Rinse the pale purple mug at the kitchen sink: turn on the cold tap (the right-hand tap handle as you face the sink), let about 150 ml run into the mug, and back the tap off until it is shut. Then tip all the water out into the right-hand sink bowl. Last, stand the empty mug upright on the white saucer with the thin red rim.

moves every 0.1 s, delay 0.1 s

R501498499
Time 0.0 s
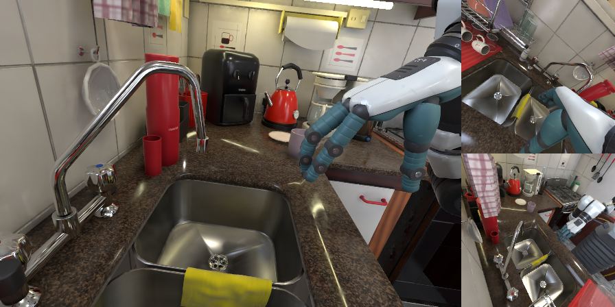C525 R542530308500600500400500509096t515488623i521606624m504606625r487607622l472604602e609541334

hold
R500499498
R500499497498501501500
R500499496496501501500
R499499495495502501500
R499499494494502502500
R498499493493503502500
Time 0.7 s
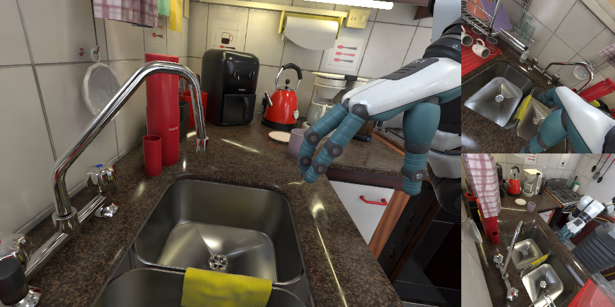C525 R542530307499600495401500511096t515488623i521606624m504606625r487607622l472604602e610541335

R498499492491503502500
R498498490489504502500
R499498490487504502500
R498497489485505502500
R498496489484506501500
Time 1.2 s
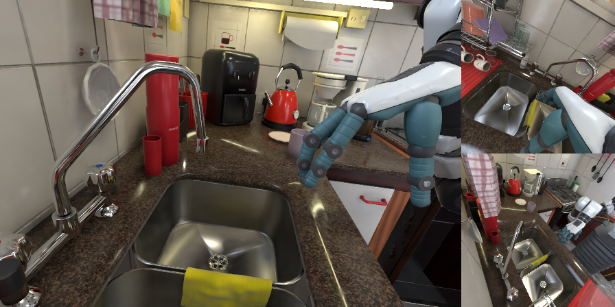C525 R540530302495597477402499517096t515488623i521606624m504606625r487607622l472604602e613541337

R499495488482506501500
R499494487480507500500
R499492487478508499500
R500490487476508498500
R500489489474508497500
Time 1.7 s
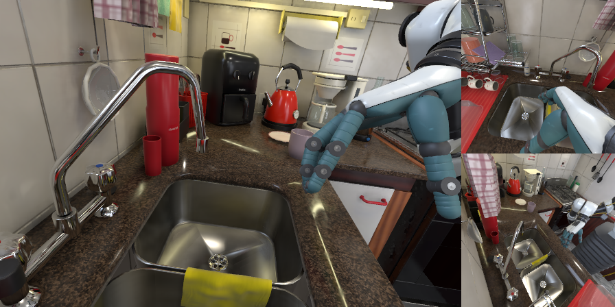C525 R539527295489583446404506529096t515488623i521606624m504606625r487607622l472604602e617542341

R500486490472509496500
R500484491471510494500
R500482493469511493500
R499480496467511491500
R499478500465511489500
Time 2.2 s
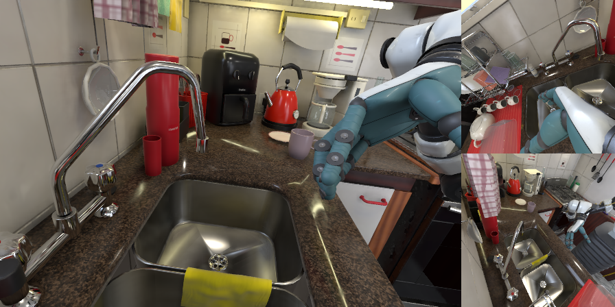C525 R538519289482547413412533535096t515488623i521606624m504606625r487607622l472604602e623541346

R498477504463512488500
R497477508463512486500
R495476512461512484500
R494476517460512483500
R493477522459512482500
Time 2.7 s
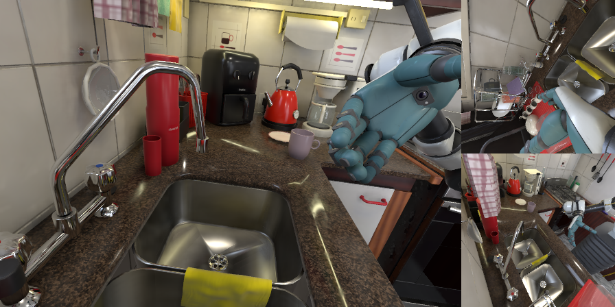C525 R536505293466489407432571516096t515488623i521606624m504606625r487607622l472604602e630539351

R492478527458511482500
R490481532456511480500
R489484536456512480500
R489488539456511480500
R489492542455511480500
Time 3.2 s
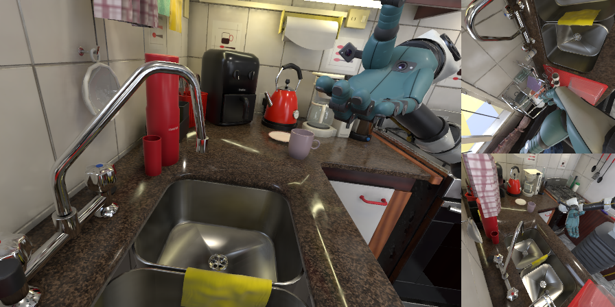C525 R530493311436445446460584463096t515488623i521606624m504606625r487607622l472604602e638535357

R489496545454511480500
R489500546454511481500
R490504548454511482500
R492507549454511483500
R493511549454512484500
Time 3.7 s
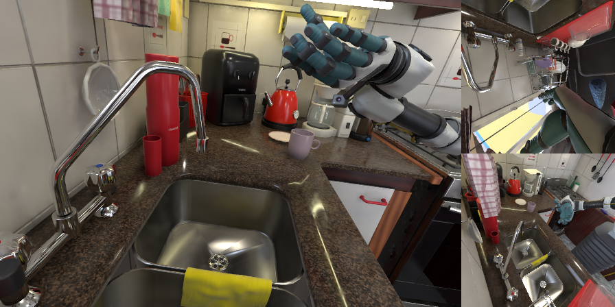C525 R523492338411455508471541413096t515488623i521606624m504606625r487607622l472604602e644530362

R495514548455512486500
R497516547455513488500
R499517545457513489500
R501519544458514490500
R503520541460515492500
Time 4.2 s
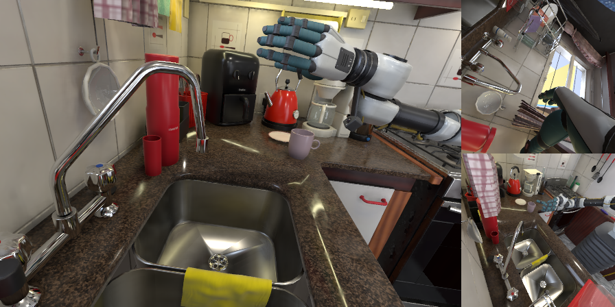C525 R521503367412504547454474415096t515488623i521606624m504606625r487607622l472604602e650524367

R505521540460515494500
R506521538462516495500
R508520535465516496500
R509520532467516497500
R510519531469517499500
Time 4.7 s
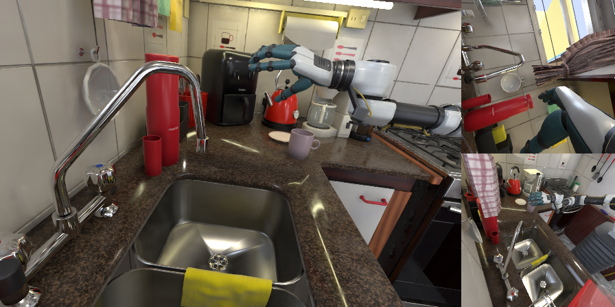C525 R524517389429551549431436467096t515488623i521606624m504606625r487607622l472604602e653519370

R511519529471517499500
R512517526474516499500
R513515524476516500500
R513515521479516501500
R512513519481515501500
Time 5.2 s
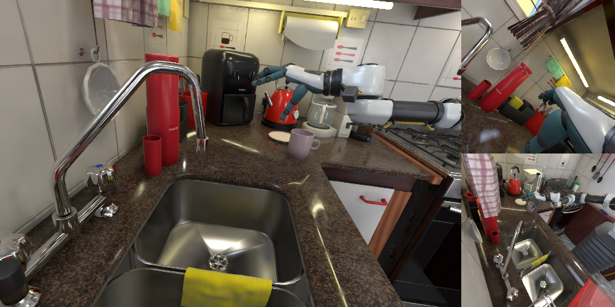C525 R531528405443575534429434525096t515488623i521606624m504606625r487607622l472604602e655514372

R512512517483514500500
R512511516485513500500
R511509513487512501500
R510507511489510501500
R508506509491509501500
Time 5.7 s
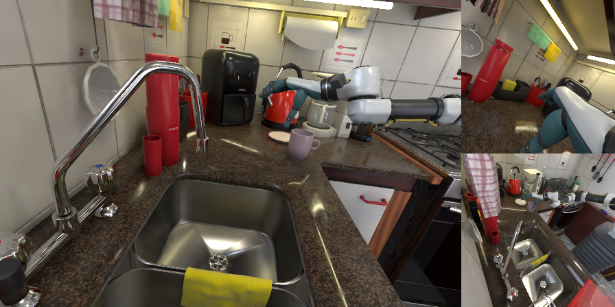C525 R537535413449582524439445558096t515488623i521606624m504606625r487607622l472604602e656511374

R507504507493507501500
R506503504494506500500
R504501503496504500500
R502500501498502500500
hold
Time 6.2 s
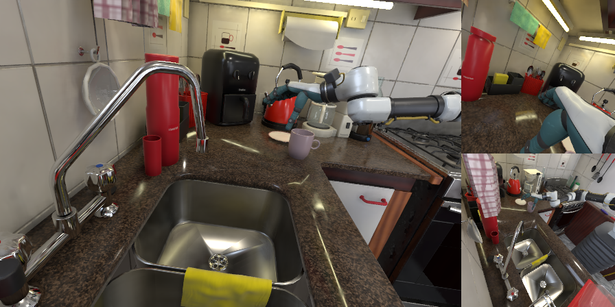C525 R541539418451585518450455574096t515488623i521606624m504606625r487607622l472604602e657509374

hold
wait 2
R501498498
R501497497
hold
R500497498
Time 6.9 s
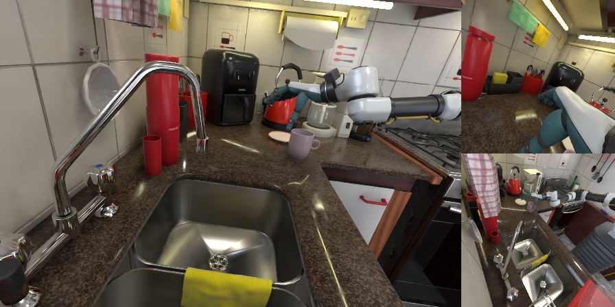C525 R541539418451585518450455574096t515488623i521606624m504606625r487607622l472604602e657508375

hold
hold
R502498501499502499500
R505497503498505498500
R509497507496509495500
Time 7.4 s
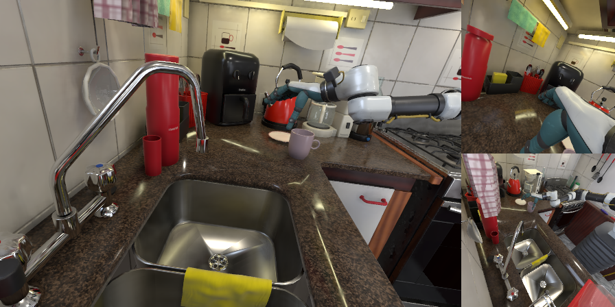C525 R542539418452586518451457576096t515488623i521606624m504606625r487607622l472604602e657508375

R512497510494512493500
R515496512493515492500
R518495513493515491500
R521495513493515491500
R523494514492516491500
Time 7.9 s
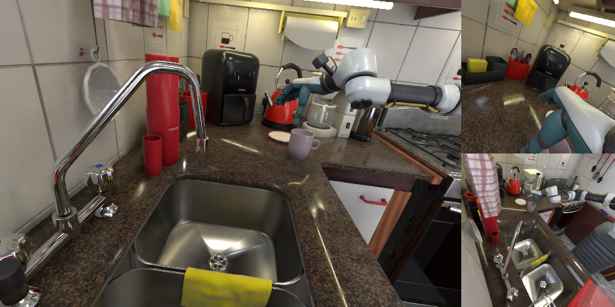C525 R550538425468593517466472590096t515488623i521606624m504606625r487607622l472604602e653509375

R523494514492516491500
R523494513492515491500
R523494513492515491500
R524494514492515491500
R523495513493514491500
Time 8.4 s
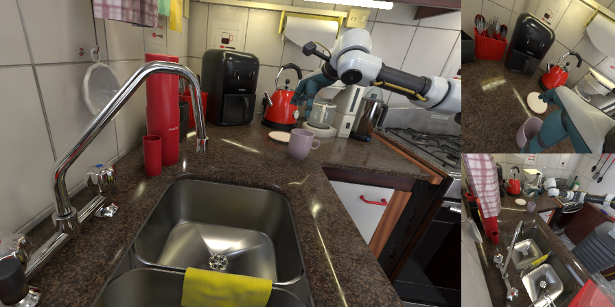C525 R563536433488599508491491599096t515488623i521606624m504606625r487607622l472604602e645511373

R520495512494513492500
R515496508495510494500
R509497504497506496500
R505498501499503498500
hold
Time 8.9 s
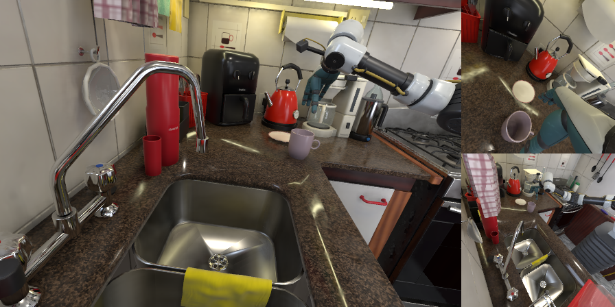C525 R571535437499600500508501600096t515488623i521606624m504606625r487607622l472604602e634514370

hold
R501498499
R501499499
R501504499e497506499
R501512499e498514500
R500520498e498522501
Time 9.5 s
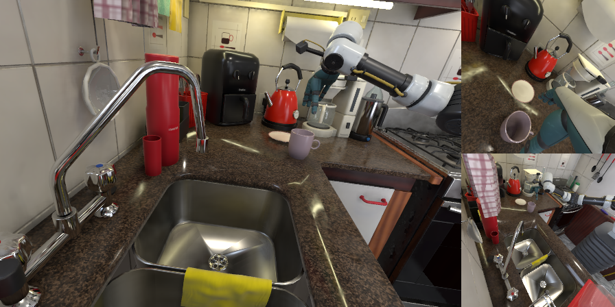C525 R571537438500600500509500600096t515488623i521606624m504606625r487607622l472604602e633515370

R500523498500500500500e500523501
R501523499e501522502
R501519499e502520503
R501513498e501517503
R501505498e501509502
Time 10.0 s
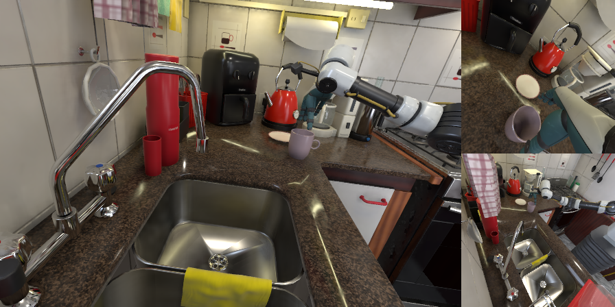C525 R571550438500600500509500600096t515488623i521606624m504606625r487607622l472604602e634527371

hold
hold
R501498498
hold
Rt500502501i500498501m500497500r500498500l500498501
R498504499t500505502m500498500
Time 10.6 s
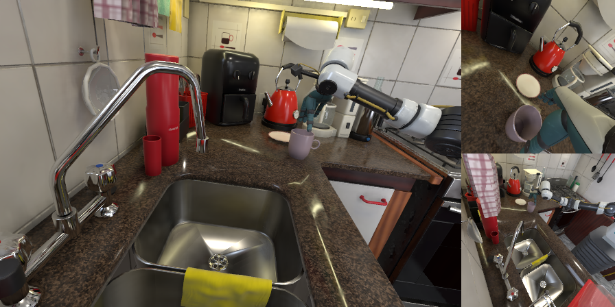C525 R571550438500600500509500600096t515488623i521606624m504606625r487607622l472604602e634529372

R496510499t500501501m500498500r500498500
R496521499
R498529499t500499500
R500528499
R501520499501500500500
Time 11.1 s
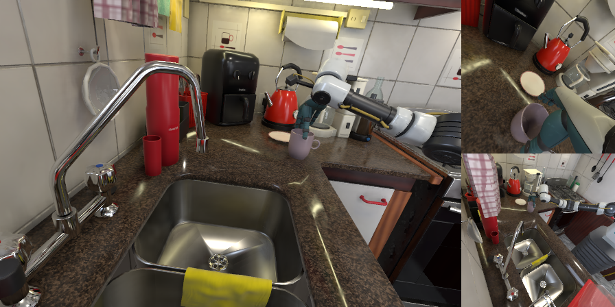C525 R569557438500600500509500600096t515490624i521604625m504604625r488604622l472602603e633533369

R502510498
R501503498
hold
hold
hold
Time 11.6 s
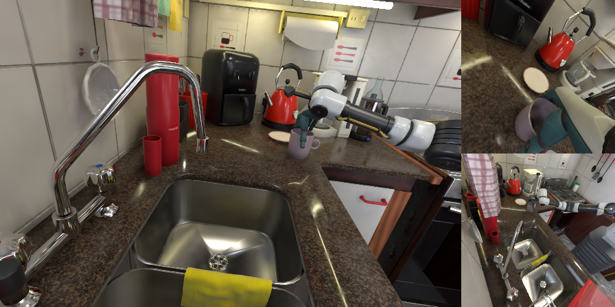C525 R569565438500600500509500600096t515490624i521604625m504604625r488604622l472602603e633535368

Rt500507501i500494501m500495500r500495500l500499501
hold
Rt500501500i500495500m500495500r500495500
Ri500497500m500495500r500495500l500497502
Ri500497500m500495500r500495500l500497502
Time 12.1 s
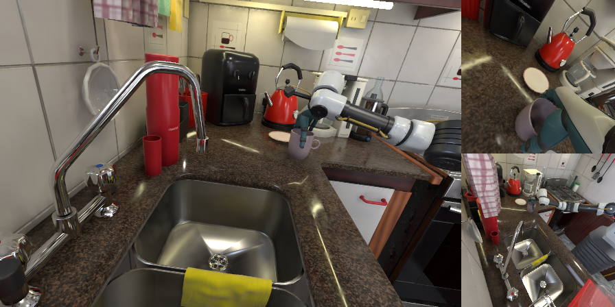C525 R569565438500600500509500600089t515494624i521597626m504598625r488598622l472601604e633535368

Ri500496500m500495500r500495500l500497502
Rm500495500r500495500l501497502
Ri500497499m500495500r500495500l501496502
Ri500497499m500495500r500495500
Ri500496500m500495500r500495500l500496502
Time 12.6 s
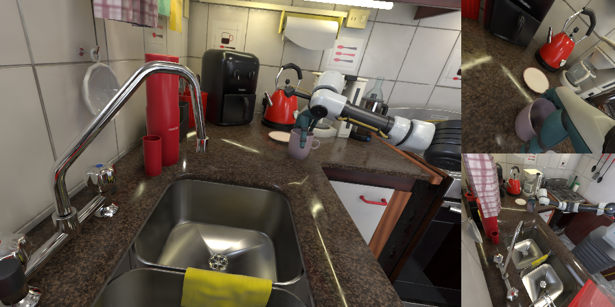C525 R569565438500600500509500600084t515493624i521591625m504591625r488590622l473595607e633535368

Ri500494500m500501500r500495500l500496502
Ri500494500m500501500r500495500l500495502
Ri500495500r500495500l500495501
Rt500513502i500495500m500497500r500498500l500494500
Rt500527503i500489500m500493500
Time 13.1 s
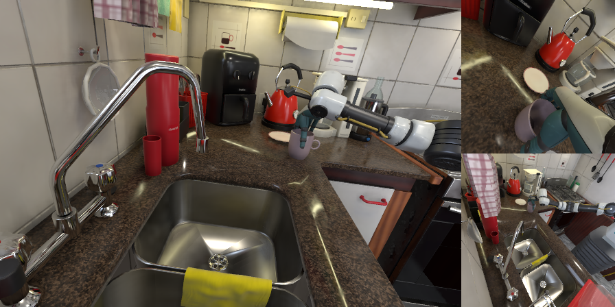C525 R569565438500600500509500600081t515492624i521586625m504590625r488582622l473587610e633535368

Rt501539501i500482499m500490499
Rt501533500i499480498m500489499r500494499
Ri499478498m500488498
hold
R501499499
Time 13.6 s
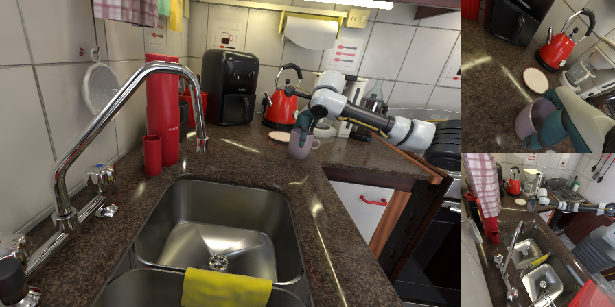C525 R569565438500600500509500600070t516504626i521587625m504590626r487584621l473584609e633535368

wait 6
R501497499t499527499r501493500
R500490498
R496482492500498500500
R489474480500494500500
R482474468500491501500
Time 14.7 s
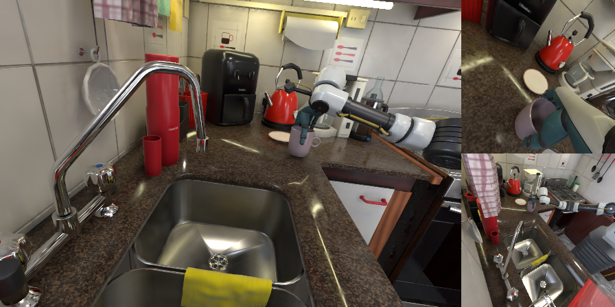C525 R568561436500600500507500600070t515504626i521587625m504590626r487583622l473584609e633535369

R477481459499488501500
R474491455499486501500
R473496454499486501500
R473497454499486501500
R473496453499486500500
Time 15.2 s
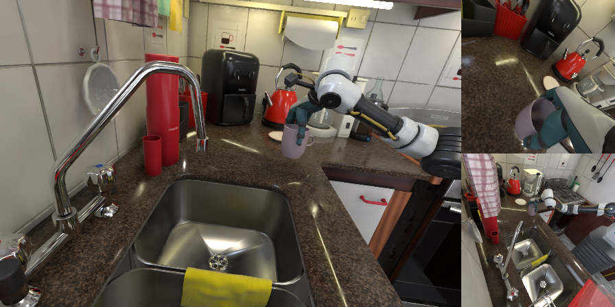C525 R556555416499600499486501599070t515504626i521587625m504590626r487583622l473584609e630539365

R473495452499486500500
R472495452499486501500
R472496454499486501500
R471499454499486501500
R471504456499485501500
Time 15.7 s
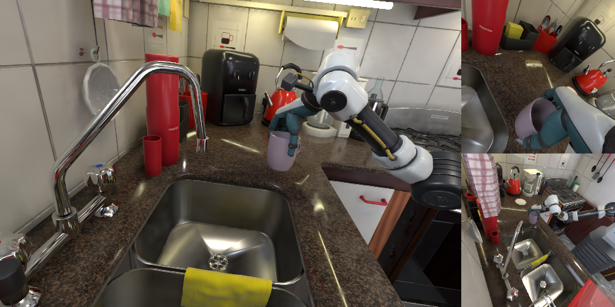C525 R539554389498600497459502591070t515504626i521587625m504590626r487583622l473584609e616550351

R470511459499484501500
R469518462500483501500
R468525467500483501500
R469530473501483500500
R469534477501483500500t498526499
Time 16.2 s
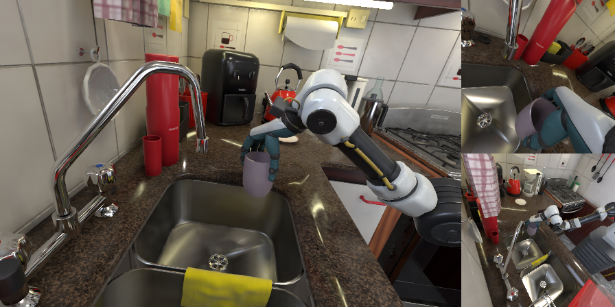C525 R524563371498600496436502577070t515504626i521587625m504590626r487583622l473584609e606556333

R469536482501483501500
R468538487501483501500
R468539490501483501500
R468539492502483501500
R468537493502484501500
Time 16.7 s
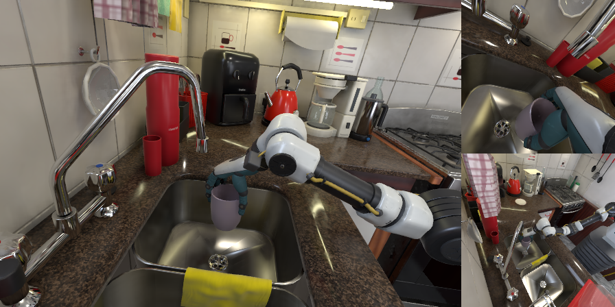C525 R505586361500600497413501549070t514504626i521587626m504590626r487583622l473584609e600557323

R470532494502486500500
R476524495502489500500
R484515497501492501500
R492507498500496501500t501526500
hold
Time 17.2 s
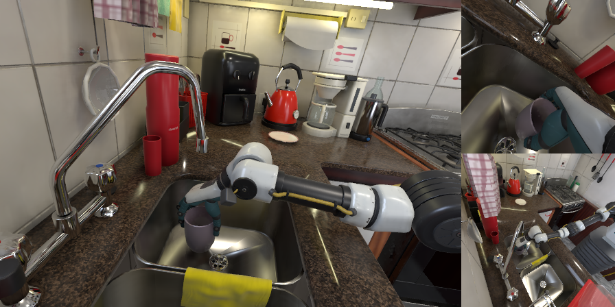C525 R492601359500600500404500529070t514504626i521587626m504590626r487583622l473584609e588547320

hold
hold
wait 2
R502497500
hold
hold
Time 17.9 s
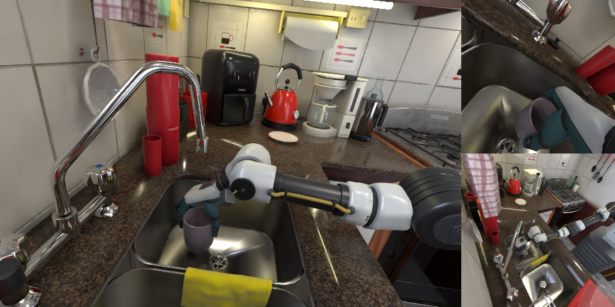C525 R491601359500600500404500529070t515504626i521587626m504590626r487583622l473584609e587546320

hold
R502500499
R502504499
R502508499
R501508499
R501507499
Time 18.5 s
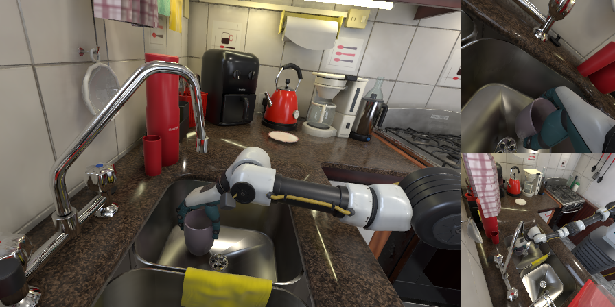C525 R492604359500600500404500529070t515504626i521587626m504590626r487583622l473584609e587545320

R501505499
hold
R502499499501500500500
hold
hold
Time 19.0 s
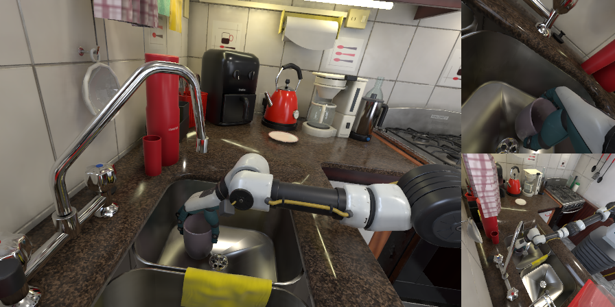C525 R492607359500600500404500529070t515503626i521587626m504589626r487583622l473584609e586544319

Rt500519500i499483499m500491499r501495499
Rt500507501i500494500m500497500r500498500
Rt500499500i500501500m500501500r500501500l500501500
R501499499t500497500i500503500m500503500r500503500l500503500
Rt500496500i500505500m500505500r500505500l500506500
Rt500490498i500513500m500513499r500520500l500516495
Rt500489497i500511500r500518500
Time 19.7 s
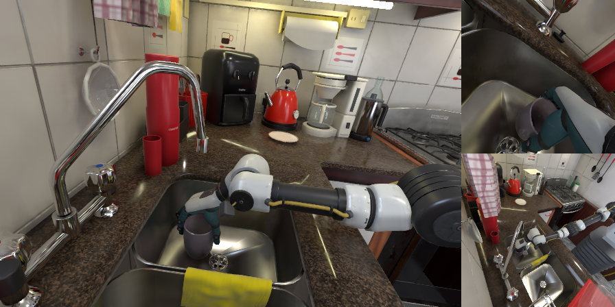C525 R492608359500600500404500529082t515497625i521592626m504594626r487588622l472590609e586544319

Rt500489497i500507499m500506500r500511499l500509496
Rt500498500
Rt500503501
hold
hold
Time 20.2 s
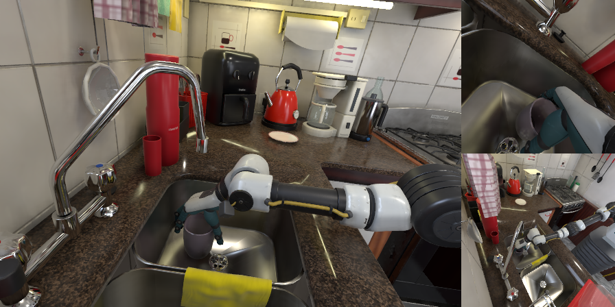C525 R492608359500600500404500529096t515490624i521602625m504603626r487603622l472602604e586544319

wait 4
R501497499
R501490499
R501482499499501501500
R499470498498504504500
R497462496497507507500
R495467493496509510500
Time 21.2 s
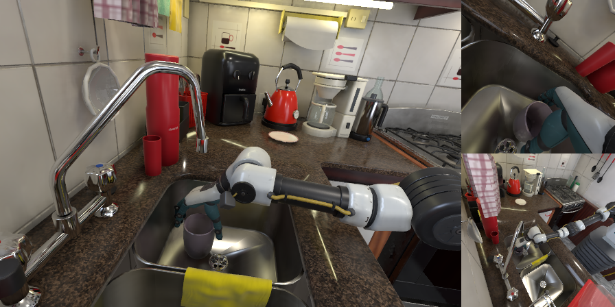C525 R491601359497600499405498532096t515491624i521602625m504603626r487603622l472602604e588546320

R494478491495511512500
R494486488494513513500
R494488485493513514500
R495487482493513513500
R496485479493513513500
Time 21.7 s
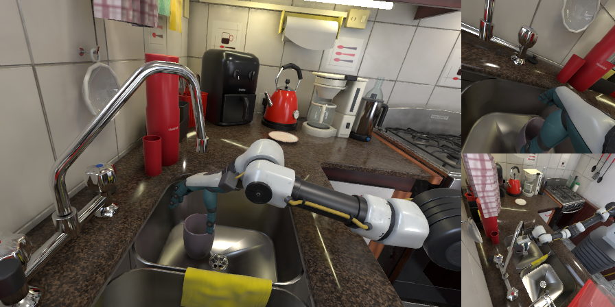C525 R487590354475596492416482552096t515491624i521602625m504603626r487603622l472602604e594554317

R495483478493513513500
R493483477493513512500
R488481479493513512500
R484480482493513512500
R481479487492513512500
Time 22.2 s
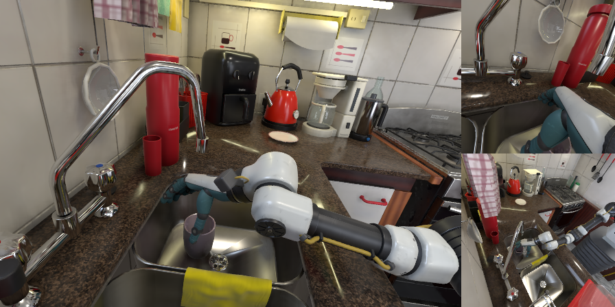C525 R482581343451586489437474573096t515491624i521602625m504603626r487603622l472602604e597559307

R478478489492513512500
R476476493492512512500
R476475497492512512500
R476473501491513512500
R477473504491513512500
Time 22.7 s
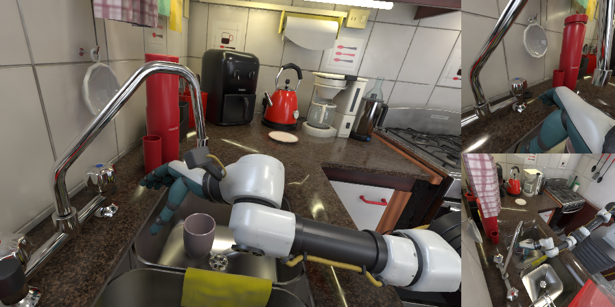C525 R469569339431572491462474589096t515491624i521602625m504603626r487603622l472602604e588552302

R479472507491512512500
R482473510492510511500
R487478509494508509500
R493486506496505506500
R498492502
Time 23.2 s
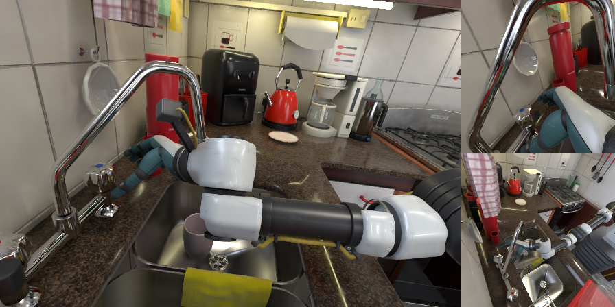C525 R457556343417556497485483597096t515491624i521602625m504603626r487603622l472602604e578537304

R501496500499501501500
hold
hold
R501497499
hold
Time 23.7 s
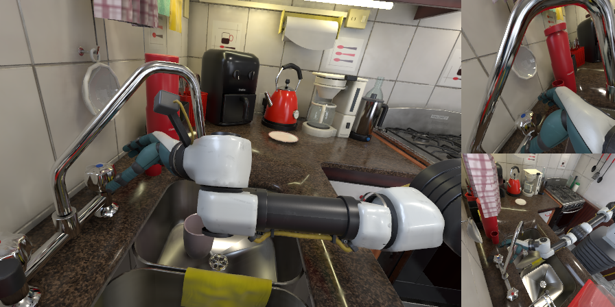C525 R456554344416554498488485598096t515491624i521602625m504603626r487603622l472602604e577535304

R502496499e499505500
Re499512499
Re498516499
Re497517499
Re497519499
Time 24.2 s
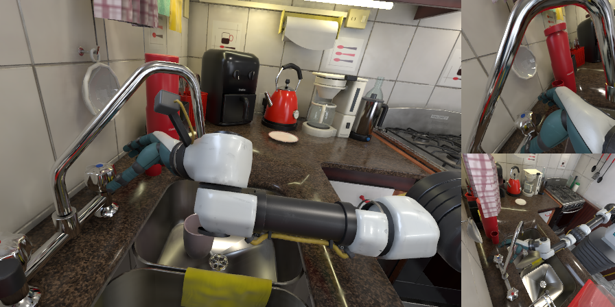C525 R456554344416554498488485598096t515491624i521602625m504603626r487603622l472602604e577539304

Re496520499
R501495499e495520499
Re494520499
R501497499e494521500
Re494519500
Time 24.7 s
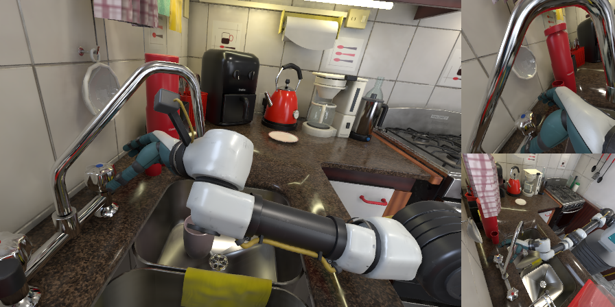C525 R456554344416554498488485598096t515491624i521602625m504603626r487603622l472602604e575551303

Re494517500
R502497499e494514500
R502498499e495512500
R501498499e496508501
Re497505501
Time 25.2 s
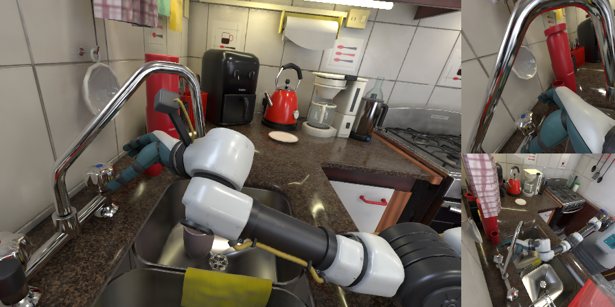C525 R456554344416554498488485598096t515491624i521602625m504603626r487603622l472602604e573560303

hold
hold
hold
hold
R497503499500499500500t500502501i500498501m500498500r501498500l500498501
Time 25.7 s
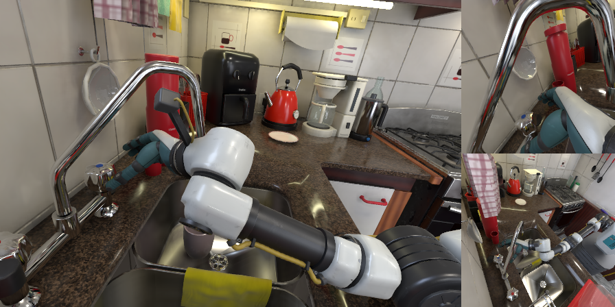C525 R456554344416554498488485598096t515491624i521602625m504603626r487603622l472602604e572562302

R491505499501498501500t500507501i500494501m500496500r501495500l500496502
R484508499501497502500i500494500
R480510498502497503500m500496500r500495500
R483509498501497503500t500503500i500498500m500495500r500495500l500499501
R489506498501497502500t500503500i500496500r500495500
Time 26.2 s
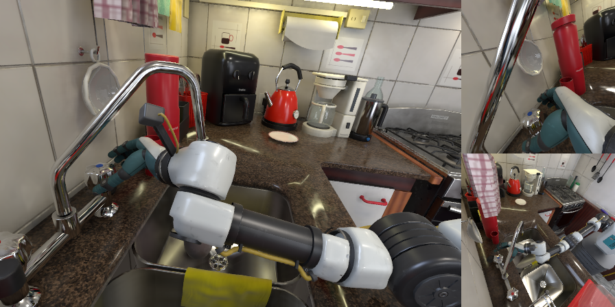C525 R448559344415552495484483597084t515498625i521596625m504598626r488597622l472598606e570557304

R496502499t500503500m500495500r500495500l500497501
Rt500503500i500497500m500495500r500495500l500495502
Rt500503500i500496500m500495500r500495500l500495502
Rm500495500r500495500l500494501
Rt500503500i500497500m500495500r500495500l500495500
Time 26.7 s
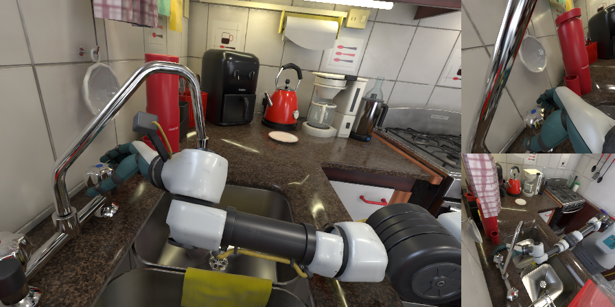C525 R446560344414551494482482597072t515503625i521590626m504590625r488589622l473590609e568554305

Ri500496500m500495500r500495500l500497500
Rt500503500m500495500r500495500l499501499
Ri500496500m500495500r500495500l499503498
Rt500503500i500496500m500495500r500495500l499504498
Rt500503500i500496500m500495500r500495500l499507498
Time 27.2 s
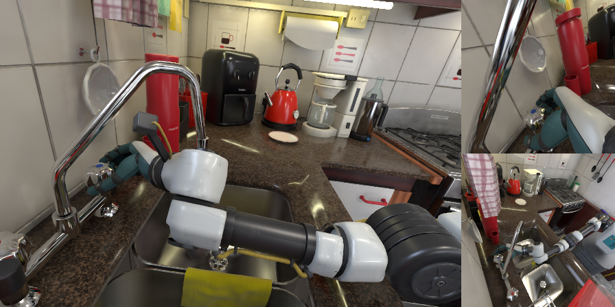C525 R446560344414551494482482597062t515506625i520584626m504582626r488581622l474582611e568554305

Rt500503500i501496500m500495500r500495500l499508498
Rt500503500i501496500m500495500r500495500
Rt500503500i500495500m500500499r500495500
Rt500504500i500495500r500495500
Rt500504500i500494500m500501500r500495500
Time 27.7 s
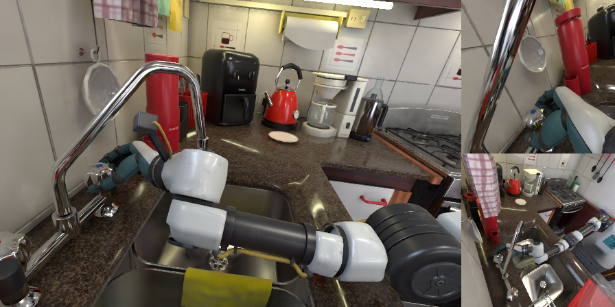C525 R446560344414551494483482597053t515510625i521578626m504578626r488574622l473590609e568554305

Rt500504499i500500499r499495500
Rt500505499r499495500
Rt500506499i500494499m500498499r500503500
Rt501520497i499485498m500494498
Rt503534491i499478495m500490497r500502500l500499500
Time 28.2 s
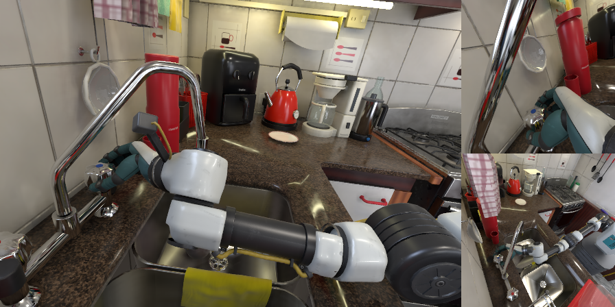C525 R446560344414551494482482597048t515515624i521578625m504579625r487570622l473590609e568554305

R502497499500497500500t503538489i499476495m501489498r500499500
R502497500500491500500t503538488i499475494m501488498r500495499l500498501
R502497501500486501500i499474494r500495499l500498501
R502497501500485501500
R501497501500485500500r500499500l500499500
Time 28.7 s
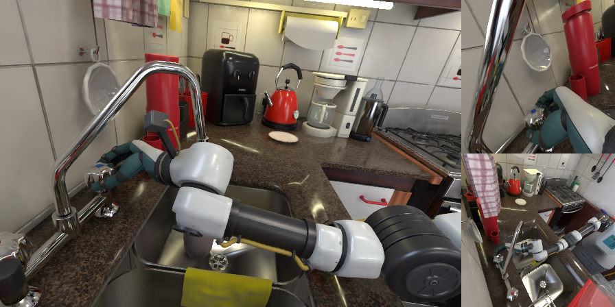C525 R446560344415550484472482594046t515517624i521577625m504578625r487569621l472588610e570556307

R501497501500485500500r500501500l500501500
R501497500500488500500
R501497499500493500500
Rr501497499
hold
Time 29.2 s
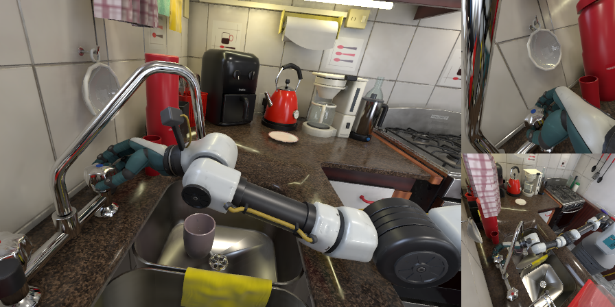C525 R446560344420550466452482586046t515517624i521577625m504577625r487570621l472587610e570556311

hold
hold
hold
R502497497
hold
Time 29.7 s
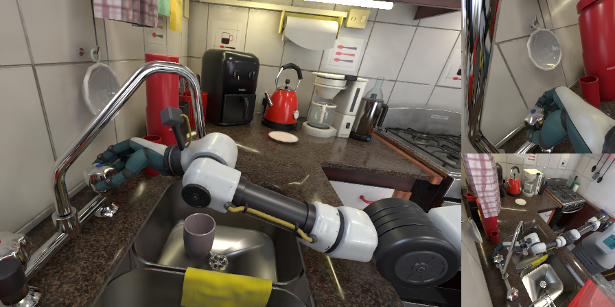C525 R446560344420550467453482586046t515517624i521577625m504577625r488569621l472587610e570556311

hold
hold
hold
hold
hold
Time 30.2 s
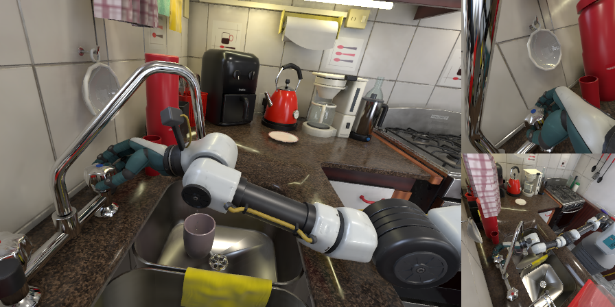C525 R446560344420550467453482586046t515517624i521577625m504578625r488569621l472587610e570556311

hold
hold
hold
hold
hold
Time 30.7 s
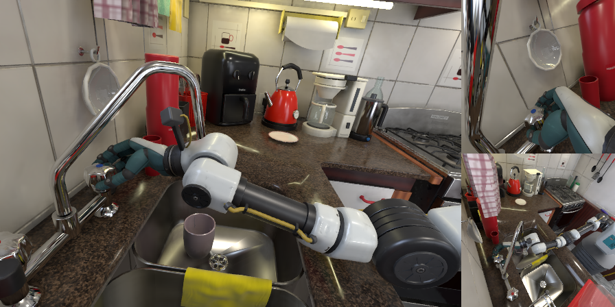C525 R446560344420550467453482586045t515517624i521577625m504578625r488569621l472587610e570556311

hold
hold
hold
hold
hold
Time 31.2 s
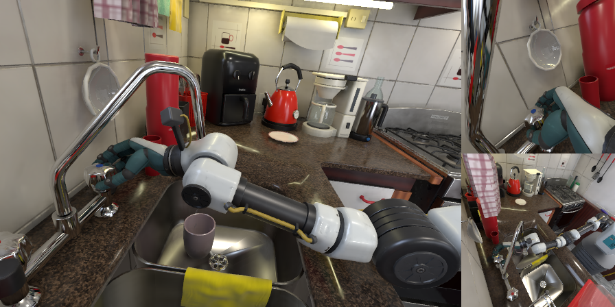C525 R446560344420550467453482586045t515517624i521577625m504578625r488569621l472587610e570556311

hold
hold
hold
hold
hold
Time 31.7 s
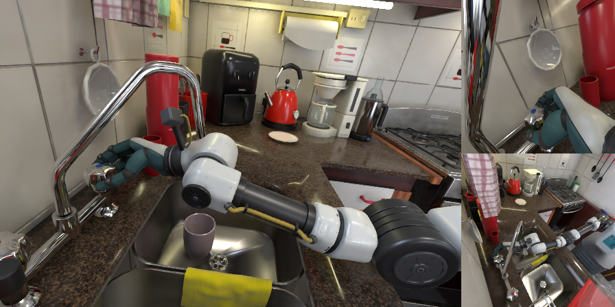C525 R446560344420550467453482586045t515517624i521577625m504578625r488569621l472587610e570556311

hold
hold
hold
hold
hold
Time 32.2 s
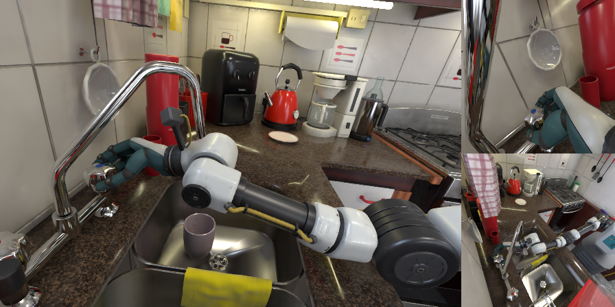C525 R446560344420550467453482586045t515517624i521577625m504578625r488569621l472587610e570556311

hold
hold
hold
hold
hold
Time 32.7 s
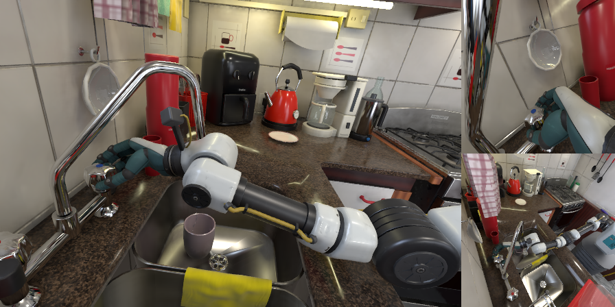C525 R446560344420550467453482586045t515517624i521577625m504578625r488569621l472587610e570556311

hold
hold
hold
hold
hold
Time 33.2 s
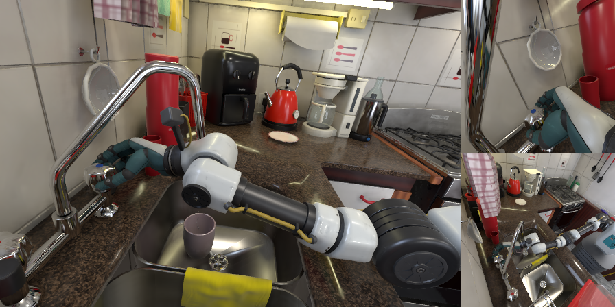C525 R446560344420550467453482586045t515517624i521577625m504578625r488569621l472587610e570556311

hold
hold
hold
hold
hold
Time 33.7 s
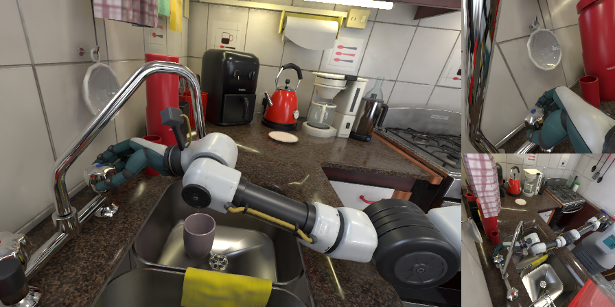C525 R446560344420550467453482586045t515517624i521577625m504578625r488569621l472587610e570556311

hold
hold
hold
hold
hold
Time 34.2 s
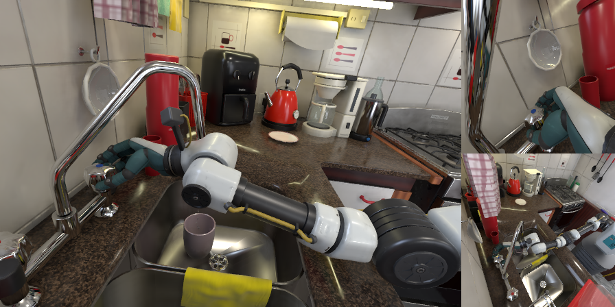C525 R446560344420550467453482586045t515517624i521577625m504578625r488569621l472587610e570556311

hold
Ri500474494r499497500
hold
Rr499498500
Rr500502500
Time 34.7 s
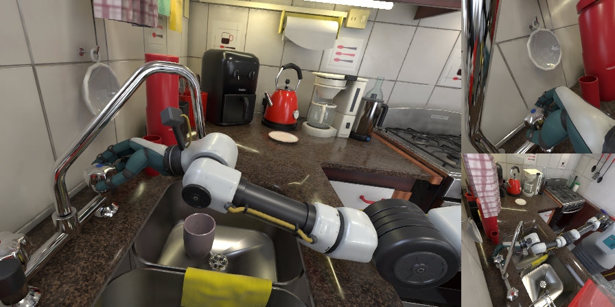C525 R446560344420550467453482586045t515517624i522577626m504578625r487568621l472587610e570556311

hold
Rt502538488r500500499
Rt502537488r501496499
hold
hold
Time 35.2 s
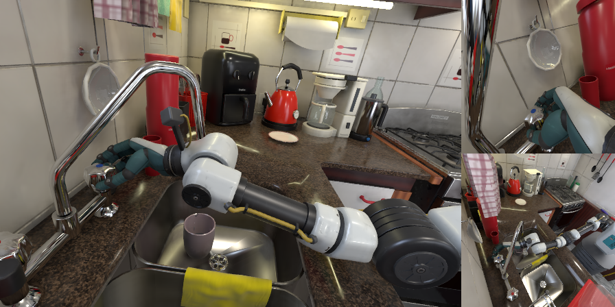C525 R446560344420550467453482586045t515517624i522577626m504578625r487569621l472587610e570556311

hold
hold
hold
hold
hold
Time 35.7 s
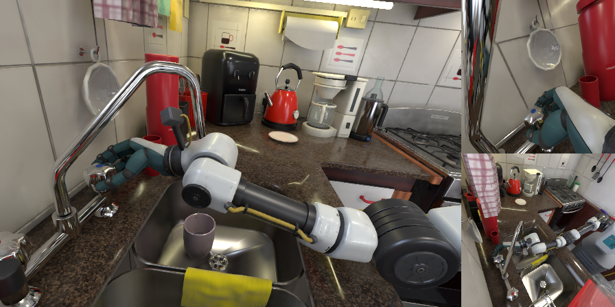C525 R446560344420550467453482586045t515517624i522577626m504578625r487569621l472587610e570556311

hold
hold
hold
hold
hold
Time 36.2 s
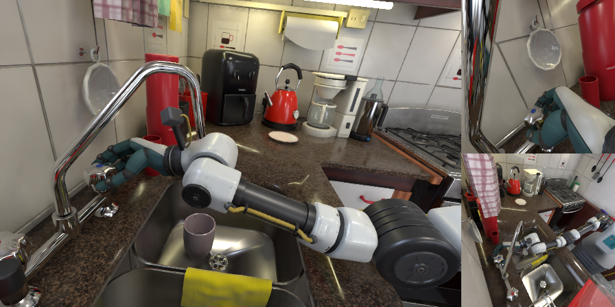C525 R446560344420550467453482586045t515517624i522577626m504578625r487569621l472587610e570556311

hold
hold
hold
hold
hold
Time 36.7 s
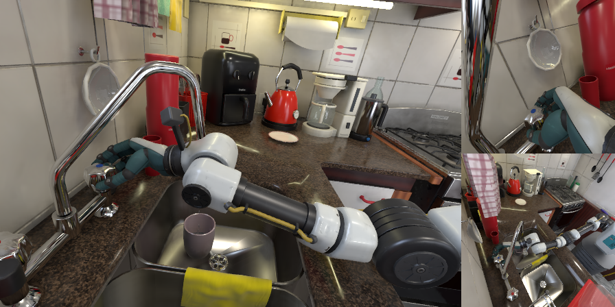C525 R446560344420550466453482586045t515517624i522577626m504578625r487569621l472587610e570556311

hold
hold
hold
hold
hold
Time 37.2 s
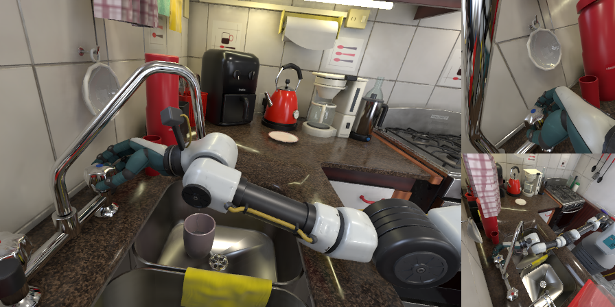C525 R446560344420550466453482586045t515517624i522577626m504578625r487569621l472587610e570556311

hold
hold
hold
hold
hold
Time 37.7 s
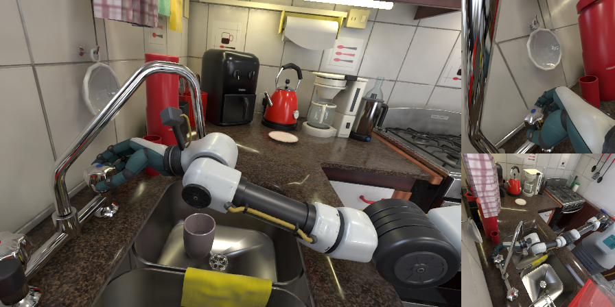C525 R446560344420550466453482586045t515517624i522577626m504578625r487569621l472587610e570556311

hold
Rt503538488r500498500
hold
hold
Rr500499500
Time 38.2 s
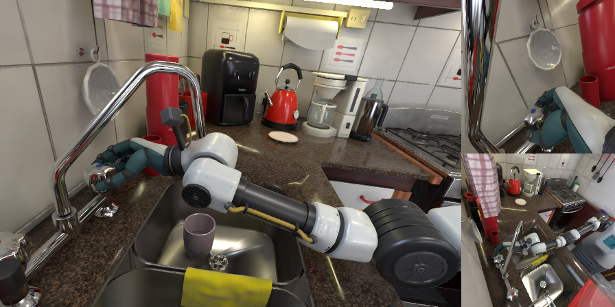C525 R446560344420550466453482586045t515517624i522577626m504578625r487569621l472587610e570556311

hold
hold
hold
hold
hold
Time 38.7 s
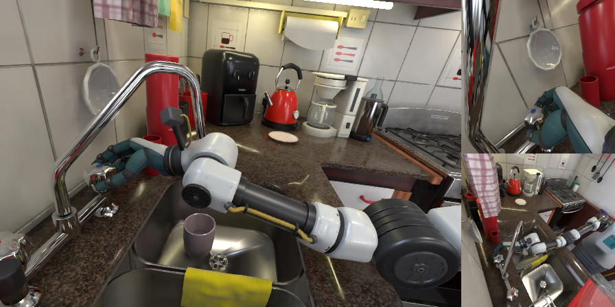C525 R446560344420550466453482586045t515517624i522577626m504578625r487569621l472587610e570556311

hold
hold
hold
hold
hold
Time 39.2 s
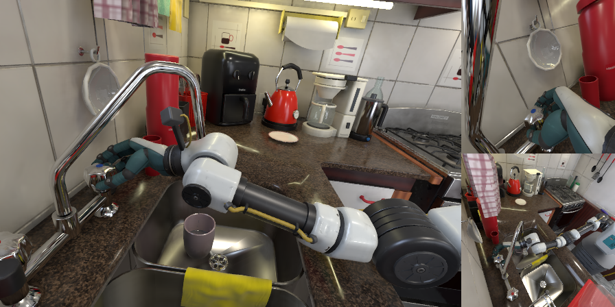C525 R446560344420550466453482586045t515517624i522577626m504578625r487569621l472587610e570556311

hold
hold
hold
hold
hold
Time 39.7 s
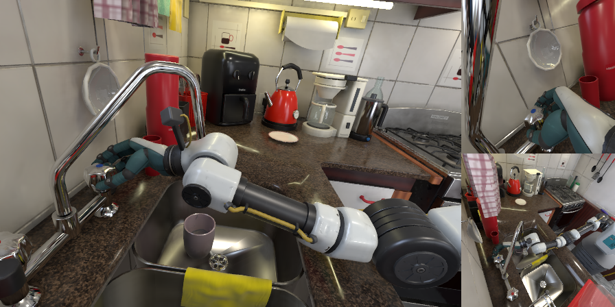C525 R446560344420550466453482586045t515517624i522577626m504578625r487569621l472587610e570556311

hold
hold
hold
hold
hold
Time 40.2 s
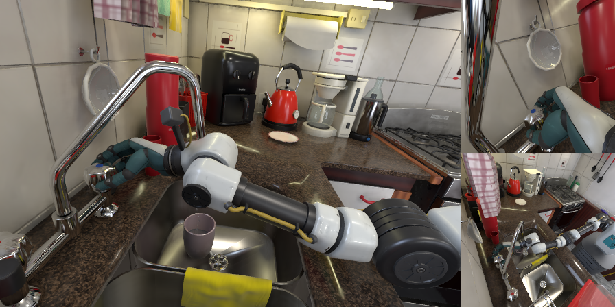C525 R446560344420550466453482586045t515517624i522577626m504578625r487569621l472587610e570556311

hold
hold
hold
hold
hold
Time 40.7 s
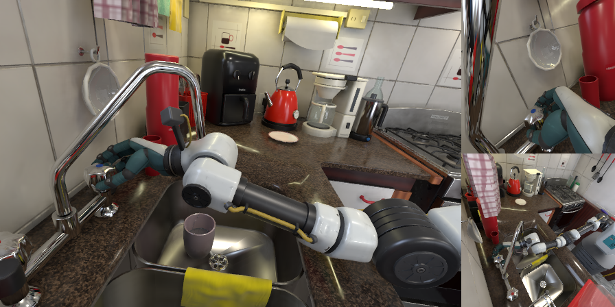C525 R446560344420550466453482586045t515517624i522577626m504578625r487569621l472587610e570556311

hold
R501496497500500500500
R502497497500506500500
R502497496500512500500
R502497495501515500500t505537488m501488497r500498499
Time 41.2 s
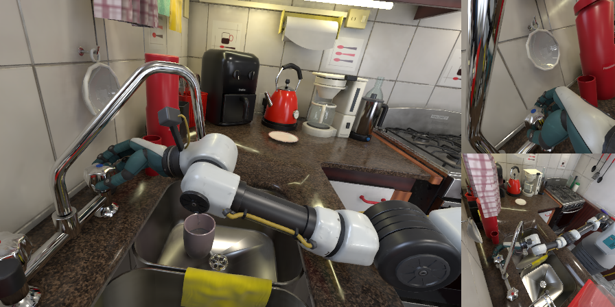C525 R446560344419550471458483589045t514518624i522577626m504578626r487570622l472587610e570556310

R502497495501516500500
R502497496500517501500
R502497496500517501500r501496499
R502497496501517500500
R502497496501516500500
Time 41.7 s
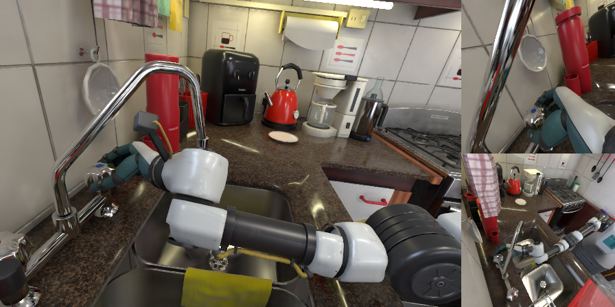C525 R446560344414551496485483597045t514518624i523577626m505579626r487569621l472587610e568554305

R502497496501510501500
Rt507536489i497473493m500486496
R503496498t508536489r500494498
hold
Rt507528493i498479495m500489497r500496499
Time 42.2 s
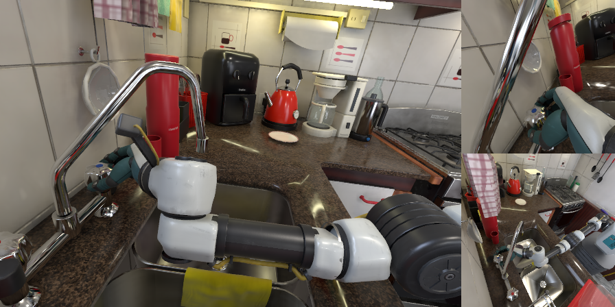C525 R445560343414551505495482598045t513519624i522578626m504579626r487570621l472587610e566549303

Rt502510499i500493499m500496499r501499500
Rt500499500i500501500m500501500r501501500
Rt500497500i500503500m500503500r500503500l500503499
Rt500496500i500505500m501505500r500505500l500505498
Rt501482500i500515499m500516499r501518500l500511496
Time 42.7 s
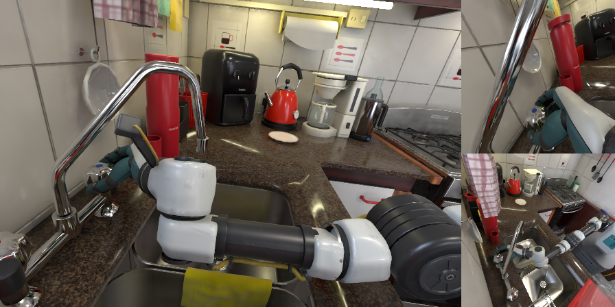C525 R445560343414551505496482598051t513516624i522581626m504582626r487572621l472588610e566548303

Rt502474499i499525498m500527498r500535499l499515494
R503499500500501500500t502476498m500520499r501526500l499512494
Rt501487498i499510498m500509499l500507496
Rr500504500
Rl500502499
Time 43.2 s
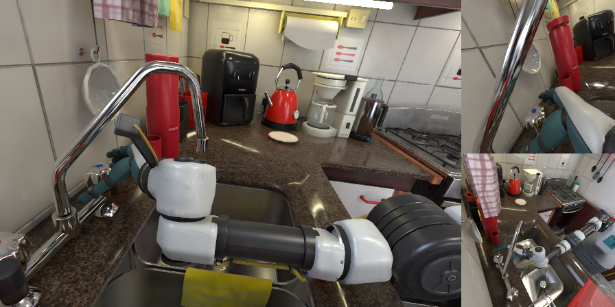C525 R446560343414550506497482598096t515488623i521606624m504607625r488604622l472603603e566548302

R502498499
hold
hold
hold
hold
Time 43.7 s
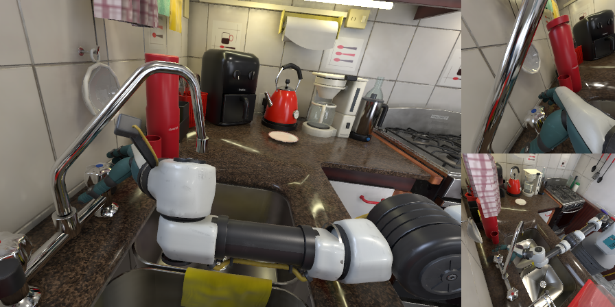C525 R446560343414550507497482598096t515487623i521606624m504607625r487607622l472605602e566548302

hold
hold
hold
hold
hold
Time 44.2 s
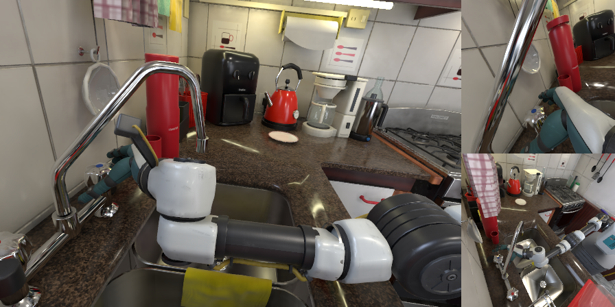C525 R446560343414550507497482598096t515487623i521606624m504607625r487607622l472605602e566548302

hold
R503497499
R506495499500499499500
R511492499500498499500
R518488500499496498500
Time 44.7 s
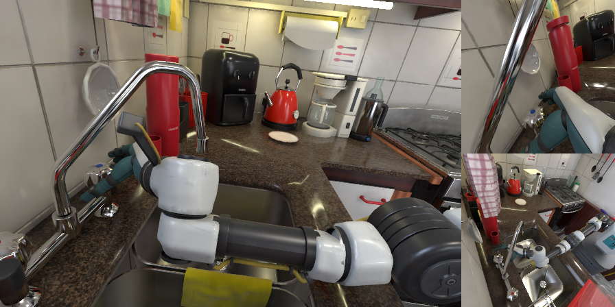C525 R447559343414551506496482598096t515487623i521606624m504607625r487607622l472605602e567550302

R523486500498494497500
R520487499499495497500
R514491499499497498500
R507495499500498499500
R503497499
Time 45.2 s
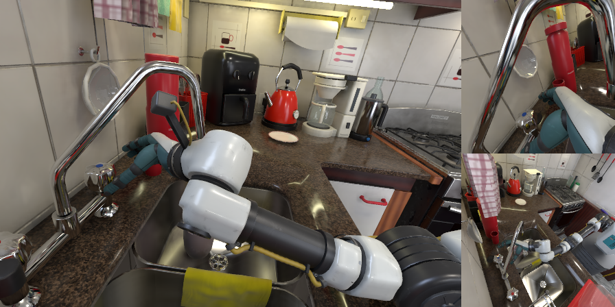C525 R456555343416555498488485598096t515487623i521606624m504607625r487607622l472605602e572561302

R501498499500500500500
hold
hold
hold
hold
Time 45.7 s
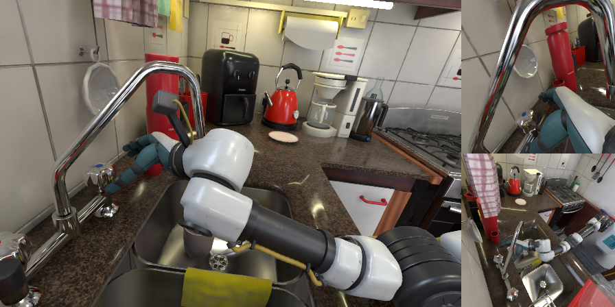C525 R456555343416555497487485598096t515487623i521606624m504607625r487607622l472605602e572562302

R501499499
Re502493501
Re504487501
R502497499e505483501
Re505483501
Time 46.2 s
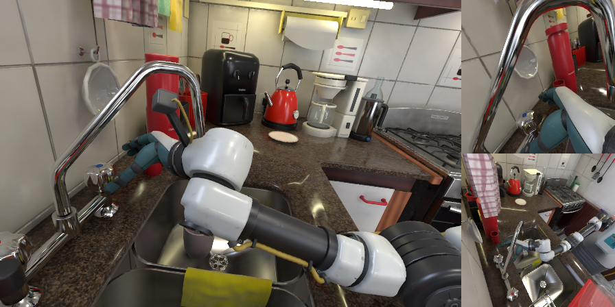C525 R455554343416555497487485598096t515487623i521606624m504607625r487607622l472605602e573559302

Re505480501
Re505478502
Re504476502
Re504476502
R502498498e503477502
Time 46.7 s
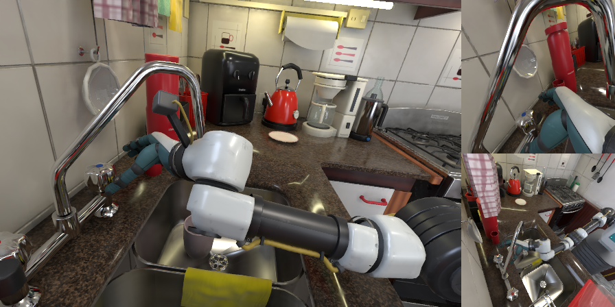C525 R456555343416555497487485598096t515487623i521606624m504607625r487607622l472605602e576549303

Re502478502
Re501478503
R501498499e500480503
Re500484502
hold
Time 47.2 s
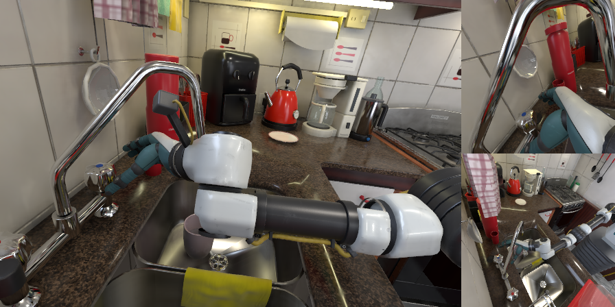C525 R456555343416555498487485598096t515487623i521606624m504607625r487607622l472605602e577538304

Re499493501
hold
hold
hold
hold
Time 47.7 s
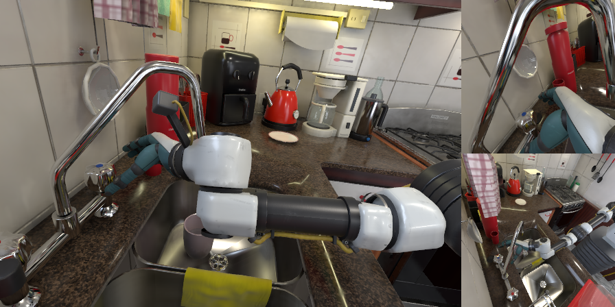C525 R456555343416555497487485598096t515487623i521606624m504607625r487607622l472605602e577535304

hold
hold
R505501496501498499500
R510507493502495498500
R517517490504491496500
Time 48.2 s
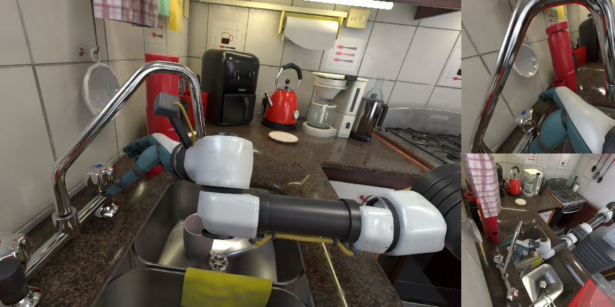C525 R457556342417556496485485598096t515487623i521606624m504607625r487607622l472605602e578536304

R524522488506487494500
R529525490506485493500
R530524495506484493500
R530524500507484493500
R529524505507484492500
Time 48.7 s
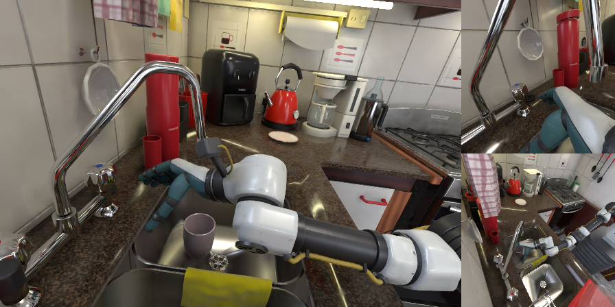C525 R470569338427566482459478589096t515487623i521606624m504607625r487607622l472605602e591554303

R526522509506483492500
R523520513505483492500
R520518516505483492500
R518516520505483492500
R516515523505483492500
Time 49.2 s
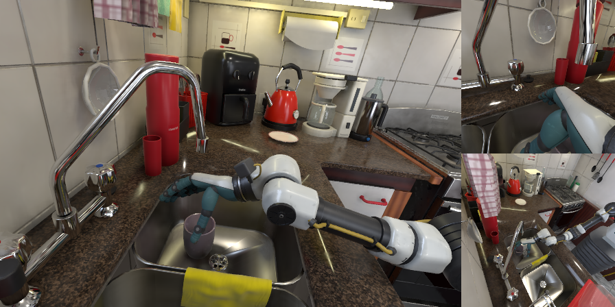C525 R483582345445578470431478569096t515487623i521606624m504607625r487607622l472605602e602562314

R513513525504483492500
R511511525504484492500
R510509524504486493500
R508506517503490495500
R505503510502493497500
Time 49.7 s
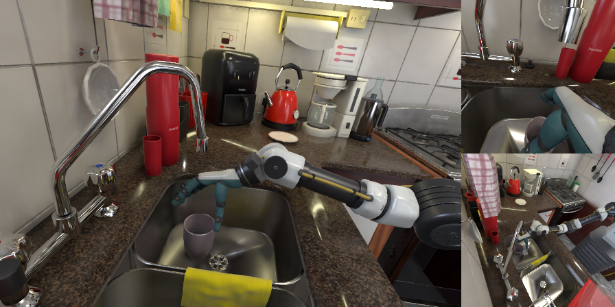C525 R490590358466586463412485546096t515487623i521606624m504607625r487607622l472605602e602555329

hold
R502498500
hold
hold
hold
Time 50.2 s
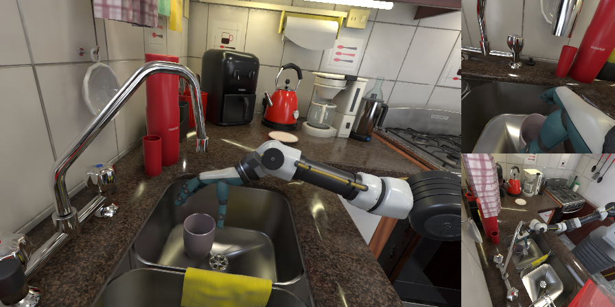C525 R491591360469587462410486541096t515487623i521606624m504607625r487607622l472605602e600553332

hold
hold
R500499499
hold
hold
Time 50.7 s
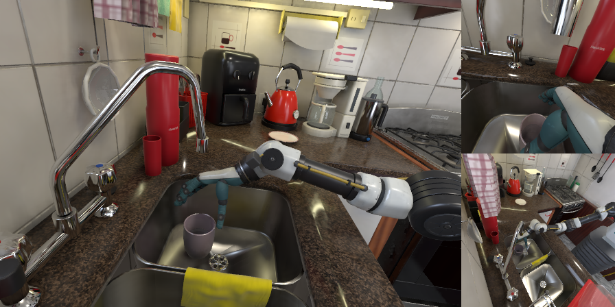C525 R491591360469587462410486542096t515487623i521606624m504607625r487607622l472605602e600553332

hold
hold
hold
hold
hold
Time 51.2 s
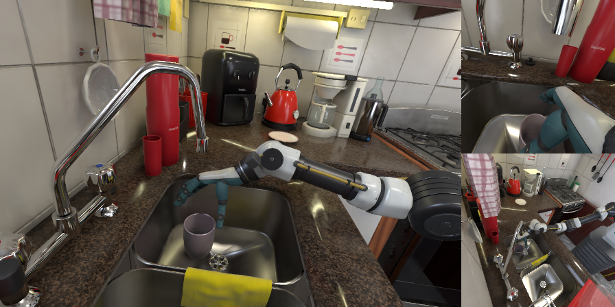C525 R491591360469587462410486542096t515487623i521606624m504607625r487607622l472605602e600552332

hold
hold
hold
hold
hold
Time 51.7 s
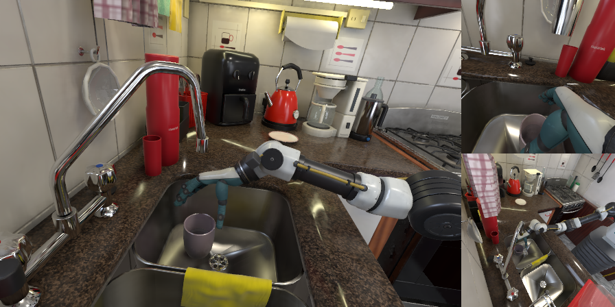C525 R491591360469587462410486542096t515487623i521606624m504607625r487607622l472605602e600552332

hold
R501505499t500511502i500492502m500494501r500495500l500497502
R501514499i500490502
R502524499t500509501i500492501m500495500r500495500
R502529500t500506500i500496500m500496500r500495500l500497502
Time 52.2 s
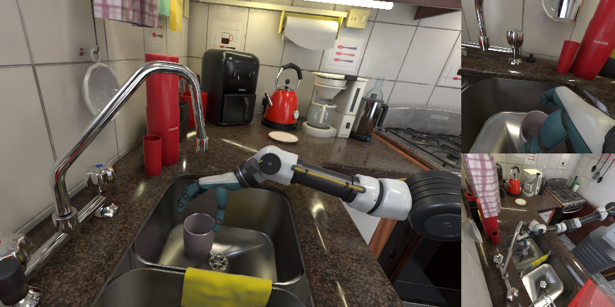C525 R491596360469587462410486542088t515497624i521598626m504602626r488602622l472602604e600552332

R501527499t500504500i500497500m500496500r500495500l500496502
R501518499t500505500i500496500m500496500r500495500
R502508499t500501500i500496500m500496500r500495500
Ri500496500m500496500r500495500l500499501
Ri500502500m500496500r500495500
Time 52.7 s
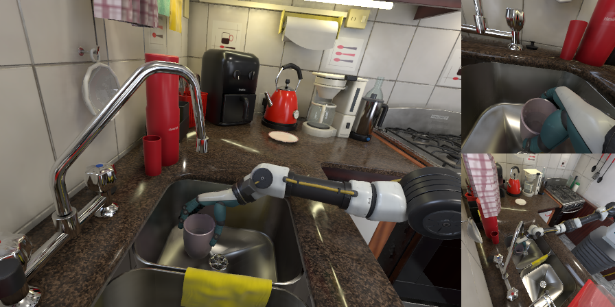C525 R491607360469587462410486542078t516501624i521592626m504595626r488594622l472598606e597550330

Rm500496500r500495500l501497501
Rm500495500r500495500l501495502
Rm500495500r500495500l500494502
R501498499i500501500m500495500r500495500l499494501
Rt500508500i500497500m500498499r500501500l499499500
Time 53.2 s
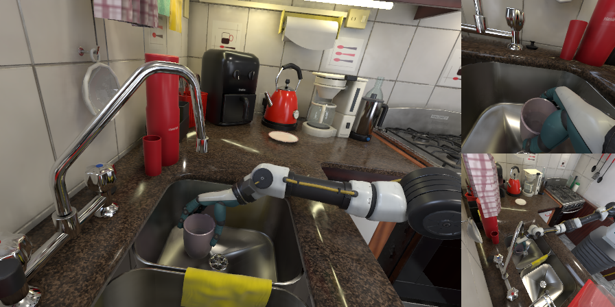C525 R491607360469587462410486542077t516501624i521594626m505589626r488586622l473588609e597550330

Rt500526499i500488501m500495499r500502500
Rt502541495i499480501m500490499
Rt502544493i499479500m500487499
Rt502544491i499477499m500483498r500498500l500502499
hold
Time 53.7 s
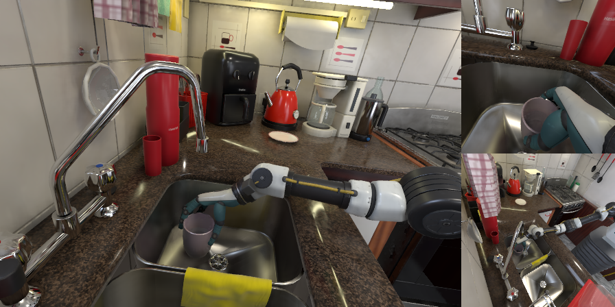C525 R491607360469587462410486542069t516506625i521591626m504590625r488587622l473585610e596550330

Rt501543490i499480499r500498500
hold
hold
R503491498501500499500
R506483498503500498500
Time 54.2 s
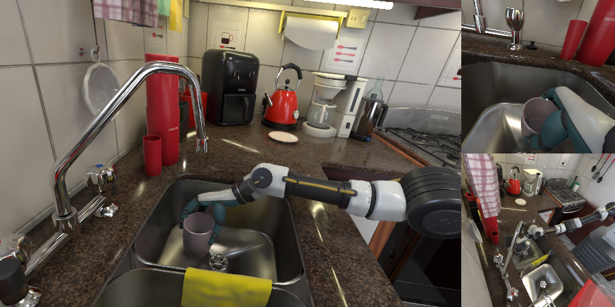C525 R491607360469587463410486542068t516506625i521588625m504589625r488586622l474584611e596550330

R513476497507499495500r500494500
R522475497512498492500
R528480496514498490500
R529486496515498489500
R528489497516498488500
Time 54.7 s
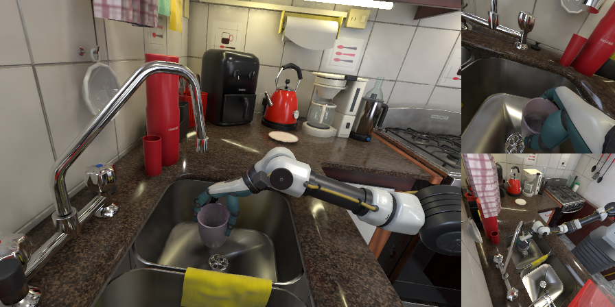C525 R500599360480595476408490538068t515506625i520588625m504589625r487584622l474584611e606558329

R526490497516498488500
R526490497516498487500i500482500r500497500
R525491497516497487500
R522490498515497488500
R519491498515498488500
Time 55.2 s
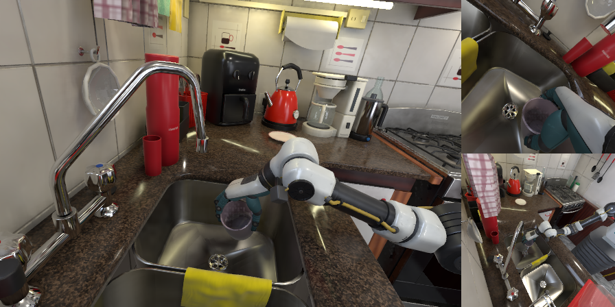C525 R516595360504600507406502533068t515506625i521588625m504589625r487584622l474584611e611564324

R515491498515499489500
R511492498515499489500
R506492497514499490500
R503492497513499490500
R502492496513499490500
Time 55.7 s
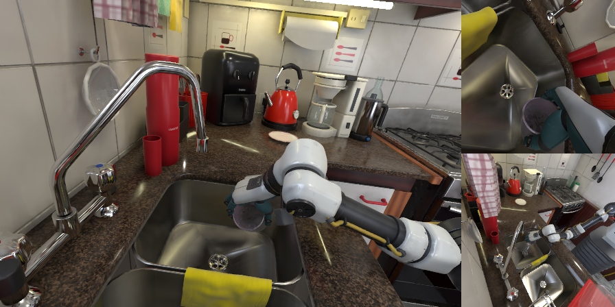C525 R523592360523592532406511533068t516506625i521588625m504589625r487584622l474584611e608565316

R500490496513500491500
R498488495513500491500
R498485494513500491500
R498483493513500491500
R497481493513500492500
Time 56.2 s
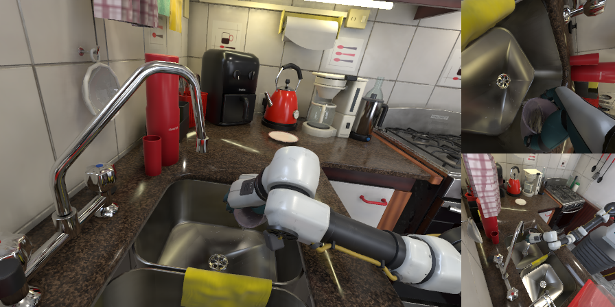C525 R523586359537577552409519537068t516506625i521588625m505589625r487584622l474584611e601563307

R497479492513500491500
R498478492513500491500
R498478492513500491500
R498477491513500491500
R497476492514500490500
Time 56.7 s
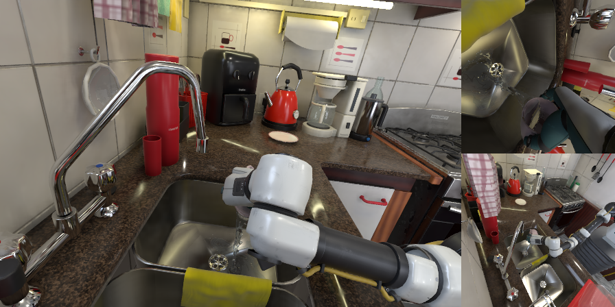C525 R522576356548555568413525542068t516506625i521588625m505589625r487584622l474584610e595558300

R497475491515499490500
R497474491516499489500
R497474492516500489500
R497474493516500489500t500543491i500481500r501496499l499502499
R497478493514500490500
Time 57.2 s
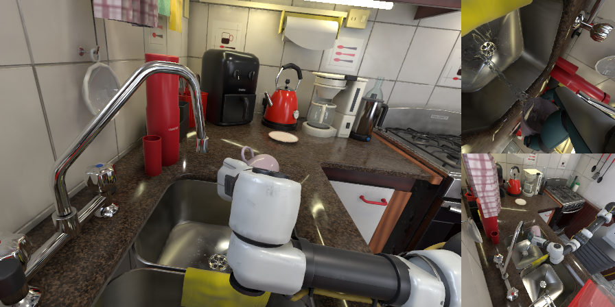C525 R520562353556524580418528549068t516506625i521588625m505589625r487584622l473585610e589553295

R498484495511500493500
R500489497507500495500
R501493498503500498500
hold
R501498499501500500500
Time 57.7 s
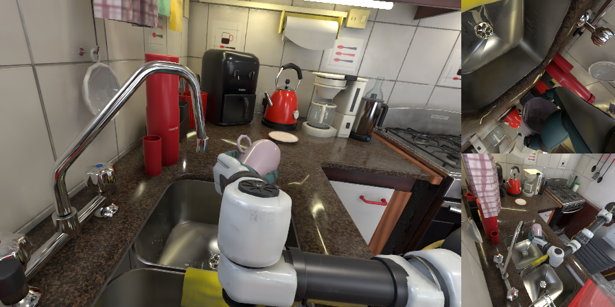C525 R519556351557507582420529553068t516506625i522588625m505589625r488584621l473583611e587550294

R501498499
hold
hold
hold
R501497500500501502500
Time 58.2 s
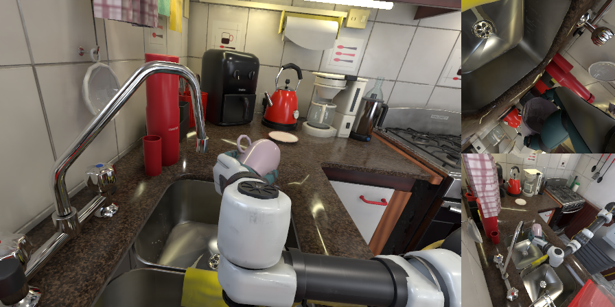C525 R519556351557507582420529553068t516506625i522588625m505589625r488584621l473583611e587550294

R501497501499502505500
R502496502497504510500
R503496504496506514500
R503495507496507516500
R504495509496507516500
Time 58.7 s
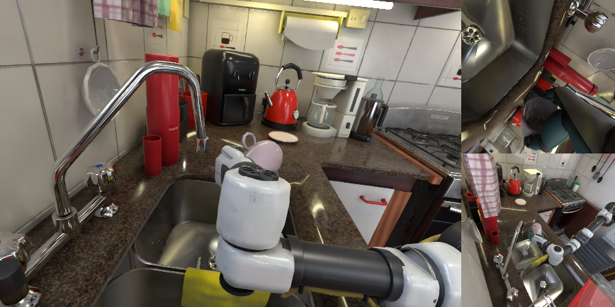C525 R519555353560520577420519557068t516506625i522588625m505589625r488584621l473583611e586549295

R506494512496507517500
R508494515496507517500
R510494518496507517500
R512493522496507517500
R515493528496507517500
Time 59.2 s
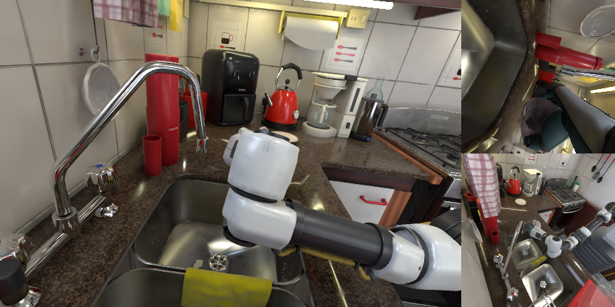C525 R522555360560543567425501566068t516506625i522588625m505589625r488584621l473583611e587550300

R517492533497507517500
R519492538497507516500
R521492542496507517500
R522492545496507517500
R522493547496507516500
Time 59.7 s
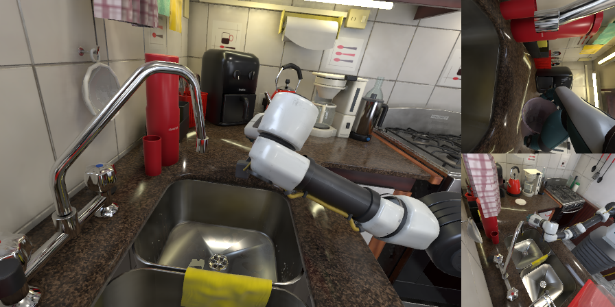C525 R532553382549568554438483577068t516506625i522588625m505589625r488584621l473584611e592553315

R521493547496507516500
R521493546496507517500
R519493544496507517500
R518494543496507517500
R518494542496507517500
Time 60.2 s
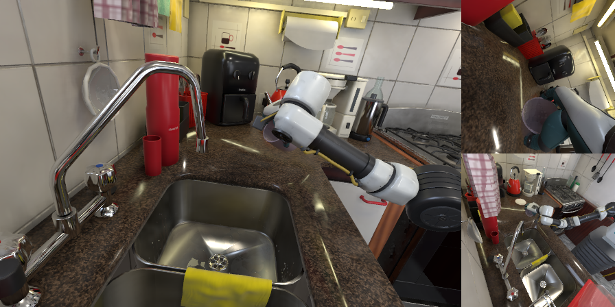C525 R541552404534584543454474585068t516506625i522588625m505589625r488584621l473584611e603552337

R517494541496507517500
R517494541496507517500
R517494541496507517500
R517494541496507516500
R518494541496508517500
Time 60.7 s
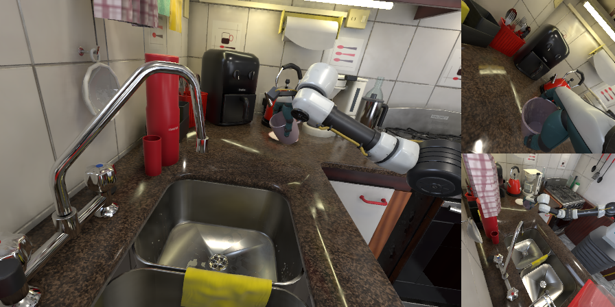C525 R549551429508594532477471593068t516506625i522588625m505589625r488584621l473584611e616545355

R518494541496508517500
R519493542496507517500
R520493543496507517500
R520493543496507517500
R520495544496507517500
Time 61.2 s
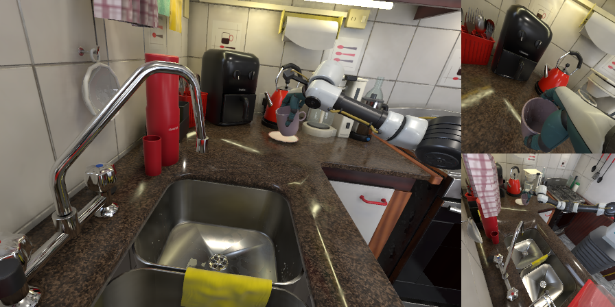C525 R557549453481595524499475597068t515506625i522588625m505589625r488584621l473584611e627534367

R520496543496507516500
R519500539497506515500
R517504535497506513500
R512509523498504509500
R506511509499502505500
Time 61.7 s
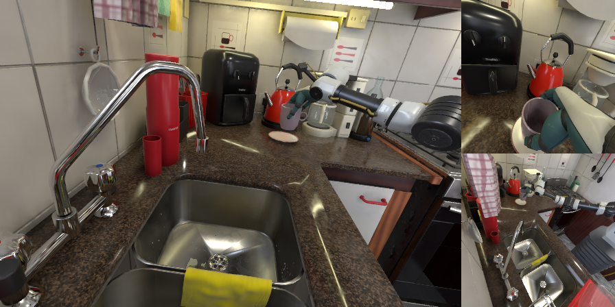C525 R566550475458589520516485598068t515506625i522588625m504589625r488584621l473585611e624524371

R503507500
R502501497
hold
hold
hold
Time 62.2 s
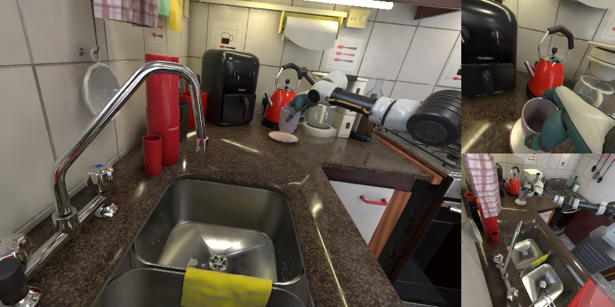C525 R566554477456588520517486598068t514506625i522588625m504589625r488584621l473585610e619521370

hold
R502496496
hold
R503495496e501504501
Rt503543491i499481500m500483498l500502499e503509503
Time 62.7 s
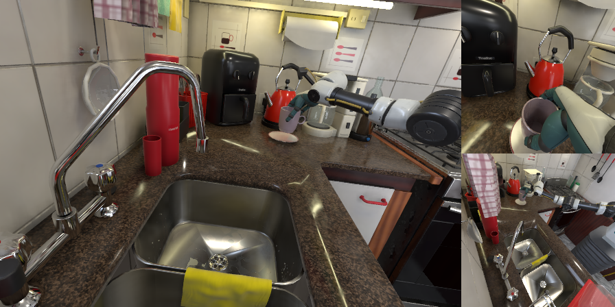C525 R566554477456588520517486598068t514506625i522588625m504589625r488584621l473585610e619521370

Re503511503
Re502511504
Re501512504
Re501514504
Re500514504
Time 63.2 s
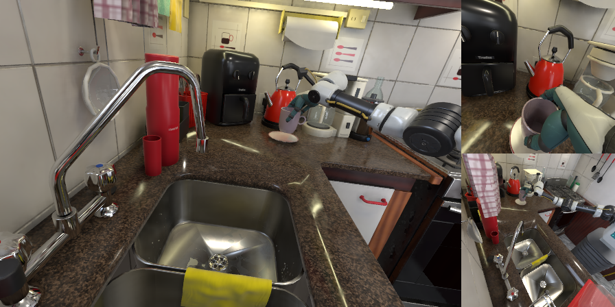C525 R566554477456588520517486598068t515506625i521588625m504589625r488584621l474583611e621528371

Re499514504
R502495497500500501500e498513504
Re497512503
R502497497e496512503
Re496510502
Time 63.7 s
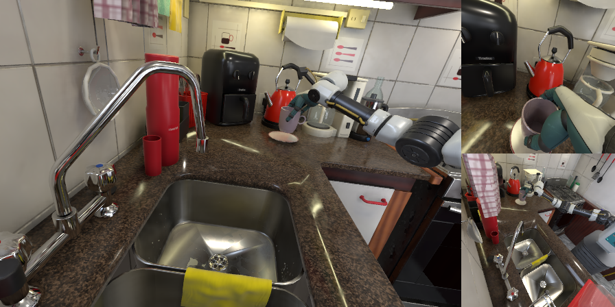C525 R566553477456587520517486598068t515506625i521588625m504589625r488584621l474583611e622536374

Re495509502
Re495506501
R502499496
Re497502500
R503498497
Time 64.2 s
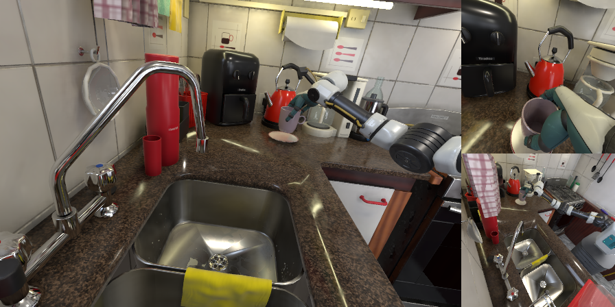C525 R566553477456587520517486598068t515506625i521588625m504589625r488584621l474584611e621541375

Rt504543490r501497500
hold
hold
R501503501
R500508504
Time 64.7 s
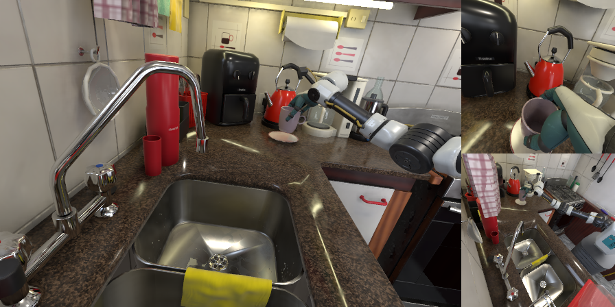C525 R566553477456587520517486598068t516506624i521588625m504589625r488584621l474584611e621541375

R498513503
R499515501
R500513499
R502509498
R503503497
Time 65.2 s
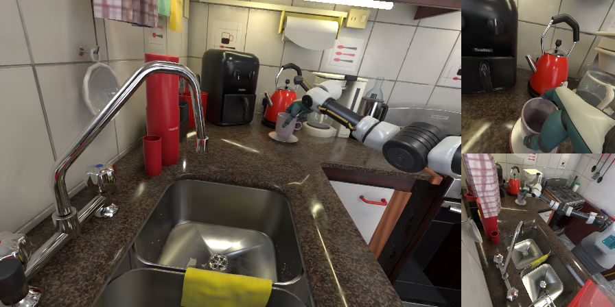C525 R565561480456587520517486598068t516506624i521588625m504589625r488584621l474584611e615540373

hold
R503498496
hold
hold
Rt501533495i499485500m500488499r500498500l499502499
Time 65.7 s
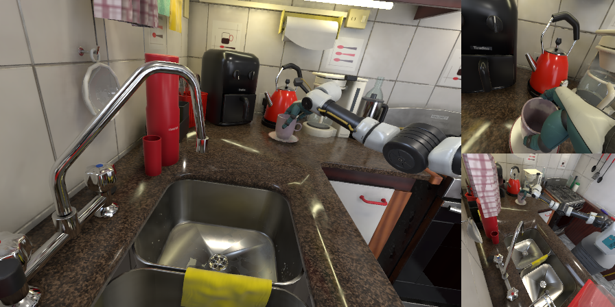C525 R565562480456587520517486598068t517506624i521588625m504589625r488584621l474584611e615541373

Rt500511500i500495500m500496500r500499500l500501500
Rt500499500i500501500m500501500r500501500
Rt500497500i500503500m500503500r500504500l500504499
Rt500496500i500505500m500505500r500506500l500505498
Rt500484499i500512500m500516500r500516500l499515494
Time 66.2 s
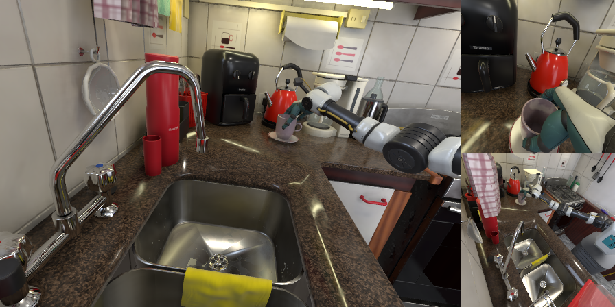C525 R565562480456587520517486598074t516502624i521591625m504591625r488586621l473586610e615541373

Rt499483498i500514499r500518500l499513495
Rt499490498i500508499l499510496
Rt499499500i500504499r500507500l499507496
R502499497l499506497
Ri500501500r500501500
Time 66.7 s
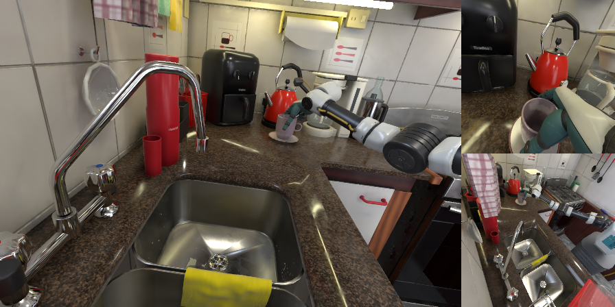C525 R565562480456587520517486598096t515487623i521606624m504606625r488607622l472600604e615541373

hold
hold
hold
hold
hold
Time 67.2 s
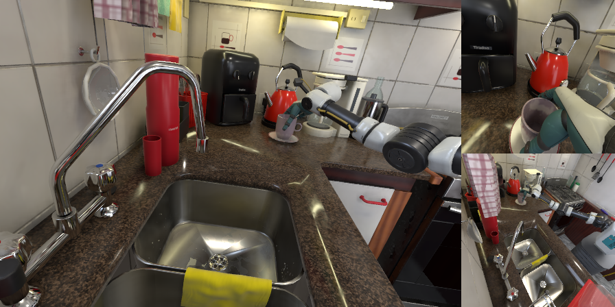C525 R565563480456587520517486598096t515488623i521606624m504606625r488607622l472604602e615541373

R502497496
R502493496
R502486497
R502475497
R502467495
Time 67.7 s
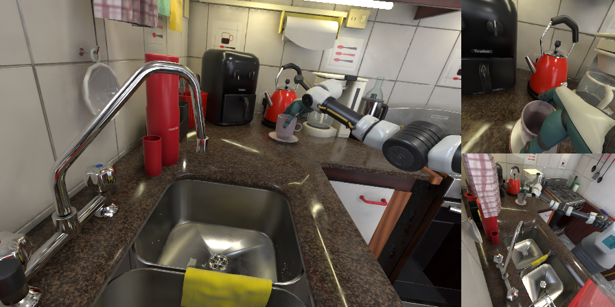C525 R565559480456587520517486598096t515488623i521606624m504606625r488607622l472604602e615540373

R505461491
R508460487
R512467483
R514477480
R513484480500500500500
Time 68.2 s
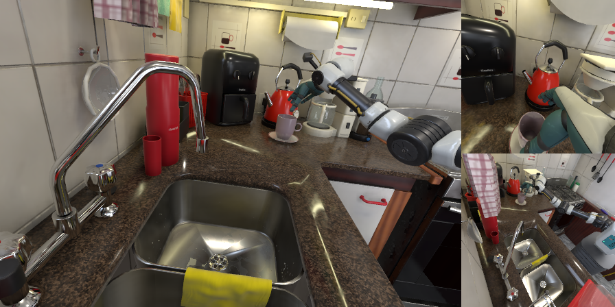C525 R567542476456587520517486597096t515488623i521606624m504606625r488607622l472604602e618536375

R509488484
R505492488
R502496493
hold
hold
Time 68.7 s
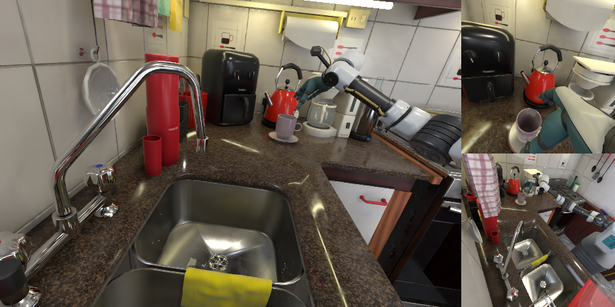C525 R570537470456587521518486597096t515488623i521606624m504606625r488607622l472604602e635535379

hold
R502498497
hold
hold
hold
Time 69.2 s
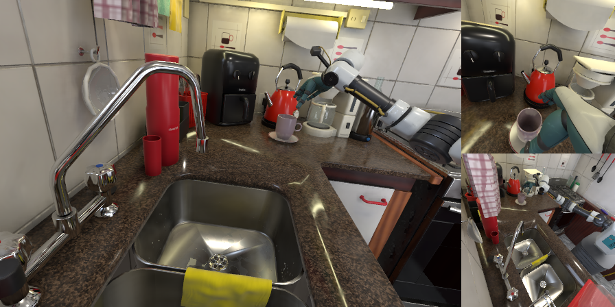C525 R570537470456587520518486597096t515488623i521606624m504606625r488607622l472604602e635535379

hold
hold
hold
hold
hold
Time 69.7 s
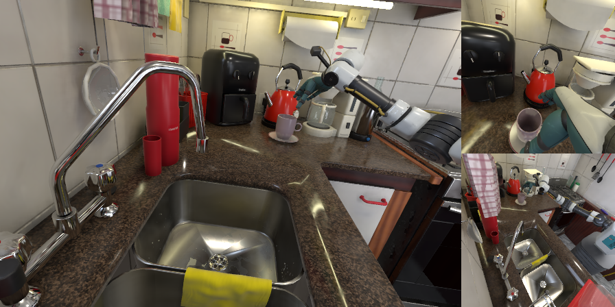C525 R570537470456587520517486597096t515488623i521606624m504606625r488607622l472604602e635535379

hold
hold
hold
hold
hold
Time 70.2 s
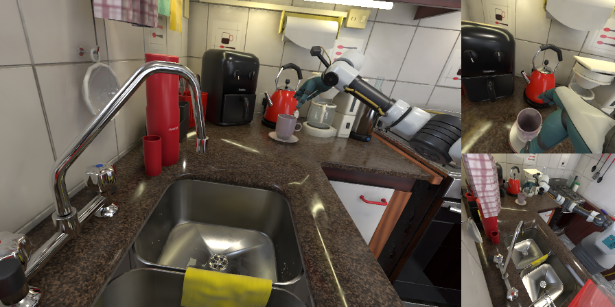C525 R570537470456587520518486597096t515488623i521606624m504606625r488607622l472604602e635535379

hold
hold
hold
hold
hold
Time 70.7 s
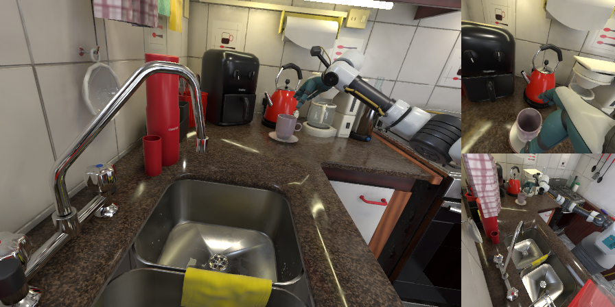C525 R570537470456587520517486597096t515488623i521606624m504606625r488607622l472604602e635535379

hold
hold
hold
hold
hold
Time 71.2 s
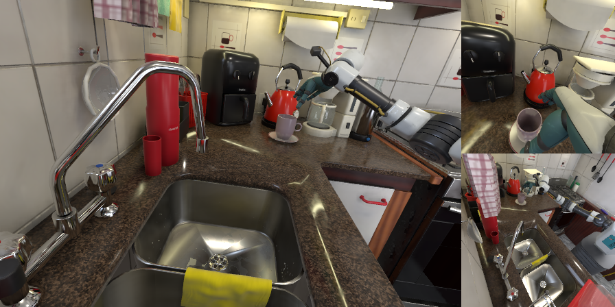C525 R570537470456587520517486597096t515488623i521606624m504606625r488607622l472604602e635535379

hold
hold
hold
hold
hold
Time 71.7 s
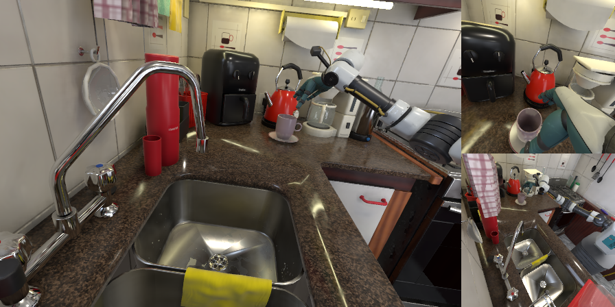C525 R570537470456587520517486597096t515488623i521606624m504606625r488607622l472604602e635535379

done
